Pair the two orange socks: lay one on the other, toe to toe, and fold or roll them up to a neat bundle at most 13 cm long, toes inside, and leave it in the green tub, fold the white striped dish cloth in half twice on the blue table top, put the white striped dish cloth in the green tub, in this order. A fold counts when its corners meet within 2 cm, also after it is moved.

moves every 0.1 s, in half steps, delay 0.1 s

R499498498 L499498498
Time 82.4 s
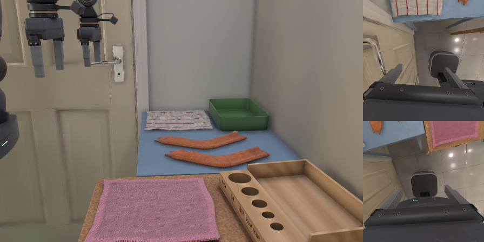C517 R419536465500600500493500400110e361460415 L421545565500600500492500400110e347461554

R508504488500490500500 L497502480
R527512473500472500500 L495506453
R549520453503454500500 L495512420
R568528438503438500500 L495516391497500500500
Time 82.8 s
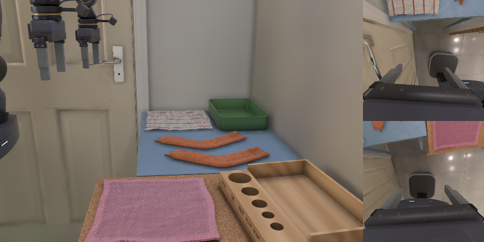C517 R422537463500600500502500400110e363460415 L421545561500600500493500400110e347461554

R575532430503428500500 L493518375
R579534426503424500500 L491520369
R579532429503426500500 L491520374497500500500
R579532429500424500500 L493520373
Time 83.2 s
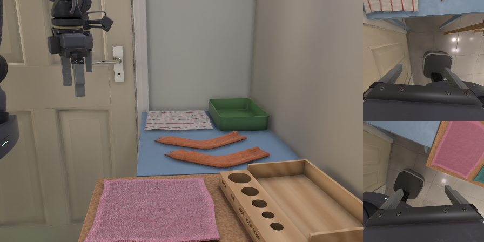C517 R439544447498600502555503416110e372465411 L419550533500600499493499400110e349461553

R579532429500424500500 L493520373
R579532429500424500500 L492520371497500500500
R581532428501424502500 L492520371496500501500
R579532429501424502500 L493520373
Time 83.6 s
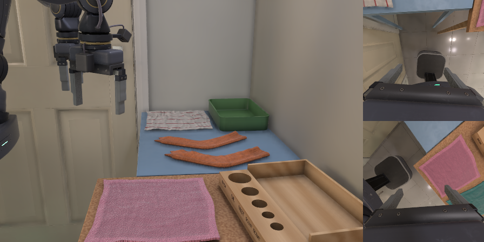C517 R456551432496600501590504457110e385473407 L418555507500600498493498400110e359461550

R579534429501424502500 L493520373
R576532432500428500500 L492520378497498500500
R566526442500436500500 L494518393
R548518457500452500500 L496512421497500500500
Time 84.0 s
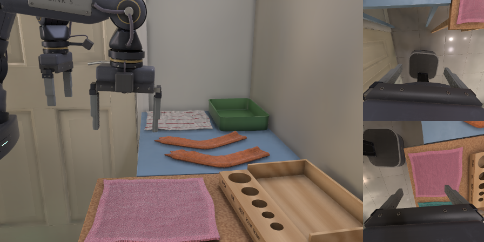C517 R473559417494600500599506509110e399487403 L416559480499600496493496400110e373462539

R527510476499472498500 L495506455
R510504490499488498500 L496502483497500500500
R500498500
hold
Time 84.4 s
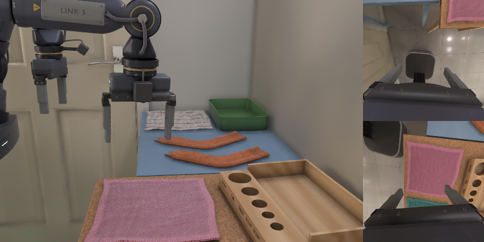C517 R479561412494600499596506527110e404494403 L416561472499600495493495400110e378464532

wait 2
L498498501
R497496502
L497496502
hold
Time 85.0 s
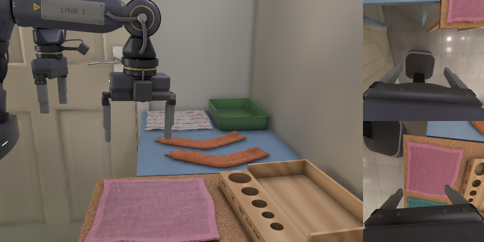C517 R478561412495600499596506527110e404494403 L416561472499600495493495400110e378464532

L498498501
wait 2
Le491496489
Le483490478
Le479488473
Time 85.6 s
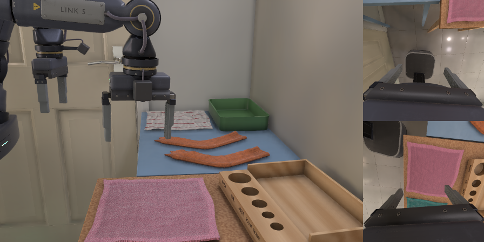C517 R478561413495600499596506527110e404494403 L416560472499600495493495400110e377463532

Le479490473
Le479492473
Le480492472
Le482492474
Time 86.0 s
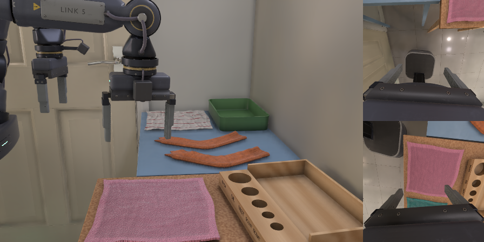C517 R478561413495600499596506527110e404494403 L416560472499600495493495400110e373461526

hold
hold
hold
B501501501
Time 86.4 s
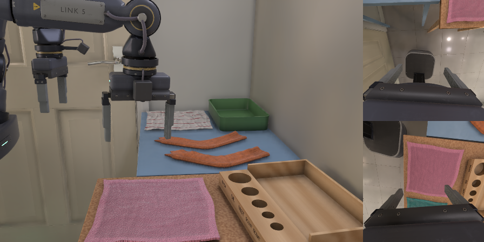C517 R478561413495600499596506527110e404494403 L416560472499600495493495400110e370460523

B507505504
B518512509
R501500504 B530520515
B539528521
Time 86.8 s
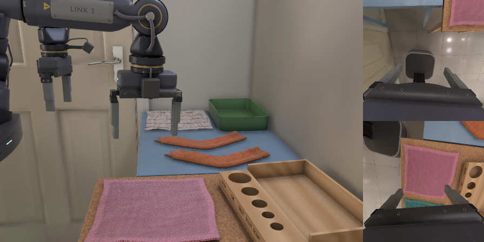C517 R484560418495600499596505528110e409494406 L420560476500600495495495400110e373460525

B546533525
B549535527
B550536528
B547534526
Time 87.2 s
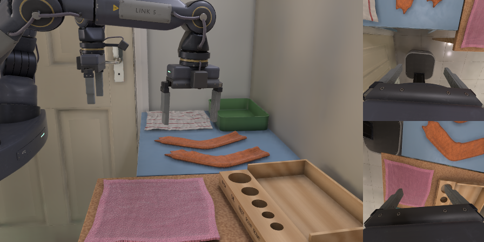C517 R506561440495600498594506534110e432494424 L438560494500600495502495400110e389460541

B543531523
B534524518
B524517513
B512508507
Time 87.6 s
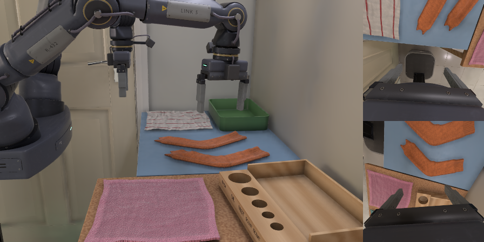C517 R528561466495600497591506541110e454494443 L457560516500600494509495401110e402460557

B509503504
B518501505
B534503508
B547506511
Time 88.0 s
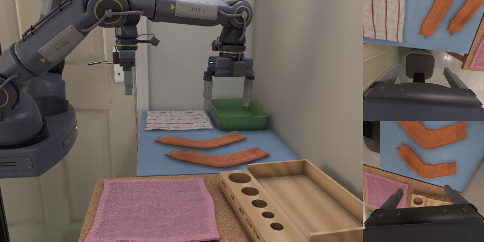C517 R533560470496600498590505543110e461493448 L461560518501600495510495401110e407460561

B551507512
B548506512
B539505510
B523503506
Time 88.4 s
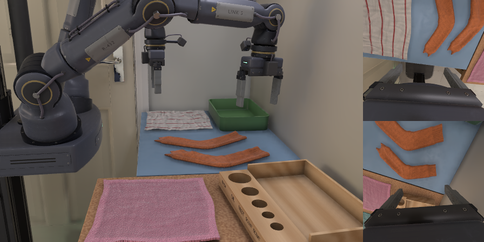C517 R554561480495600497589506545110e483494456 L481561526500600495514495401110e425460566

hold
hold
hold
hold
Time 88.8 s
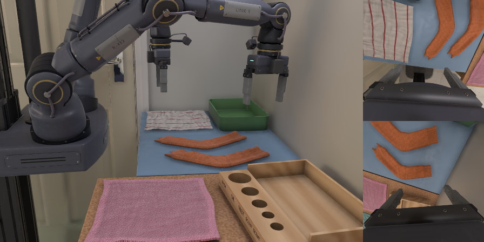C517 R559560483495600497588505546110e488493458 L485560528501600495515495401110e430460568

hold
hold
hold
R498510504500500500460 L502510480500486500460
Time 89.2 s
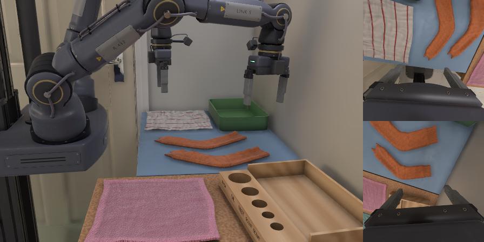C517 R559561483495600497588506546110e489494458 L486560528500600495515495401110e430460568

R502524509500498500460 L509524457500468500460
R504540512500498500460 L516540431500452500460
R504546515 L518548414500440497460
R504550517500498500500 L519552405500434497460
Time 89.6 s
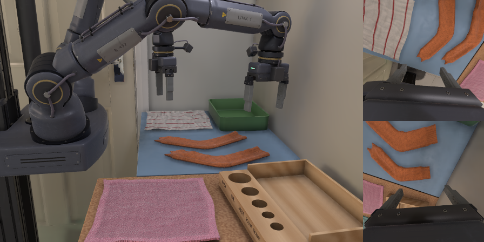C517 R560567485495600497588506547102e490496459 L488567518501600495540495408080e435462560

R504552517500496500460 L521554404499432498460
R505558516500498497460 L522558409499434498462
R505564516500498497460 L518564414500438500500
R503574513 L513574433500452500500
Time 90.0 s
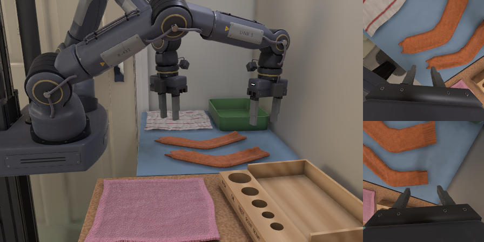C517 R562579488495600497587505548070e493501461 L493579498504600497578495437032e441469538

R500580510 L509582454499466498500
R499572506 L504572476499480498500
R498552504 L501552492
R498524501 L499526498
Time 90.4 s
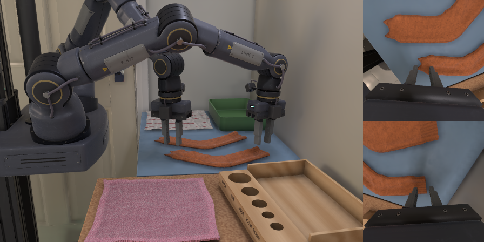C517 R562593490495600497587505549030e497508463 L495593489504600498589496456030e446480522

hold
R498498501
hold
R497500502 L498500504
R496512501 L497514502500502500500
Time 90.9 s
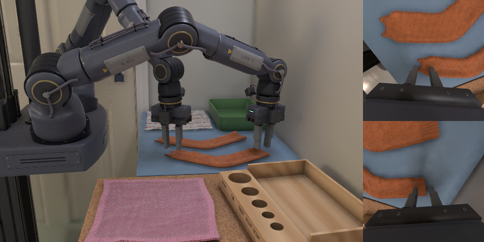C517 R562597490496600498587505549030e497510463 L495597489504600498590495456030e447482521

R493526498 L496526501500504500500
R493530498 L496530501
R496522501 L497524502
R497510502 L498512501
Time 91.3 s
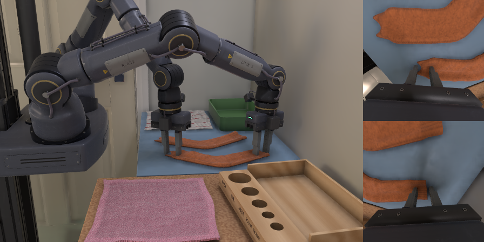C517 R562602490496600498587505549030e498512462 L494602489504600498589495454030e449484520

hold
hold
R496508501498498501470 L500508500500500500470
R494508499 L502508499
R489508496 L508508497
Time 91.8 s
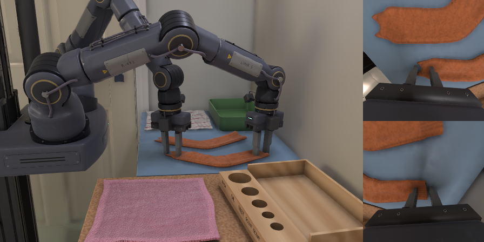C517 R562602490496600497587505549030e498512463 L494602489504600498589495454030e450485520

R482508494501500502500 L512508493
R485508494 L513508494
R489510496 L506508498
R489510496
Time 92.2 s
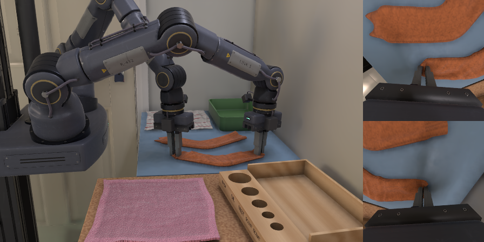C517 R560602489496600498587505549003e497510461 L497602487505600497589494454003e450486519

hold
hold
R494506499 L498506501
R494492499 L498492501
R496472498 L498472501
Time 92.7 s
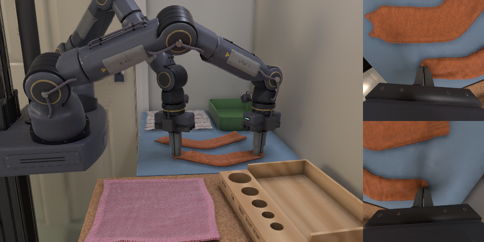C517 R559602489496600498587504549003e497510461 L497602487504600498589495454003e451486519

R497452500 L498454501
R496442501 L496444501
R497448502 L497450502
R497462502 L498460501
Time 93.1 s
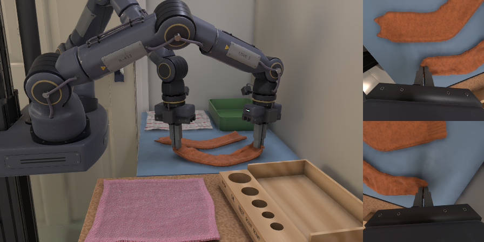C517 R559596488496600498587505549003e495505460 L497596487504600498589495454002e448482521

R498478501 L498478501
hold
hold
hold
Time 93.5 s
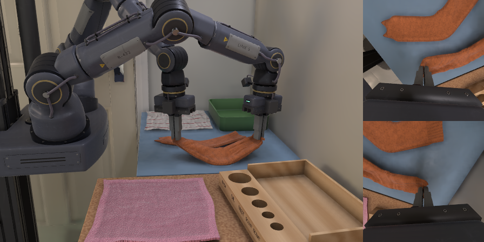C517 R559589488495600498587505549003e494503460 L497589487504600498589495454002e446479523

hold
hold
hold
L497500502
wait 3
R491498530500498500500 L490498523500498500500
R482496561500496500500 L483498549500496500500
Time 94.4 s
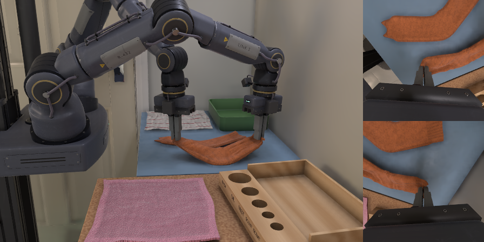C517 R559589488495600498587505549003e494503460 L497589488504600498589495454002e446479523

R473496588499494498500 L476496573499492498500
R470498601499492498500 L474496582500492500500
R468500605500492500500 L472500584500492500500
R471504598500494500500 L475506581500492500500
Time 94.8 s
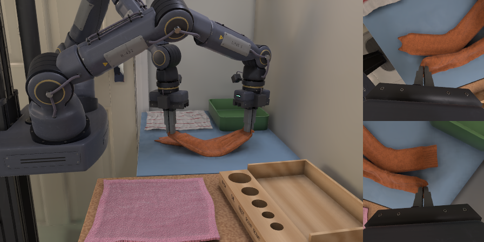C517 R554589507496600497584505554003e494503468 L492589503505600498591495459002e444474530

R476522578500496500500 L478522569
R484538557 L483538552
R489546537502498499500 L489546537
R493538526502498499515 L492540525502500499515
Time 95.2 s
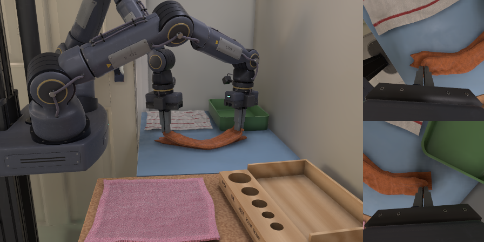C517 R550595522496600497583506556003e494506479 L489595516505600498592495461002e445471537

R497522515 L491522515
R502506509500500500530 L492506506500498500531
R505496503 L491498502
R507496505500500500532 L488496504500500500520
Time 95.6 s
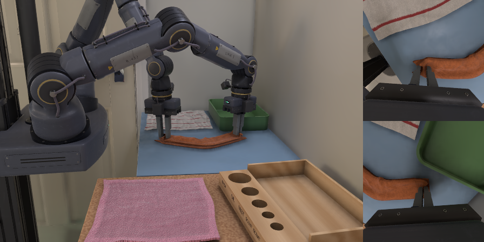C517 R550599525496600497582505556008e495510482 L487599519505600498592495462022e447473536

R508494507 L488494504
R506492508500500500514 L488492504500500500509
R508476504 L488484504
R511458494 L490476503
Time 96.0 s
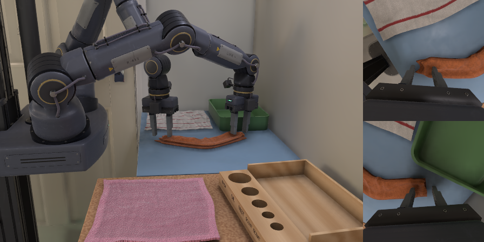C517 R552597527496600497583506556044e496512484 L485598520505600498592495462044e446472537

R513446469502500499500 L497476500499500496500
R517446441503500498500 L503482498498500494500
R519454415502500496500 L505490496
R518464404502500496500
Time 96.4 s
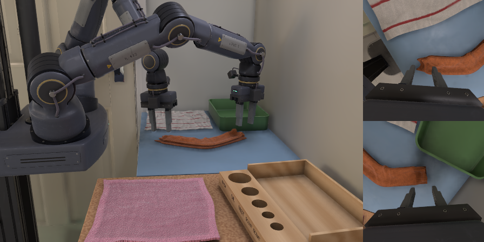C517 R555587518497600498583504556044e495507479 L485593519507600497592492462044e442469539

R517470402502500496500
R516472411
R512476432502500499500
R508484455502500499500
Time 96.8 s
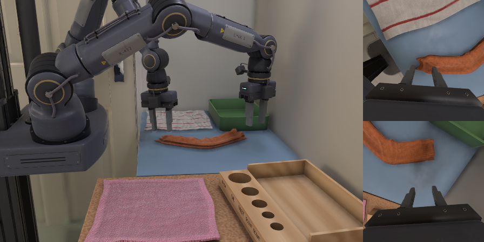C517 R559581499499600499583501556044e493500465 L485593519507600497592492462044e442469539

R504492479
R499496493
hold
hold
L498520501
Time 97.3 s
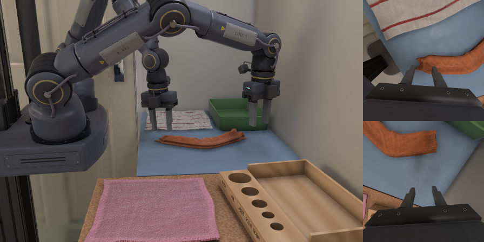C517 R560580494500600500583500556044e492499462 L485593519507600497592492462044e442469539

L498542501
L498546501
L498532501499500498460
L500516500499500498460
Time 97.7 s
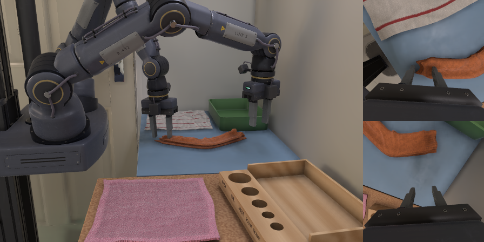C517 R560580494500600500583500556044e492499462 L485600519507600497592492462044e447473536

L503504498500500500460
L512504496
L519504492500500497461
L513504494
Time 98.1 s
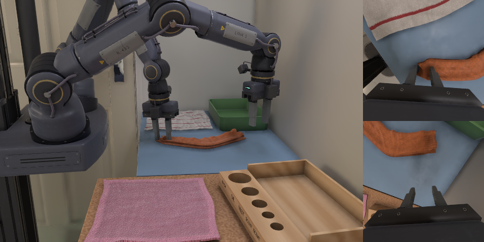C517 R560580494500600500583500556044e492499462 L487602518508600497592492462025e448474535

L510504497
L506506498
hold
hold
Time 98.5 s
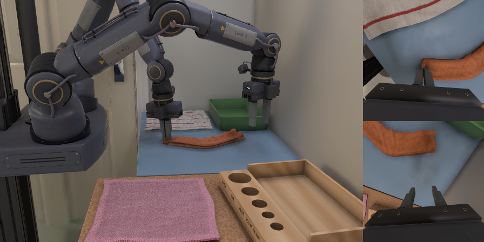C517 R560580494500600500583500556044e492499462 L489602517508600497592491462004e449475535

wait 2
L500502500
L506484498
L512462496
L515450496
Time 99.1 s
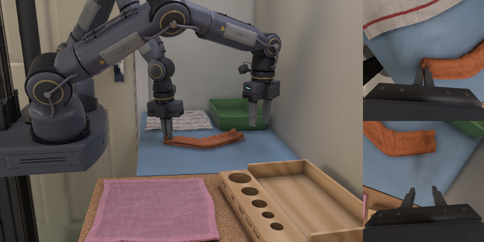C517 R560580494500600500583500556044e492499462 L491600517508600497592492462004e449475535

L513452494
L508470497
hold
hold
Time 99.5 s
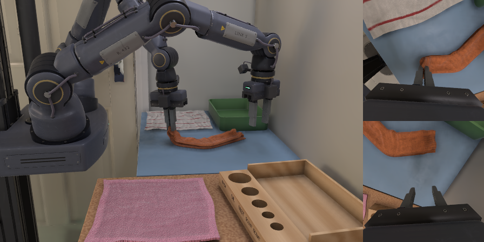C517 R560580494500600500583500556044e492499462 L493592516508600497592492462004e445471537

hold
L515494493502492512500
L534486485505486522500
L549484479505480529500
L554490478507478531500
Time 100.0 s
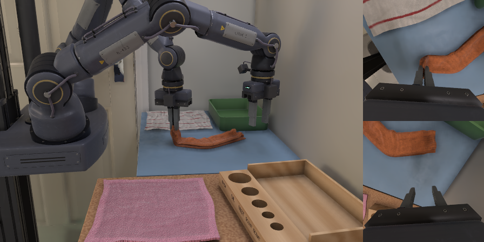C517 R560580494500600500583500556044e492499462 L497590514500600499594499466004e448474536

L554502485506478526500
L552516489505480519500
L549524494503482513500
L546528497503486510500
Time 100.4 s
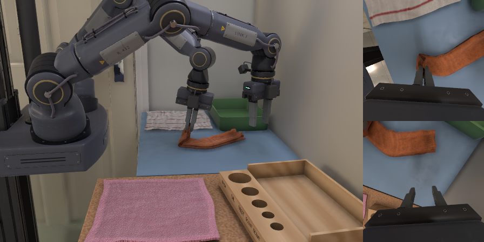C517 R560580494500600500583500556044e492499462 L509591511481598502596519482004e461486532

L540526499503488508500
L533522499502490506514
L523510500500492503500
L511500501500496500530
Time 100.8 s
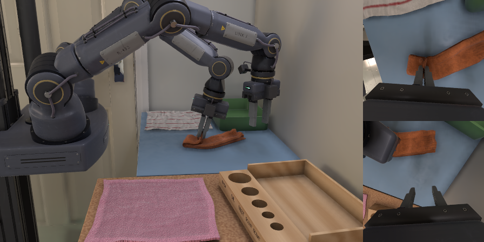C517 R560580494500600500583500556044e492499462 L518596510474597503596526491004e469499530

L507496499
L508496501500500500514
L511496501
L511492501499502498500
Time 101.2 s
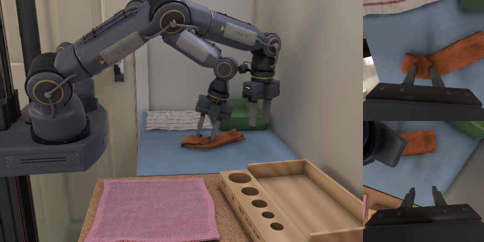C517 R560580494500600500583500556044e492499462 L520596510474597502596526493036e471501531

L515472506499506496500
L514450517500510490500
L494438541498520478500
L470436562493530469500
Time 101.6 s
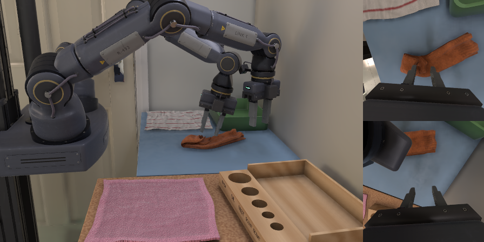C517 R560580494500600500583500556044e492499462 L524591511477597503597523489036e470499532

L447440581493532469500
L430452589495528478500
R493502521 L416466593497522487500
R486506550497500502500 L407480592498514494500
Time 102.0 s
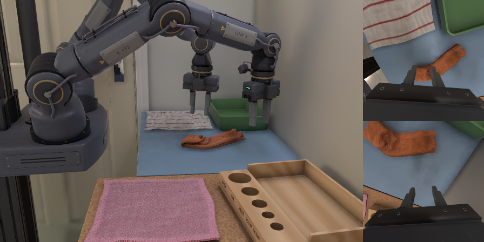C517 R560580494500600500583500556044e492499462 L514579526498600501595502468036e454475543

R476512583497500505500 L404486592500510500500
R471516605495500507500 L406488588501508502500
R469524612495500507500 L421490571501506502500
R471532608495500507500 L442494552501504502500
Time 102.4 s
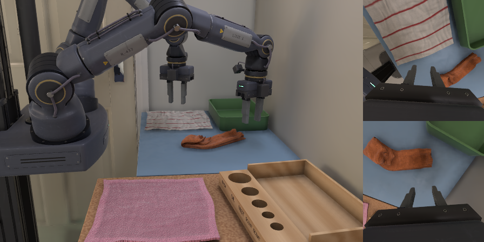C517 R556582510496600498583504556044e493502472 L496576545501600500591499459036e439463558

R478544579 L465496530
R487550538498500501500
R495538509
R498518501
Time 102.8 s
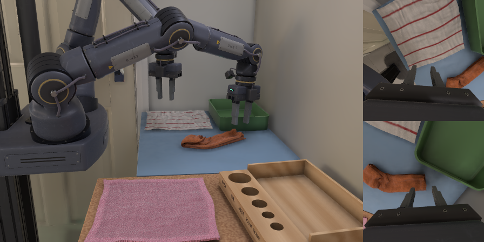C517 R552591526493600495582509556044e495511485 L488575553501600500591499458036e433461564

R499502498
hold
hold
hold
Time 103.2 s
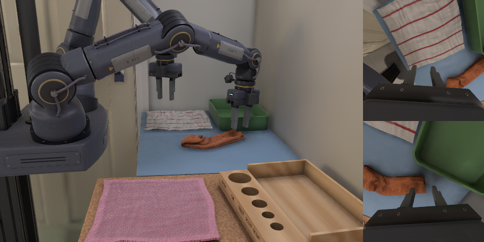C517 R552593527493600495582509556044e495512485 L488575553500600500591500458036e433461564

R499498498
R500498497
L499498498
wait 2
R492520499
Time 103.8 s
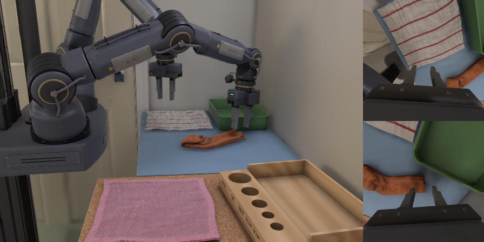C517 R552593526493600495582508556044e495512485 L488575553500600501591500458036e433461564

R486540498500502500500
R487544500
R493534501500502500460
R494518499500500500460
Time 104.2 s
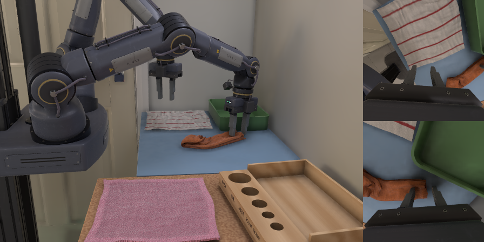C517 R550601527493600495583509555044e496514485 L488575553500600501591500458036e433461564

R493504495500500500460
R487504490500500500461
R482502487
R480504488
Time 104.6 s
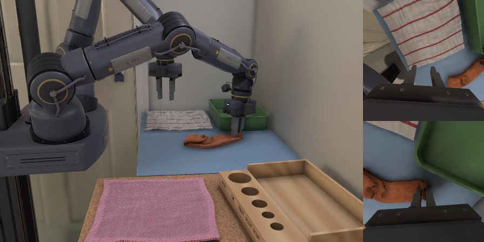C517 R549601525493600495583508555005e496513484 L488575553500600501591500458036e433461564

R480504488e505494483
Re503500488
L500498500500502500500
hold
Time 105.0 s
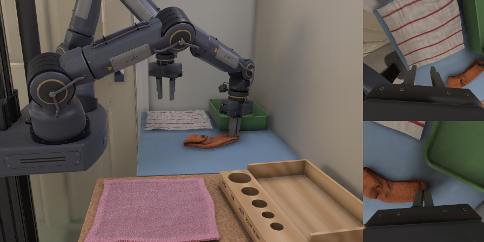C517 R546601524493600496583508555004e496510481 L488575553500600500591500458036e433461564

hold
hold
R495502497
R489482493
R484462490
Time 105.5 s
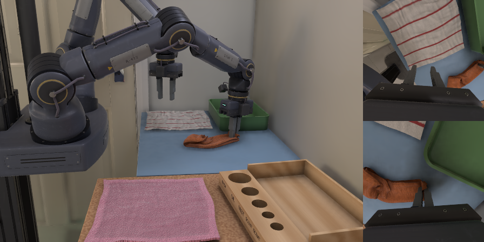C517 R546601524493600495583508555004e495510481 L488575553500600500590500457036e433461564

R484448490
R485452491
R491470495
L497500500
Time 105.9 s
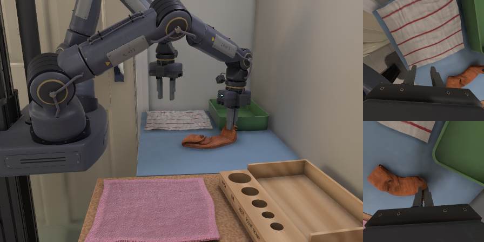C517 R543592522493600495583508555004e493503478 L488575553500600500590500457036e433461564

hold
hold
R482486487502508493500
R464474475505518483500
R452464462507526477500
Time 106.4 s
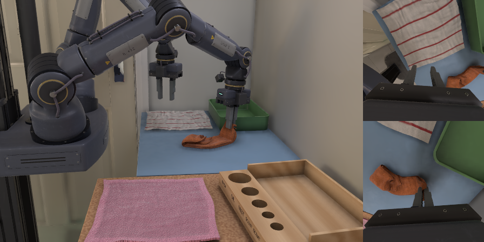C517 R542591521494600496584507553004e492500476 L488575553500600500590500457036e433461564

R445462460506530475500
R442464459504532473500
R440470463504532473500
R439490475504530479500
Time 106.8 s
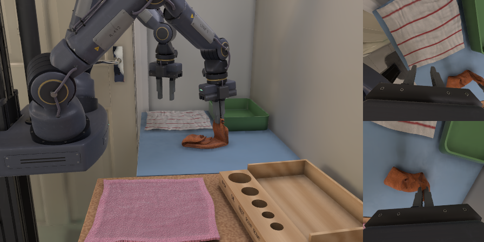C517 R533585514510600499592491537004e479481467 L488575553500600500590500457036e433461564

R442512488505528483500
R446526497506528488500
R450530501507526489500
R451532503505524491500
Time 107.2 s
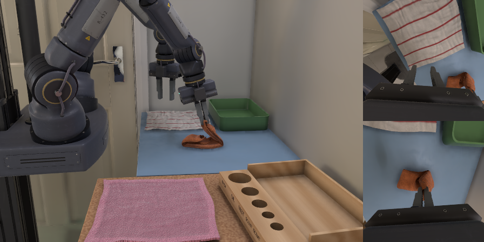C517 R519585510525597499596475514004e468472470 L488575553500600500590500457036e433461564

R450532504504524489500
R457530504504522489500
R463524502504518492514
R474512500502512496500
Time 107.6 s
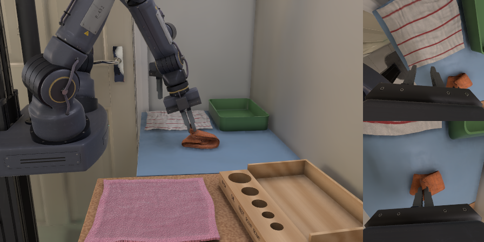C517 R510592511532595498595468497004e462470482 L488575553500600500590500457036e433461564

R484502500500506497530 L499498498
R490498500
R487496500500500500525
R486494501
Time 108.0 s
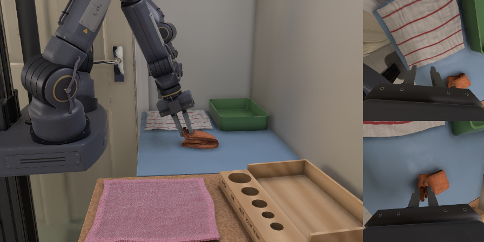C517 R506593511534594497593465492025e458470487 L488575553500600500590500457036e433461564

R484492500
R481474495501500504500
R482456484502500509500
R499446460502500522500
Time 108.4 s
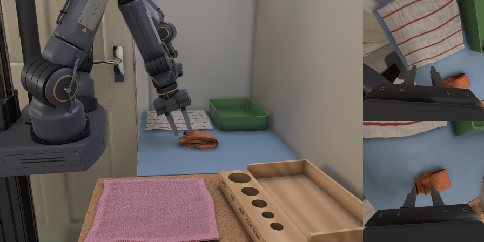C517 R503591511533594497594467492036e457468484 L488575553500600500590500457036e433461564

R518446439502500534500
R536446420503498539500
R543452409503494536500 L499500498500500500524
R545464403503490526500 L504500486499496498500
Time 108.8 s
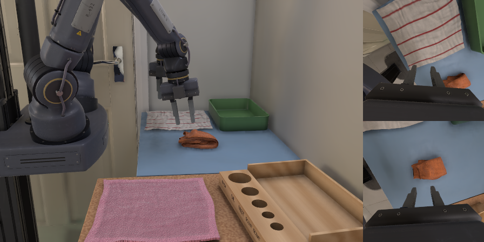C517 R506580499513599498599487492036e459467460 L488575553500600500590500457036e433461564

R550476396501488514500 L516504462498490497500
R552486392499484506500 L529506434498484494500
R552492395500484503500 L539510410498478491500
R544496408498486501500 L546510397497474490500
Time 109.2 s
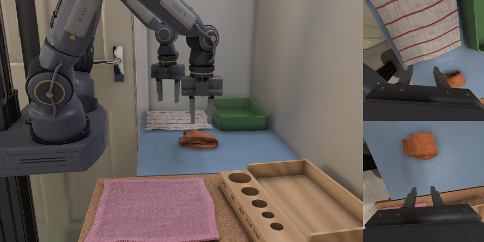C517 R516574478500600500600500500036e461469447 L491576545502600499593498463060e436462559

R533498433499490498500 L548512393497474490500
R518498462499492498500 L547514396497474490500
L545518400497476490500
R500498500 L534524421498482491500
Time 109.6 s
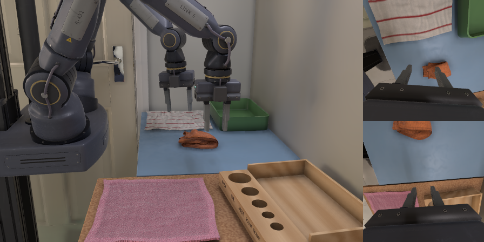C517 R524573463500600500600500508036e462471442 L501579523509600499598491481060e441467542

L521532453498488494500
L509526480499494496500
L502512496
hold
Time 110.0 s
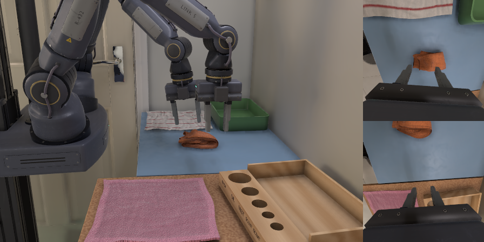C517 R524573462500600500600500509036e462472442 L507585511513599499599487491060e444474531

hold
hold
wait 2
R498498504 L497498502
hold
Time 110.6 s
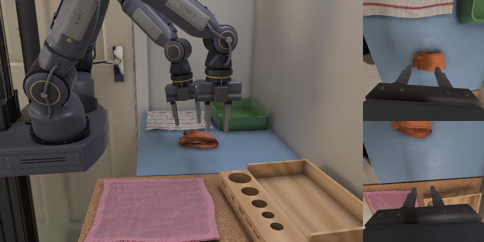C517 R524573462500600500600500509036e462472442 L507585511514599499599486491060e444474531

L497498502
hold
hold
L494522502500500500507
L490544503
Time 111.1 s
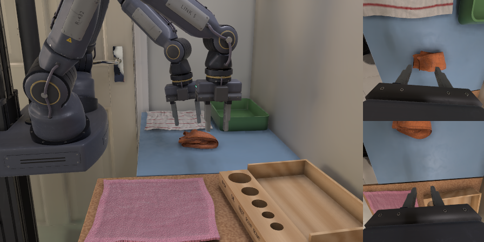C517 R524573463500600500600500509036e462472442 L507585511514599499599486491060e444474531

L490552503
L492544503
L494536502
L497528502
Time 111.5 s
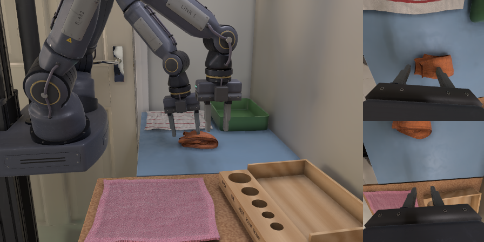C517 R524573463500600500600500509036e462472442 L505595512514599499599486491067e448477529

L498526501
L498524501500500500460
L503514500499500498460
L508504501500500500460
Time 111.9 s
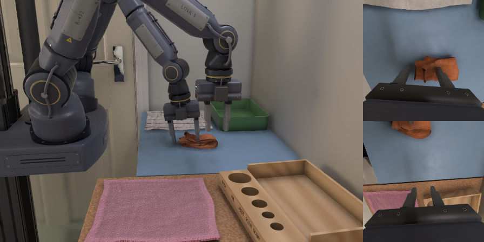C517 R524573463500600500600500509036e462472442 L505601511514599499599486491067e451481527

L518502501
L528502500500500503460
L528504500498500501460
L523506500501500502490
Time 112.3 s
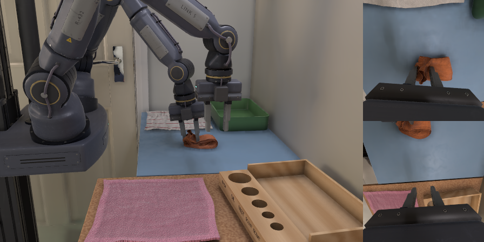C517 R524573463500600500600500509036e462472442 L510600511514599499599486491031e453482527

L514504502501500502490
L504506502501500502490
L498506504498500501495
L497506502500500500494
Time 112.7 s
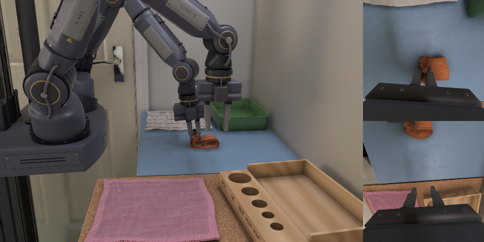C517 R524573463500600500600500509036e462472442 L513600511514599499599486491009e455484527

hold
L495506504501500502500
hold
L497502502
L500480503
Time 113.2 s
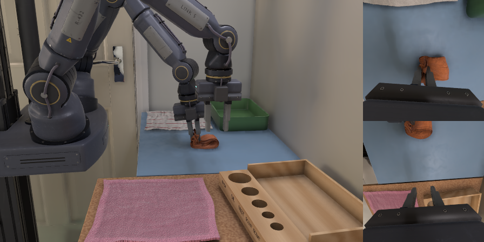C517 R524573463500600500600500509036e462472442 L513600511515599499599485491009e455484527

L505456503e491482517
L508442501
L506444501
L503464500
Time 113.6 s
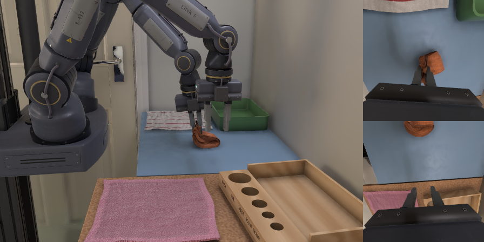C517 R524573463500600500600500509036e462472442 L515592511514599499599486492009e453480530

hold
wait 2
L497498502
hold
hold
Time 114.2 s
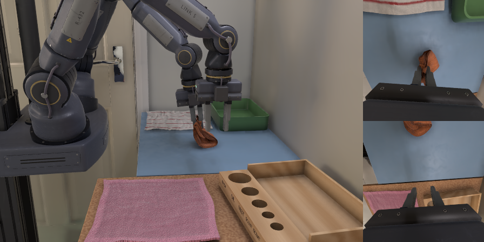C517 R524573463500600500600500509036e462472442 L515589511514599499599486491009e451479531

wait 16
L507482518500496503500
L517462540501492507500
R497498502 L529440562500486513500
L534432575500484513500
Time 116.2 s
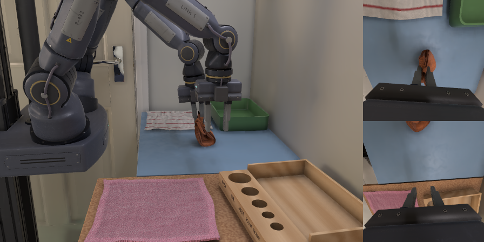C517 R524573463500600500600500509036e462472442 L517585514512599500599488494009e452478534

L541432587500484513500
L545442598499486511500
L548458602499490508500
L550474608500494503500
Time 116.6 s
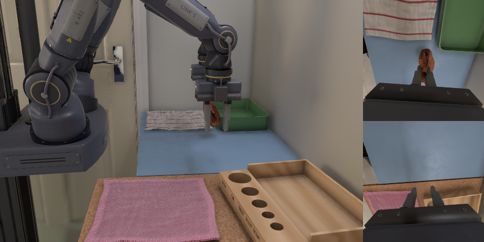C517 R524573463500600500600500509036e462472442 L526572532502600500600498506009e456477544

L553488608
L556496612502498499500
L556498612
L555498610500500497500
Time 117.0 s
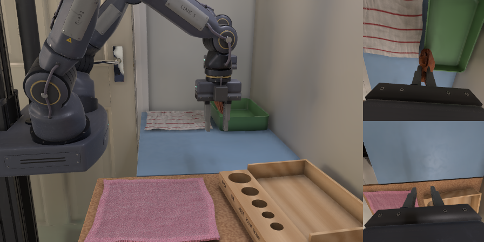C517 R524573463500600500600500509036e462471442 L536568552501600500600499508009e464482555

L555498610
L556498612500500497500
L554504606500500497500
L550512601
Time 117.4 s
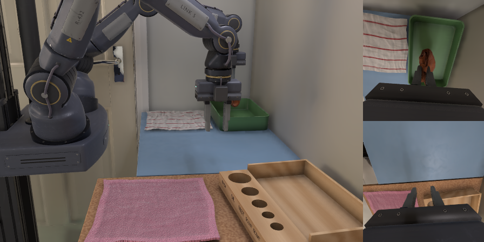C517 R524573463500600500600500509036e462471442 L550568578502600500600498509009e473492566

L537540575
L522566547
L507578518
R497498502500500500530 L492572503
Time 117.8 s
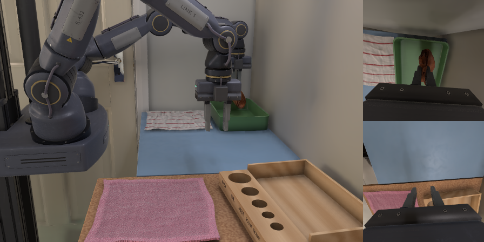C517 R524573463500600500600500509036e462471442 L559576594502600500600498509009e481508576

R492500525503500500500 L482564497501500502500
R487502554 L476554496500500503500
R482504586506500501500 L475546497500500503500
R477506606508502501500 L477536500500500503513
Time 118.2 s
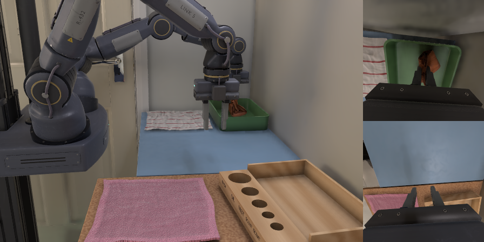C517 R523574468500600501600500508036e462471443 L556590594502600500600498509009e482510576

R473508616510502500500 L483520498
R474508621510500500500 L486506498500500503532
R473506624510500500500 L489496499
R474506621510500500500 L487496500500500500524
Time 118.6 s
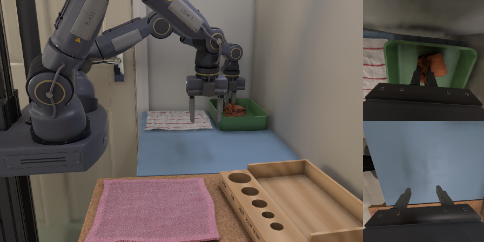C517 R519575489500600507600500508066e466472451 L553596594500600500600500508013e481509575

R472508622511500501500 L483496498
R474508621511500501500 L479490499
R472506622511502501500 L480468498
R472506622510502500500 L486444498
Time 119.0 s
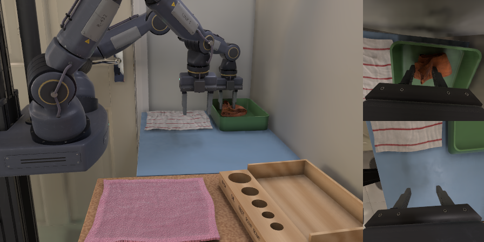C517 R513577518499599514600500508066e471474462 L550595594500600500600500508044e480505575

R474510618510500500500 L496418498
R476518614508500501500 L504406499
R480538593508500501500 L507414499
R482558571507500499500 L507434499
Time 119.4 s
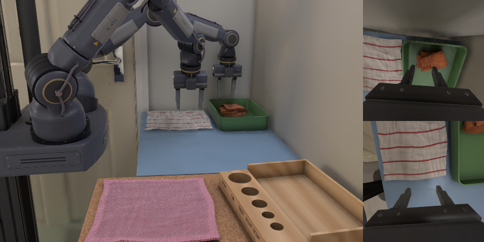C517 R508580543498598521600500507066e474478476 L549580594500600500600500508044e476498575

R492564537 L503462500
R497552512
R499528498
hold
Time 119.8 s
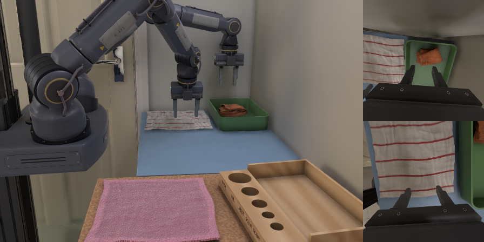C517 R506591553498597523600500507066e479485485 L550571594500600500600500508044e475497575

hold
hold
L499498498
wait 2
R499498496
hold
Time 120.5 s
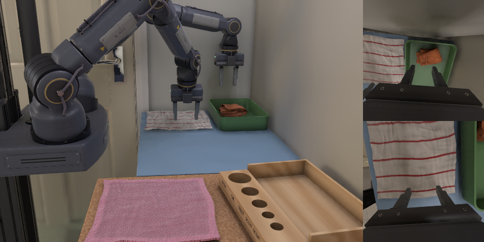C517 R506593553499597524600500507066e479486485 L550571594500600500600500508044e475497575

hold
hold
R497520500
R497540500
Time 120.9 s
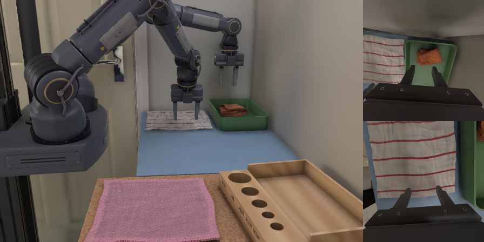C517 R506593552499597524600500507066e479486485 L550571594500600500600500508044e475497575

R499544498e513524520
R499532496e510516513
R498516476e507504492
R500506452
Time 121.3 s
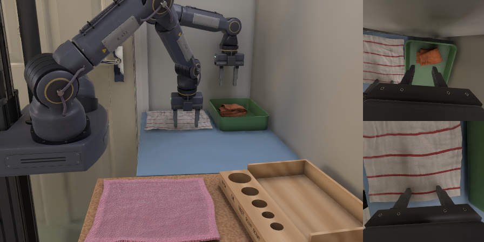C517 R506601552499597524600500507066e481489488 L550571594500600500600500508044e475497575

R500504423
R501504405 L498498497500502500484
R502504396 L495500491500514500500
R500504395 L490500485502532499500
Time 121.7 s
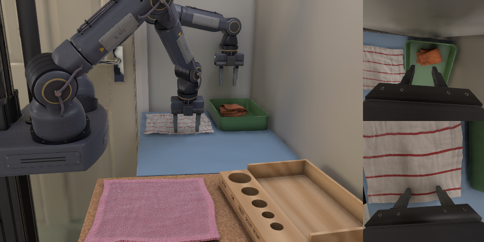C517 R507601539499597524600500507066e482486479 L550571594500600500600500508044e475497575

R499504396 L486498476500552497500
R499504396 L481498469499566498500
R499504396 L479498468500574500500
R501504402 L480500465500574500500
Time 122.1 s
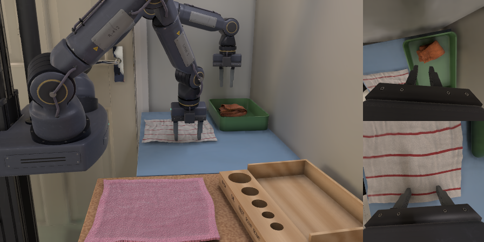C517 R507601518499597524600499507066e481483463 L547571590501600500597499474028e473492574

R499504422 L480502465499574498500
R499498442498500501500 L479500468499576498500
R501478469 L479500468500574500500
R510456490496500501490 L479500468500572500500
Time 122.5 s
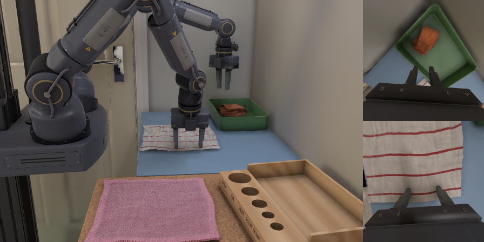C517 R507601502498597524600500506066e478482451 L543572583501600499568498427028e469487575

R536458500487500500462 L479500468498574501500
R561474503480500501500 L479500471497574500500
R578490504477498503500 L479504468498576501500
R579494503475500504500 L479502468498576501500
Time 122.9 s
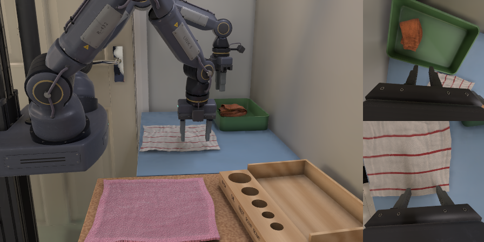C517 R514594501498599517600501507059e476480453 L540572576501600498522498402028e466485577

R568498502478500502500 L480500465498576501500
R554498503482500499500 L478500466497574500500
R530498499 L478500466499574498500
R510498500497500500500 L479500471500574500500
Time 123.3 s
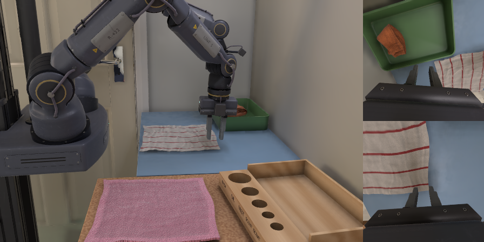C517 R528594501495600503600505507028e483486463 L536573570499600497474497404028e464483578

L479500468498574501500
L478502466498576501500
L479502468498574501500
L479502468501574502500
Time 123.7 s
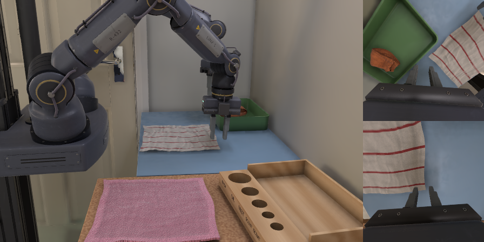C517 R530594501495600500600505506028e484487464 L531573562497600497423496436028e463482580

L479516468501574502500
L481534469498568501500
L488564482498544501500
L494584492500522500500
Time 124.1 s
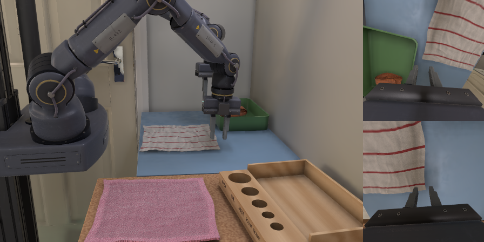C517 R530594501495600500600505506028e484487464 L528577556495600499401495484028e464483580

L496582498
L497558500
L497530500
hold
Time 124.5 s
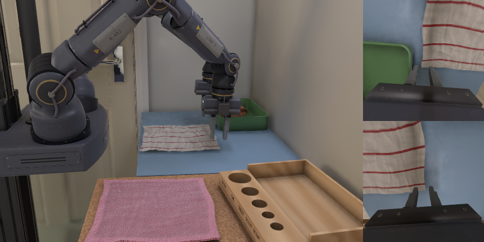C517 R531594501495600500600505506028e484487464 L527592555495600500400495494028e470490580

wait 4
L499498498
hold
L499498498
hold
hold
R496522501 L496522495
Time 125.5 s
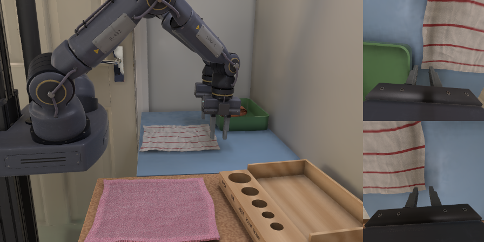C517 R530594501495600500600505506028e484487464 L527594554495600500400495493028e470490579

R493542501 L494544492
R493546498 L495546494500502500500
R496532498500500500472 L496532498500502500472
R496518501 L496516501
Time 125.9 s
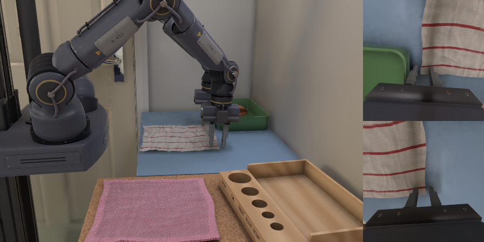C517 R530600501495600500600505506028e486490465 L526601553495600500400495494028e473494578

R493506501 L493506501
R487506500 L487508500
R486506498 L486506498
R487506500 L487508500
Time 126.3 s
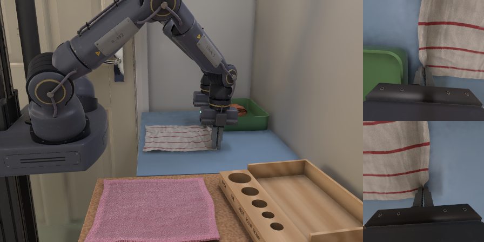C517 R529602501495600500600505506002e487490465 L525602553495600500400495494003e473494578

R484506500 L484508500
L486508501
R492506499
hold
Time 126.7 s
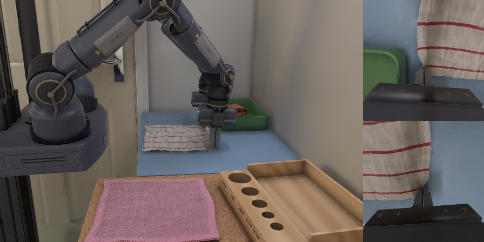C517 R527602501496600500600504506002e486489465 L524602553496600500400496494002e472493578

R492502499 L491504502e501500494
R486484498 L486484501
R480460498 L479460499
R480444501 L480444498
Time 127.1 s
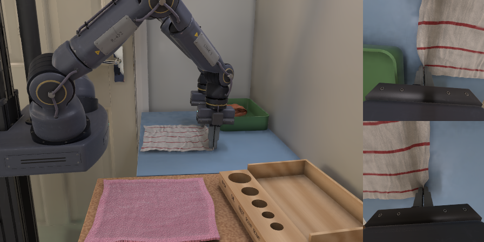C517 R526601501495600500600505506002e485489465 L523601553495600500400495494002e471492578

R482448499 L480448498
R489470499 L489470499
hold
L500498500
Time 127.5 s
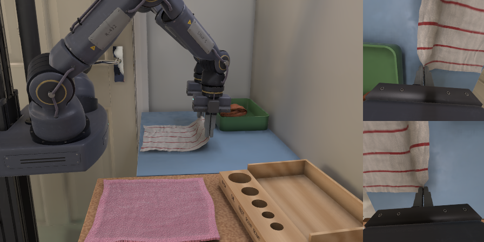C517 R523592501495600500600505506002e480483462 L519592553495600500400495494002e466485579

hold
R497498500
hold
hold
R498498501
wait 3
R496472498500502497500 L497472500500500497500
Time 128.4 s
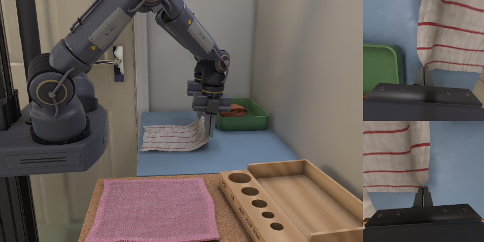C517 R523591501495600500600505506002e480482462 L520592553495600500400495494002e466485579

R493442498499502496500 L494442499499500496500
R485416497499500493500 L486416496501500494500
R472412494501500494500 L473412496501500494500
R443444492501500494500 L442442495
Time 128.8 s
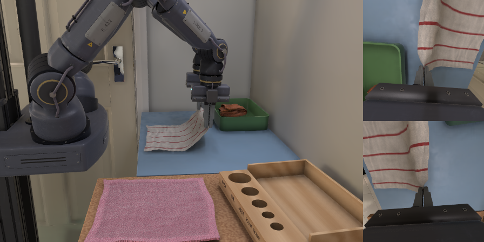C517 R522581501498600499600502506002e474477460 L519582553498600500400498494002e460480580

R414492492 L414490495500500497500
R403528493 L404530495
R405548494 L407550495
R414562495 L414560495
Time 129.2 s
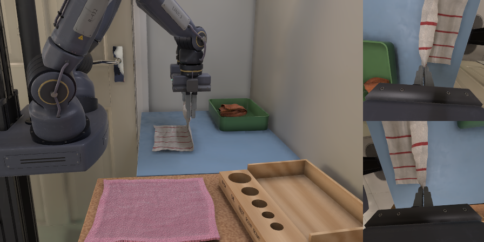C517 R506577499501600500600499506002e463469456 L503577552501600500400501494002e449471582

R421566494 L419564495
R435554496 L435554496
R451540496 L452540497
R473520498 L475520497
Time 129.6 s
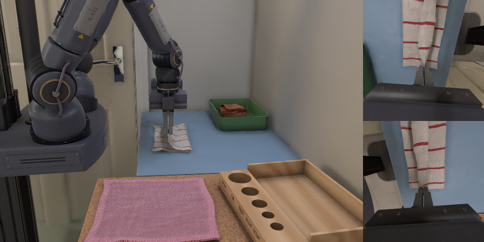C517 R490590499500600500600500506002e463469460 L487590551500600500400500495002e448470581

hold
L497500500
hold
hold
hold
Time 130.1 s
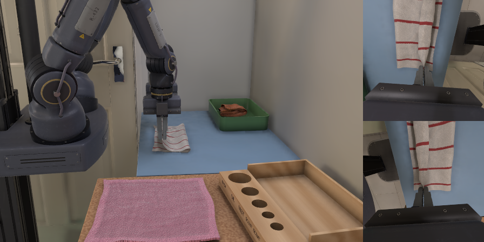C517 R487592498500600500600500506002e463469461 L484593550500600500400500495002e449470580

R500500500
R502500499
hold
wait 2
R487514500 L487514500
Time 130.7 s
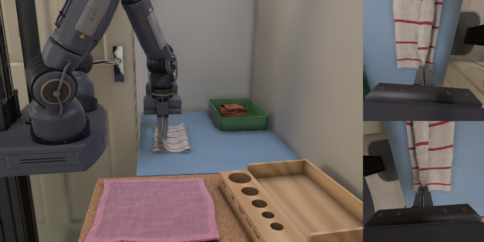C517 R487593498500600500600500506002e464469461 L484593550500600500400500495002e449470580

R474528500 L476528502
R470534501 L470534501
R473530501500498500511 L473530501500500500511
R483518501 L482520499
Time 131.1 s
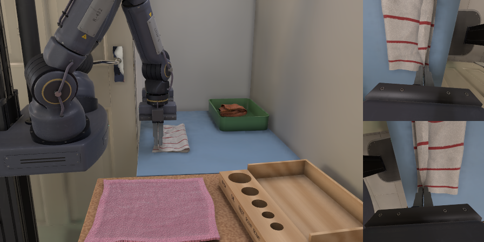C517 R483597499500600500600500506002e466470465 L480597551500600500400500494002e451471578

R493506501
hold
L498498501
hold
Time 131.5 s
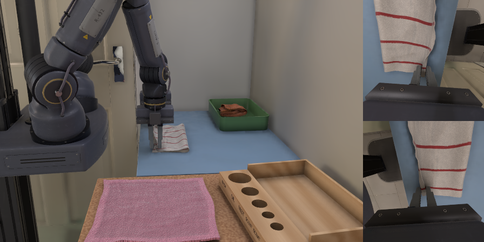C517 R481600499500600500600500506013e467471468 L478600551500600500400500494013e452472576

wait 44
R497498500500500500519 L497498500500500500519
R492498499 L492498499
R486496498 L486496498
R483494498 L483494498
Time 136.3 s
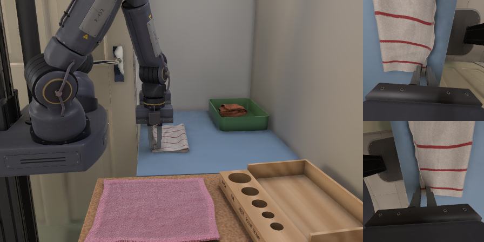C517 R481600499500600500600500506013e466471467 L477600551500600500400500494022e452472577

R486490498 L486490498500500500505
R486474496 L484474500
R484456487500502500500 L484460500500496500500
R493442465500506500500 L493460501500476500500
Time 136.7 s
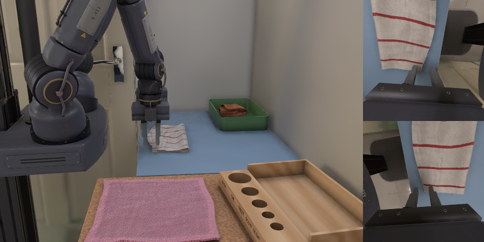C517 R478596498500600500600500506032e463469466 L474596551500600500400500494034e448470577

R504438441500512500500 L503468500500456500500
R518446419500530500500 L512482503498440501500
R526456405500550500500 L514492504500432503500
R532464395500562500500 L515498506500430503500
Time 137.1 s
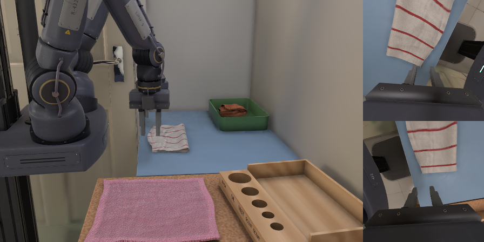C517 R479584484500600500600500490032e450463450 L476591551499600499408499461034e442467579

R534468391500568500500 L514498504498430501500
R534470391498570501500 L514498504498430501500
R534468391498570501500 L514496504498432501500
R535468390497572500500 L515496506498430501500
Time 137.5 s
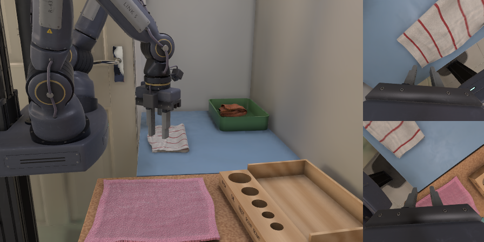C517 R487577461499600500583501444032e439462441 L479590552498600498440497420034e443466576

R535470393499570498500 L512498506498432501500
R535470396499568498500 L512498506499432498500
R532472403497562500500 L512496506499438498500
R523476423498548501500 L509496505497450500500
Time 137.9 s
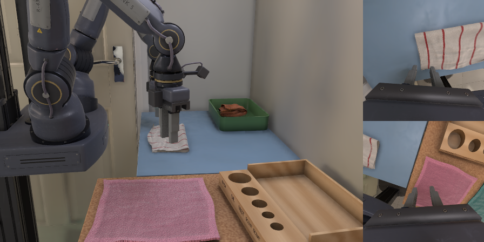C517 R494571439500600500545500411032e434462437 L482590553500600496485496401034e443466573

R516484446500534500500 L505498503498466501500
R507492474499518498500 L501500502500482500500
hold
hold
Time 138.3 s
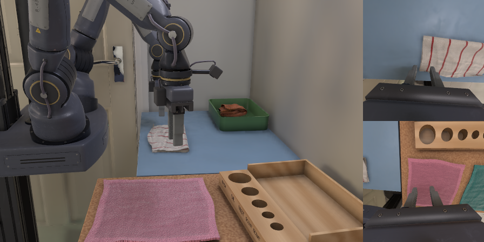C517 R497569429500600500525500403032e435462437 L483590554500600495506495400034e443466571

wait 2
R498498501
hold
R497496502 L497500502
hold
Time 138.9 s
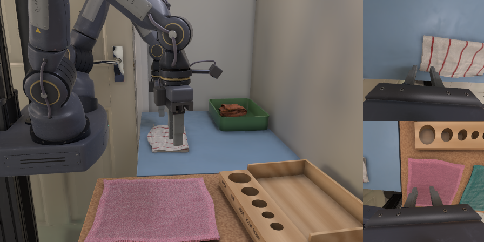C517 R497568429500600500526500403032e435462437 L483590554500600495506495400034e443466571

hold
R498500501
hold
L497510500
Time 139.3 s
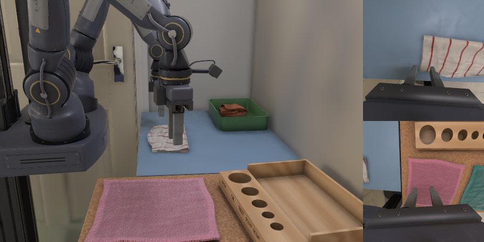C517 R497568429500600500526500403032e435462437 L483590554500600495506495400034e443466571

L497530500500502500500
L497544500500504500500
L497548500
L496542498
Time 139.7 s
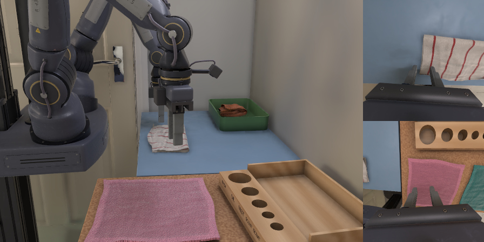C517 R497568429500600500526500403032e435462437 L483595554500600495505495400034e448468570

L497534500
L499520498499502498466
hold
L499506493
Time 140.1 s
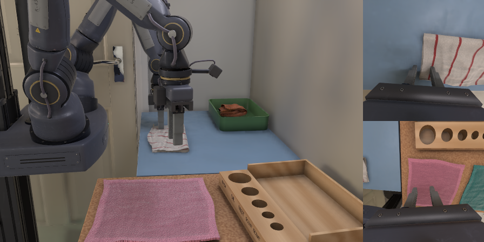C517 R497568429500600500526500403032e435462437 L483602553500600495504495400034e453472568

L500506484
L499506486
L497506487
L497506490
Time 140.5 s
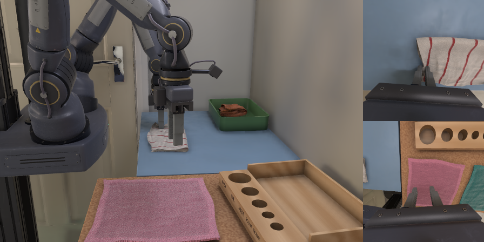C517 R497568429500600500526500403032e435462437 L483602551501600495503495400008e453472567

hold
hold
hold
L498494494
L497472487
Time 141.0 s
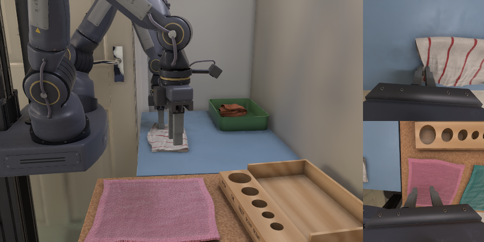C517 R497568429500600500526500403032e435462437 L483602550501600495503495400008e453472566

L498454481
L499446483
L498458488
L499480496
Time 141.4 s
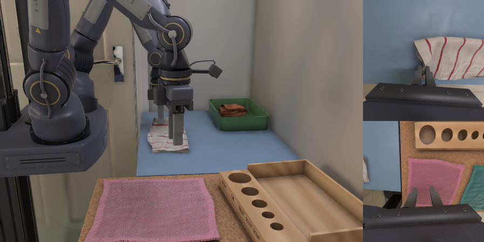C517 R497568429500600500526500403032e435462437 L483594547501600495503495400008e447468566

hold
hold
hold
hold
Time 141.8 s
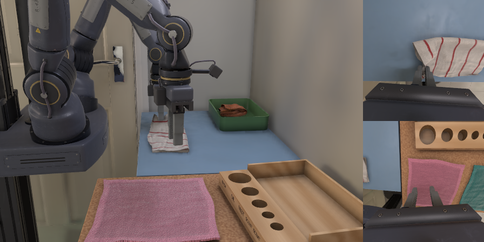C517 R497568429500600500526500403032e435462437 L483592546500600495503495400008e445467566

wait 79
L498486481508498501500
L499472460516498500500e480490434
L501458438524498501500
L503454423530496502500
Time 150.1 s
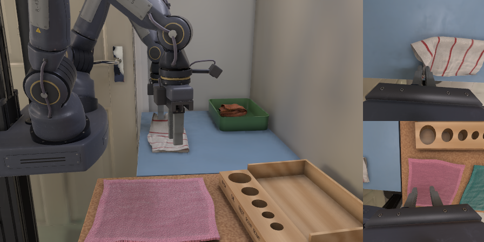C517 R497568429500600500526500403032e435462437 L483589542500600500504500400008e443466560

L504462412532496502500
L505480409534498501500
L504508415531500501500
L502528416530500502500
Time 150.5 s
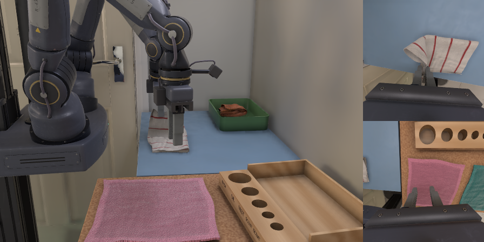C517 R497568429500600500526500403032e435462437 L484582525498597523506523403008e439468538

L503542423527500502500
L502548429524500501500
L502542445518500501500
L500528462513500500500
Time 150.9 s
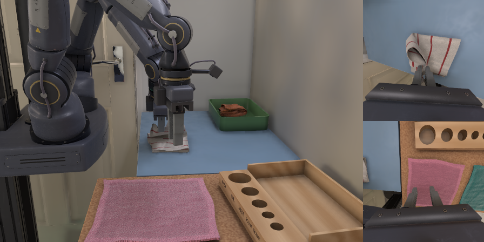C517 R497568429500600500526500403032e435462437 L485589510497591541506541409008e441482515

L499514480506500501500
hold
hold
hold
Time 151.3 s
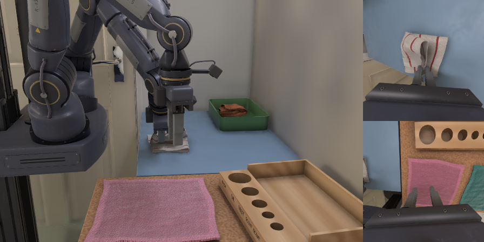C517 R497568429500600500526500403032e435462437 L485594502497588548506548413008e442489509

hold
hold
hold
L500498503
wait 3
L499508496504500499500
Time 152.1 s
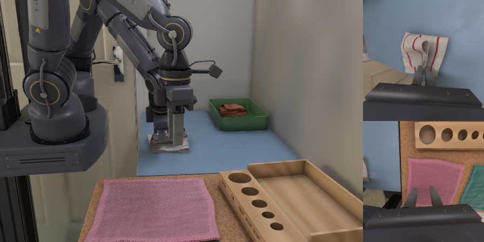C517 R497568429500600500526500403032e435462437 L486594503497588548506548412008e442489509

L501518492507500499500
L501522492508500501500
L499520493506500501510
L498508497503500500505
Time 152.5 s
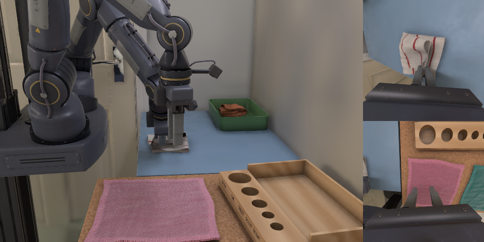C517 R497568429500600500526500403032e435462437 L486597501496586552506552415008e443493506

L499498498502500499516
L500490497
L499486493500500500517
L498484488
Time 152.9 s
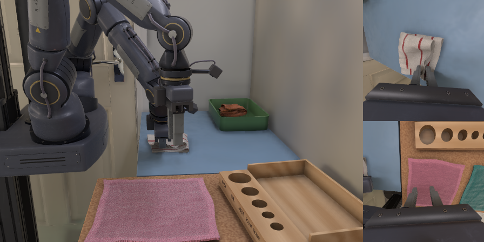C517 R497568429500600500526500403032e435462437 L486598500497585553506553416018e443495505

L499482486500500500514
L499474483497500500500
L502464483492500499500
L505470491476502499500
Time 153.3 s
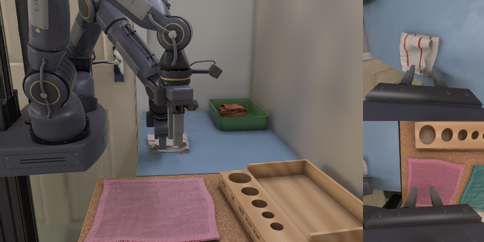C517 R497568429500600500526500403032e435462437 L486595498496585553506553416044e442494505

L508482501459502497500
L512490508451502496500
L510494510452500497500
L508496507460500498500
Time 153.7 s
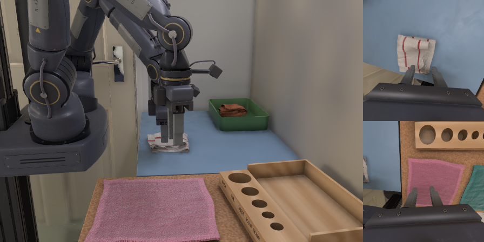C517 R497568429500600500526500403032e435462437 L488589496499595530505530405044e443482516

L505496503472500497500
L501496502486500498500
hold
hold
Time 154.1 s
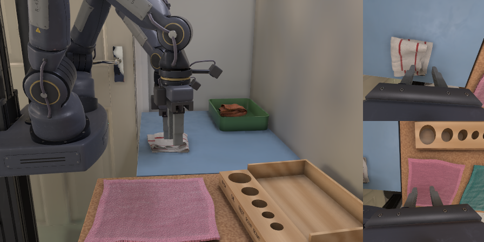C517 R497568429500600500526500403032e435462437 L490589497500600509505509401044e446476527

hold
hold
L497500502
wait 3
L492506506497514500476
L485512510494526499500
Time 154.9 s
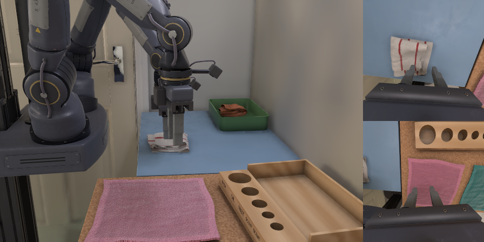C517 R497568429500600500526500403032e435462437 L490589497499600509505509401044e446477528

L480518513494534499500
L476520514493538501500
L477520516493542501500
L476520514494540502500
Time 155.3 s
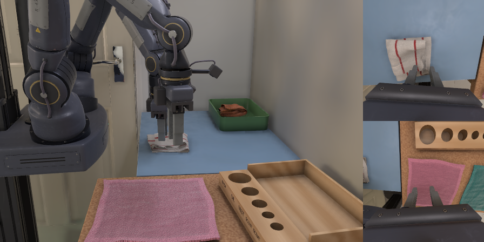C517 R497568429500600500526500403032e435462437 L486593499501600505483505402025e447475532

L479522512494532502500
L485526510494524502500
L492526506498514501500
L497522502500504500480
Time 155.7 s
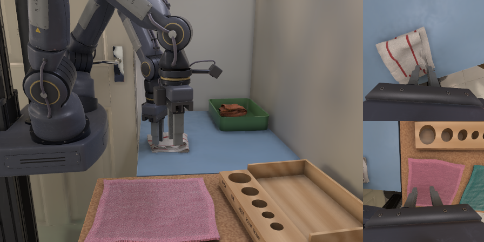C517 R497568429500600500526500403032e435462437 L482598501500600500459500409020e451476536

L497512500
L498504501
L498500504500500500500
hold
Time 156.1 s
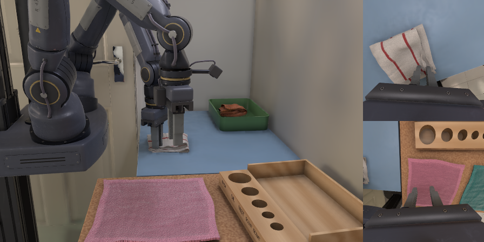C517 R497568429500600500526500403032e435462437 L482601501500600500457500410007e452478535

hold
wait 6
L497498500
L495492494
L491486489
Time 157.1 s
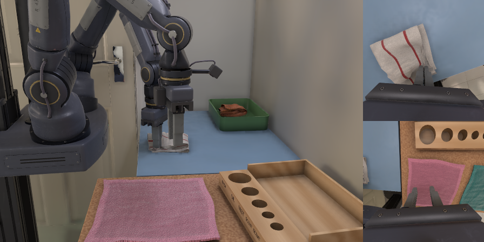C517 R497568429500600500526500403032e435462437 L482601502500600500457500410002e452477535

L490490485
L490498485
L493502491
L495500497
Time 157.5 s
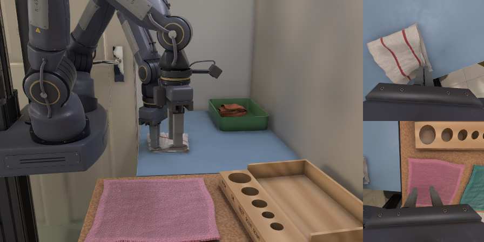C517 R497568429500600500526500403032e435462437 L480599498500600500457500410002e451477533

hold
hold
L495498507
L492496512500500500512
hold
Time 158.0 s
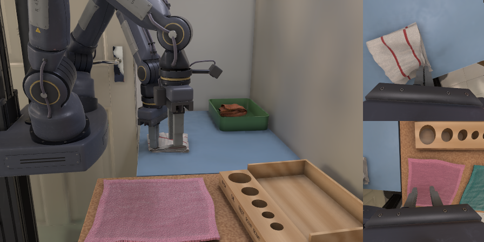C517 R497568429500600500526500403032e435462437 L480599498500600500457500410002e450477533

L497496502500500500518
L496496495
L491494489
L488496482
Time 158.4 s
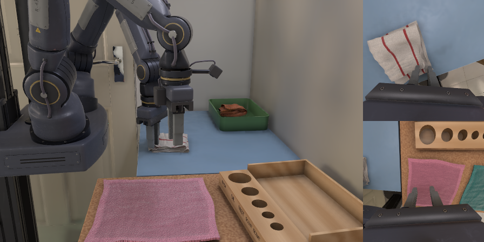C517 R497568429500600500526500403032e435462437 L479599499500600500457500410020e450476534

L487498477
L489504480
L490508485
L495514494
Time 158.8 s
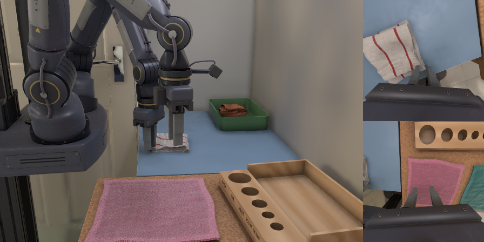C517 R497568429500600500526500403032e435462437 L477599494500600500457500410020e449477531

L497512500
L498488501
L500462503500496500500
L514452504502482499500
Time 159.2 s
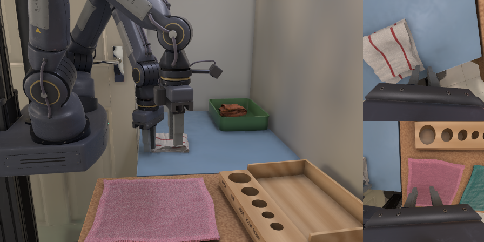C517 R497568429500600500526500403032e435462437 L477599494500600500458500409020e449477529

L528458506506464498524
L537468508508452497500
L539478510510448497500
L534484511509454498500
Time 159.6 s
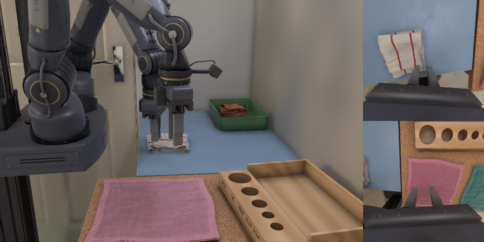C517 R497568429500600500526500403032e435462437 L483591495501600504483505402022e445475530

L526486507507464499500
L514492504503478500500
hold
hold
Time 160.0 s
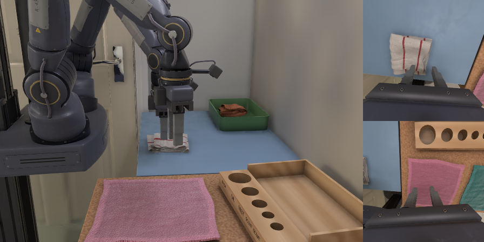C517 R497568429500600500526500403032e435462437 L488589496499600509505509401044e445476527

L498498501
L497500502499500498463
L483508508496498498500
L468518515492498499500
L461524516487498500500
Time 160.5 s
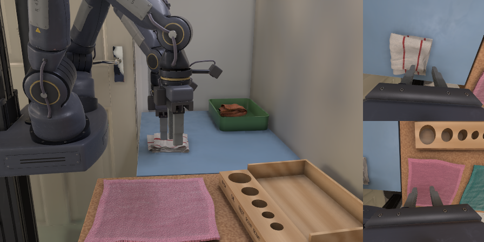C517 R497568429500600500526500403032e435462437 L487590496500600507506507400044e444476528

L464526513489496499500
L474528506
L485526497497500500500
L494524492
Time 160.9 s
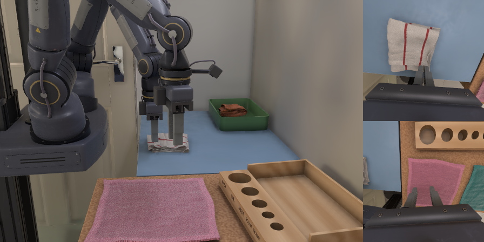C517 R497568429500600500526500403032e435462437 L480595499500600501508501400004e444474530

L498522491
L499520493
L499516496
L497510500
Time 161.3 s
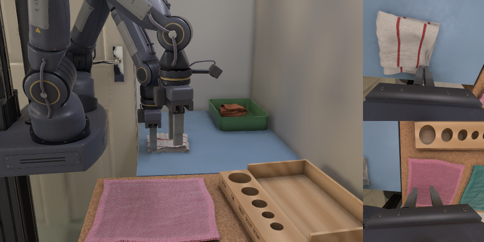C517 R497568429500600500526500403032e435462437 L479600497500600500508500400004e446477527

hold
L498504501
R498498501
hold
L497500502
L497486502
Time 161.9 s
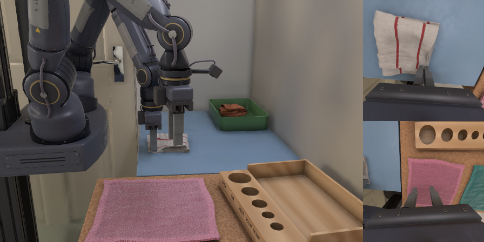C517 R497568429500600500526500403032e435462437 L480601496500600500508500400004e447478526

L498468501500500500540
L513452500506502501500
L526448500510504500500
L532456498511504501500
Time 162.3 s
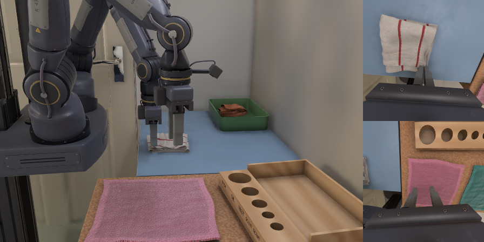C517 R497568429500600500526500403032e435462437 L480597496500600500508500400004e445475528

L529468498511504501500
L517484499
hold
hold
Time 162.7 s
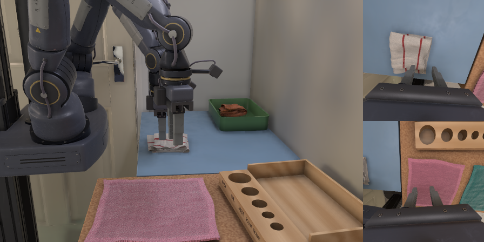C517 R497568429500600500526500403032e435462437 L487589496499600509505509400044e444476527

L498524501
L500548503
L500554503
L498542501
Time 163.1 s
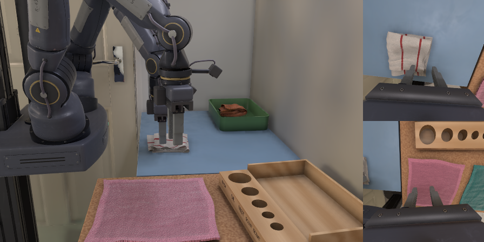C517 R497568429500600500526500403032e435462437 L487594496500600509505509400044e446478525

L498534501
L497526502500500500487
L496516508
L497506512503500500476
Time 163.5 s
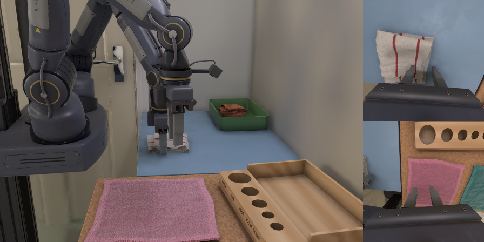C517 R497568429500600500526500403032e435462437 L487602496499600509505509401043e449482522

L496506521507500499500
L497504522510500500490
L496504524517500502490
L498504520521500501494
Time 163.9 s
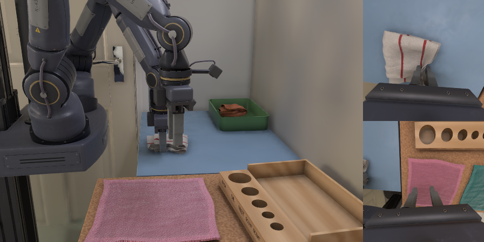C517 R497568429500600500526500403032e435462437 L487602498500599512505512401012e449482522

L497506515517500499495
L497506512510500500500
hold
hold
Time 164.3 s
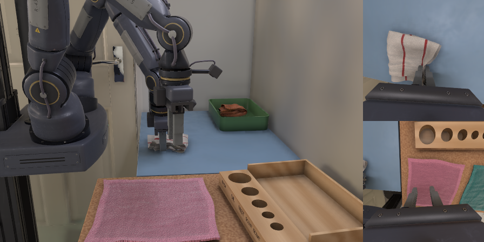C517 R497568429500600500526500403032e435462437 L487602499500598522505522403006e447484517

L497506510503500500490
L499504511
L497490512
L497472515
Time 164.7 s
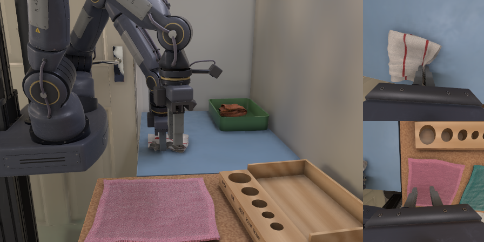C517 R497568429500600500526500403032e435462437 L487602500499597522505522403005e447484517

L497456512500500500500
L497448510
L497454510
L498464507
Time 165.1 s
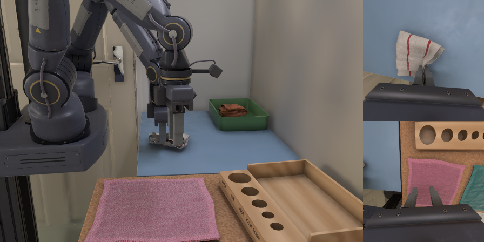C517 R497568429500600500526500403032e435462437 L486595502499597523505523403004e444480521

L498480504
hold
hold
hold
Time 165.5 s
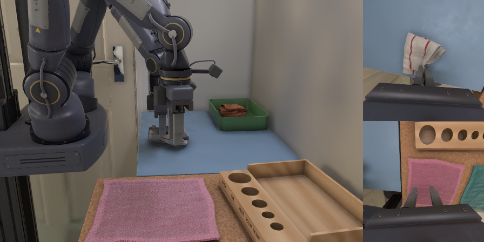C517 R497568429500600500526500403032e435462437 L486589503499597523505523403004e443477523

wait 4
L510476515494498499500
L524450530489498499500
L539424546483498498500
L546410555482498499500
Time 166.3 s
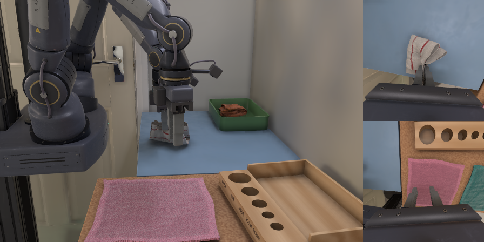C517 R497568429500600500526500403032e435462437 L489585506499598519506519402004e443474529

L551402561482496499500
L555408566482496499500
L564424574485498497500
L575444584489498499500
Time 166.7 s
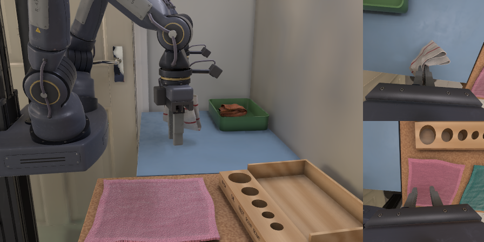C517 R497568429500600500526500403032e435462437 L500565518499600505508506400004e442466548

L582466593
L585486596497500500500e545524528
L586496598
L589496598
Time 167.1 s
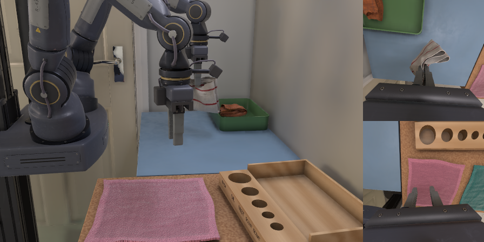C517 R497568429500600500526500403032e435462437 L517558536499600500509500400004e448469557

L587496599
L586496598
L586498598
L583504595
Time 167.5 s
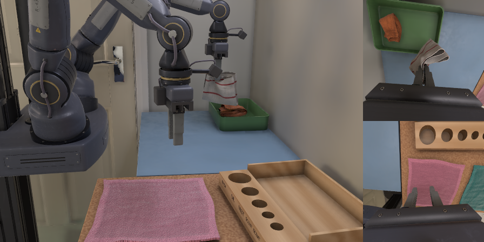C517 R497568429500600500526500403032e435462437 L536557557500600500508500400004e461478564

L573524582
L558550563
L535576534502500499500
L512588506503500498500
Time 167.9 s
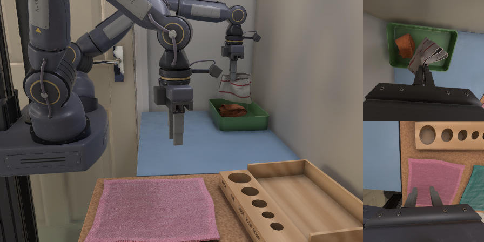C517 R497568429500600500526500403032e435462437 L551560573499600500509500400004e475494570

L501584482510500500500
L501576466516500500500
L503568456521500501500
L502560455524500501500
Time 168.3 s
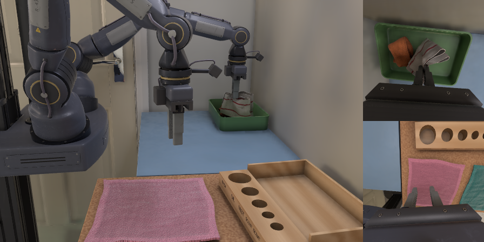C517 R497568429500600500526500403032e435462437 L554580572499600506509506401004e479502566

L502554455524500501500
L502548458523500500500
L500542462520500502500
L499532470517500502512
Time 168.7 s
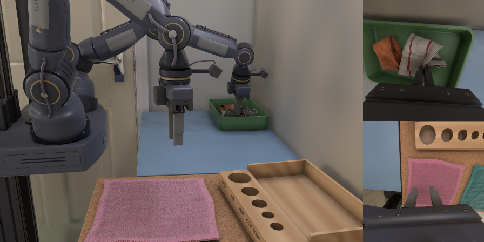C517 R497568429500600500526500403032e435462437 L555591563498598521508521403004e482510553

L499520480
hold
hold
L498498504500500500508
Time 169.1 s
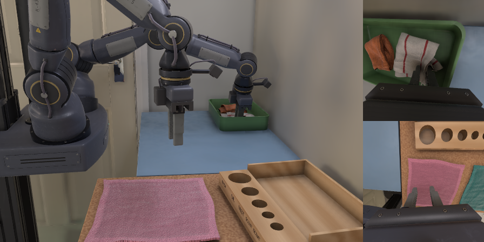C517 R497568429500600500526500403032e435462437 L555597558497595531508531405016e483516548

L497492500
L499482496
L499466493
L498452494497500500500
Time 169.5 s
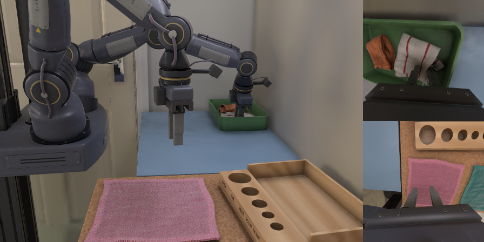C517 R497568429500600500526500403032e435462437 L555596558497595531508531405024e483516548

L492436496490500497500
L487422500480500498520
L478412505469500497500
L476416509462500497500
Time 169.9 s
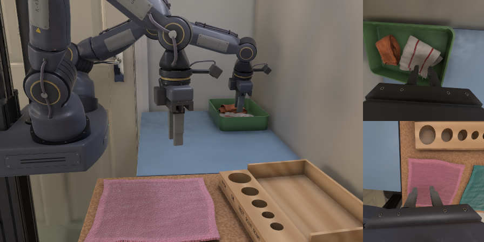C517 R497568429500600500526500403032e435462437 L555583556498597524508524403024e480506550

L479428509466500496500
L485450507476500499500
L491474502
L496490501496500501500
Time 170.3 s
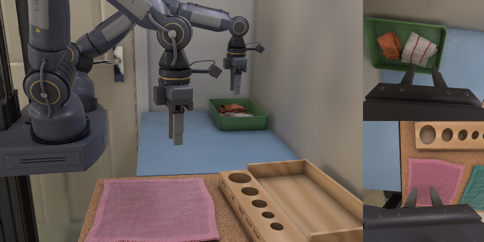C517 R497568429500600500526500403032e435462437 L551568558500600502509502400044e474493561

hold
hold
hold
hold
L497508500500484500518
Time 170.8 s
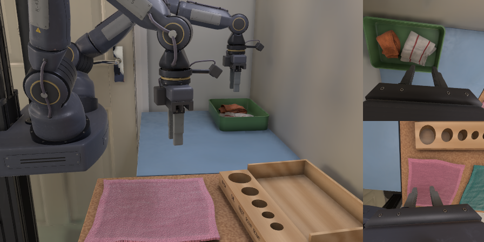C517 R497568429500600500526500403032e435462437 L551567558500600500508500400044e474493562

L497516500500466500500
L498524497502450499500
L499528496502440499500
L499530496500434500500
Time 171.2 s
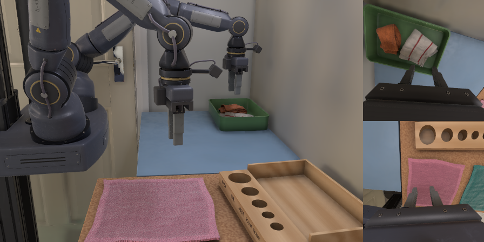C517 R497568429500600500526500403032e435462437 L551570557500600500529500404052e474494561

L499530496499434498500
L498530497499436498500e505512478
L498530497500436500500
L499528498500436500500
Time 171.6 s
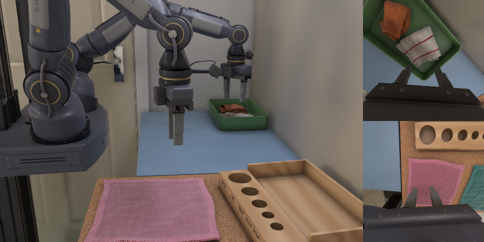C517 R497568429500600500526500403032e435462437 L551577556500600500570500429062e475496557

L499528496500436500500
L499522498502448499500
L499516498500464500500
L497508500499480498500
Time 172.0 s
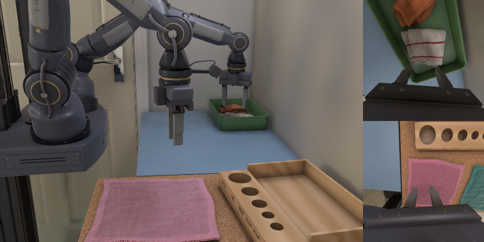C517 R497568429500600500526500403032e435462437 L551583555500600500594500465062e477499553

hold
hold
hold
L485514507500500500460
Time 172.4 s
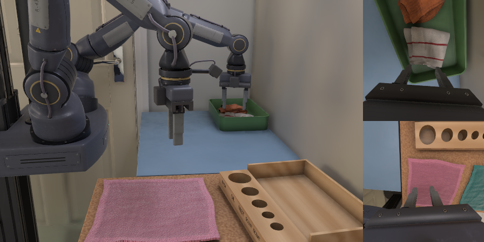C517 R497568429500600500526500403032e435462437 L551584555500600500597500474062e477499553

L474530513500500500460
L470536514500500500460
L473536508500500500460
L483532504500500500473
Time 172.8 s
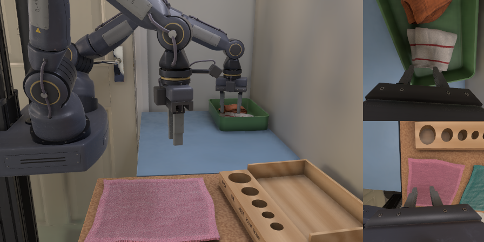C517 R497568429500600500526500403032e435462437 L547590557500600500597500474043e476498553

L493528498
L499524493
L501520489
L503518490
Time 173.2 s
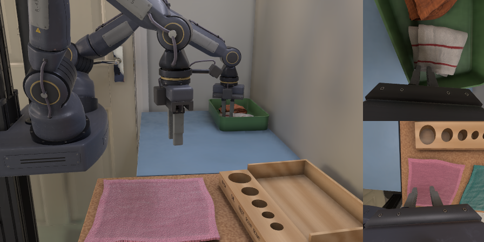C517 R497568429500600500526500403032e435462437 L545596556500600500597500474016e477499553

L504516492
L502518496
L500516497
hold
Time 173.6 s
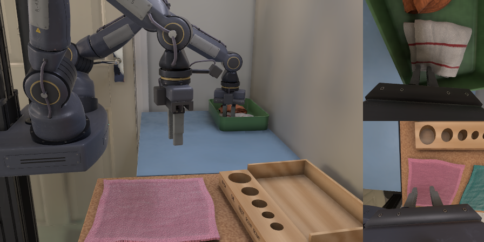C517 R497568429500600500526500403032e435462437 L546600554500600500597500474016e478502552

L498506501
hold
L497504500
L497486500
L498464501
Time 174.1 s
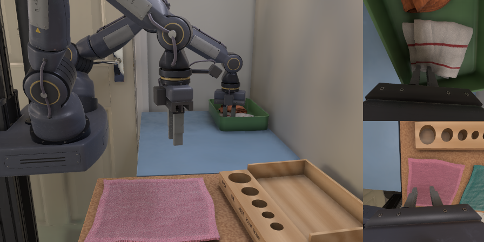C517 R497568429500600500526500403032e435462437 L546600554500600500597500474016e478503552

L508444504
L515436506500500500540
L518442506500500500540
L518450506500500500540
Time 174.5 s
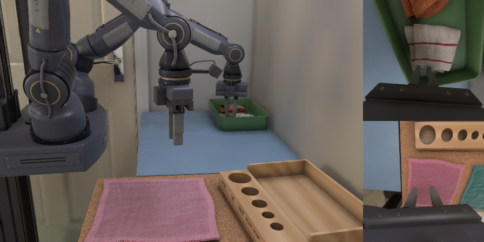C517 R497568429500600500526500403032e435462437 L548591554500600500597500474016e477499552

L510472503500500500540
L501492502500500500538
hold
hold
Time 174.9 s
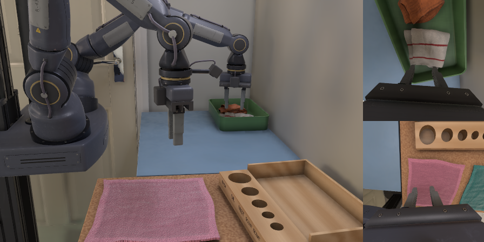C517 R497568429500600500526500403032e435462437 L551584555500600500597500474053e477499553

L498498501
hold
hold
hold
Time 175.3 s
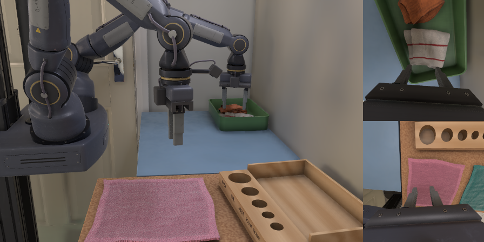C517 R497568429500600500526500403032e435462437 L551584555500600500597500474062e477499553

L498486504500514500500
L498472507500528500500
L497456510499542498500
L494450512500550500500
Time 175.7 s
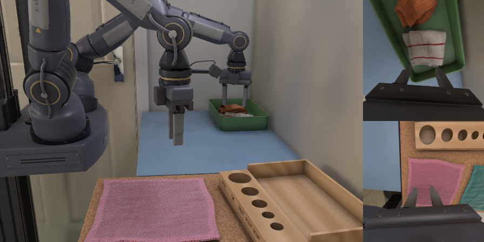C517 R497568429500600500526500403032e435462437 L551581556500600500592500461062e476498554

L494446512500554500500
L496450511500552500500
L496456508500542500500
L497470505500530500500
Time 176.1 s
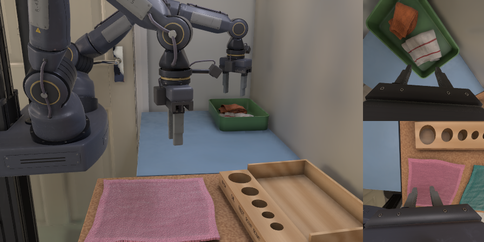C517 R497568429500600500526500403032e435462437 L550570558500600500571500430062e474494558

L498484504500516500500
hold
hold
hold
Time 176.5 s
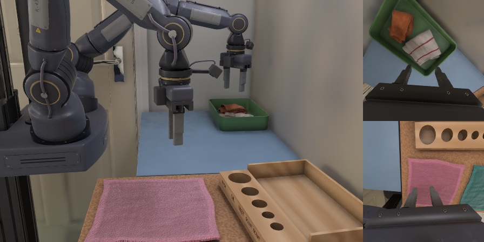C517 R497568429500600500526500403032e435462437 L550567559500600500564500423062e473493559

hold
hold
hold
hold
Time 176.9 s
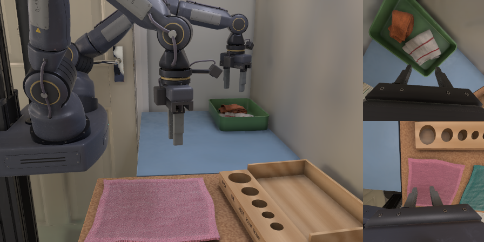C517 R497568429500600500526500403032e435462437 L550567559500600500564500423062e473493559

hold
hold
hold
hold
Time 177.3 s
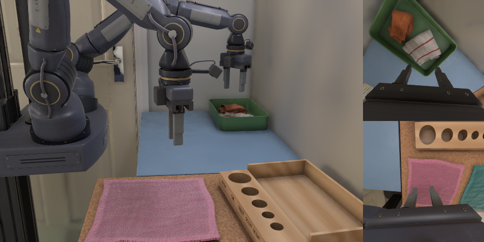C517 R497568429500600500526500403032e435462437 L550567559500600500564500423062e473493559

done
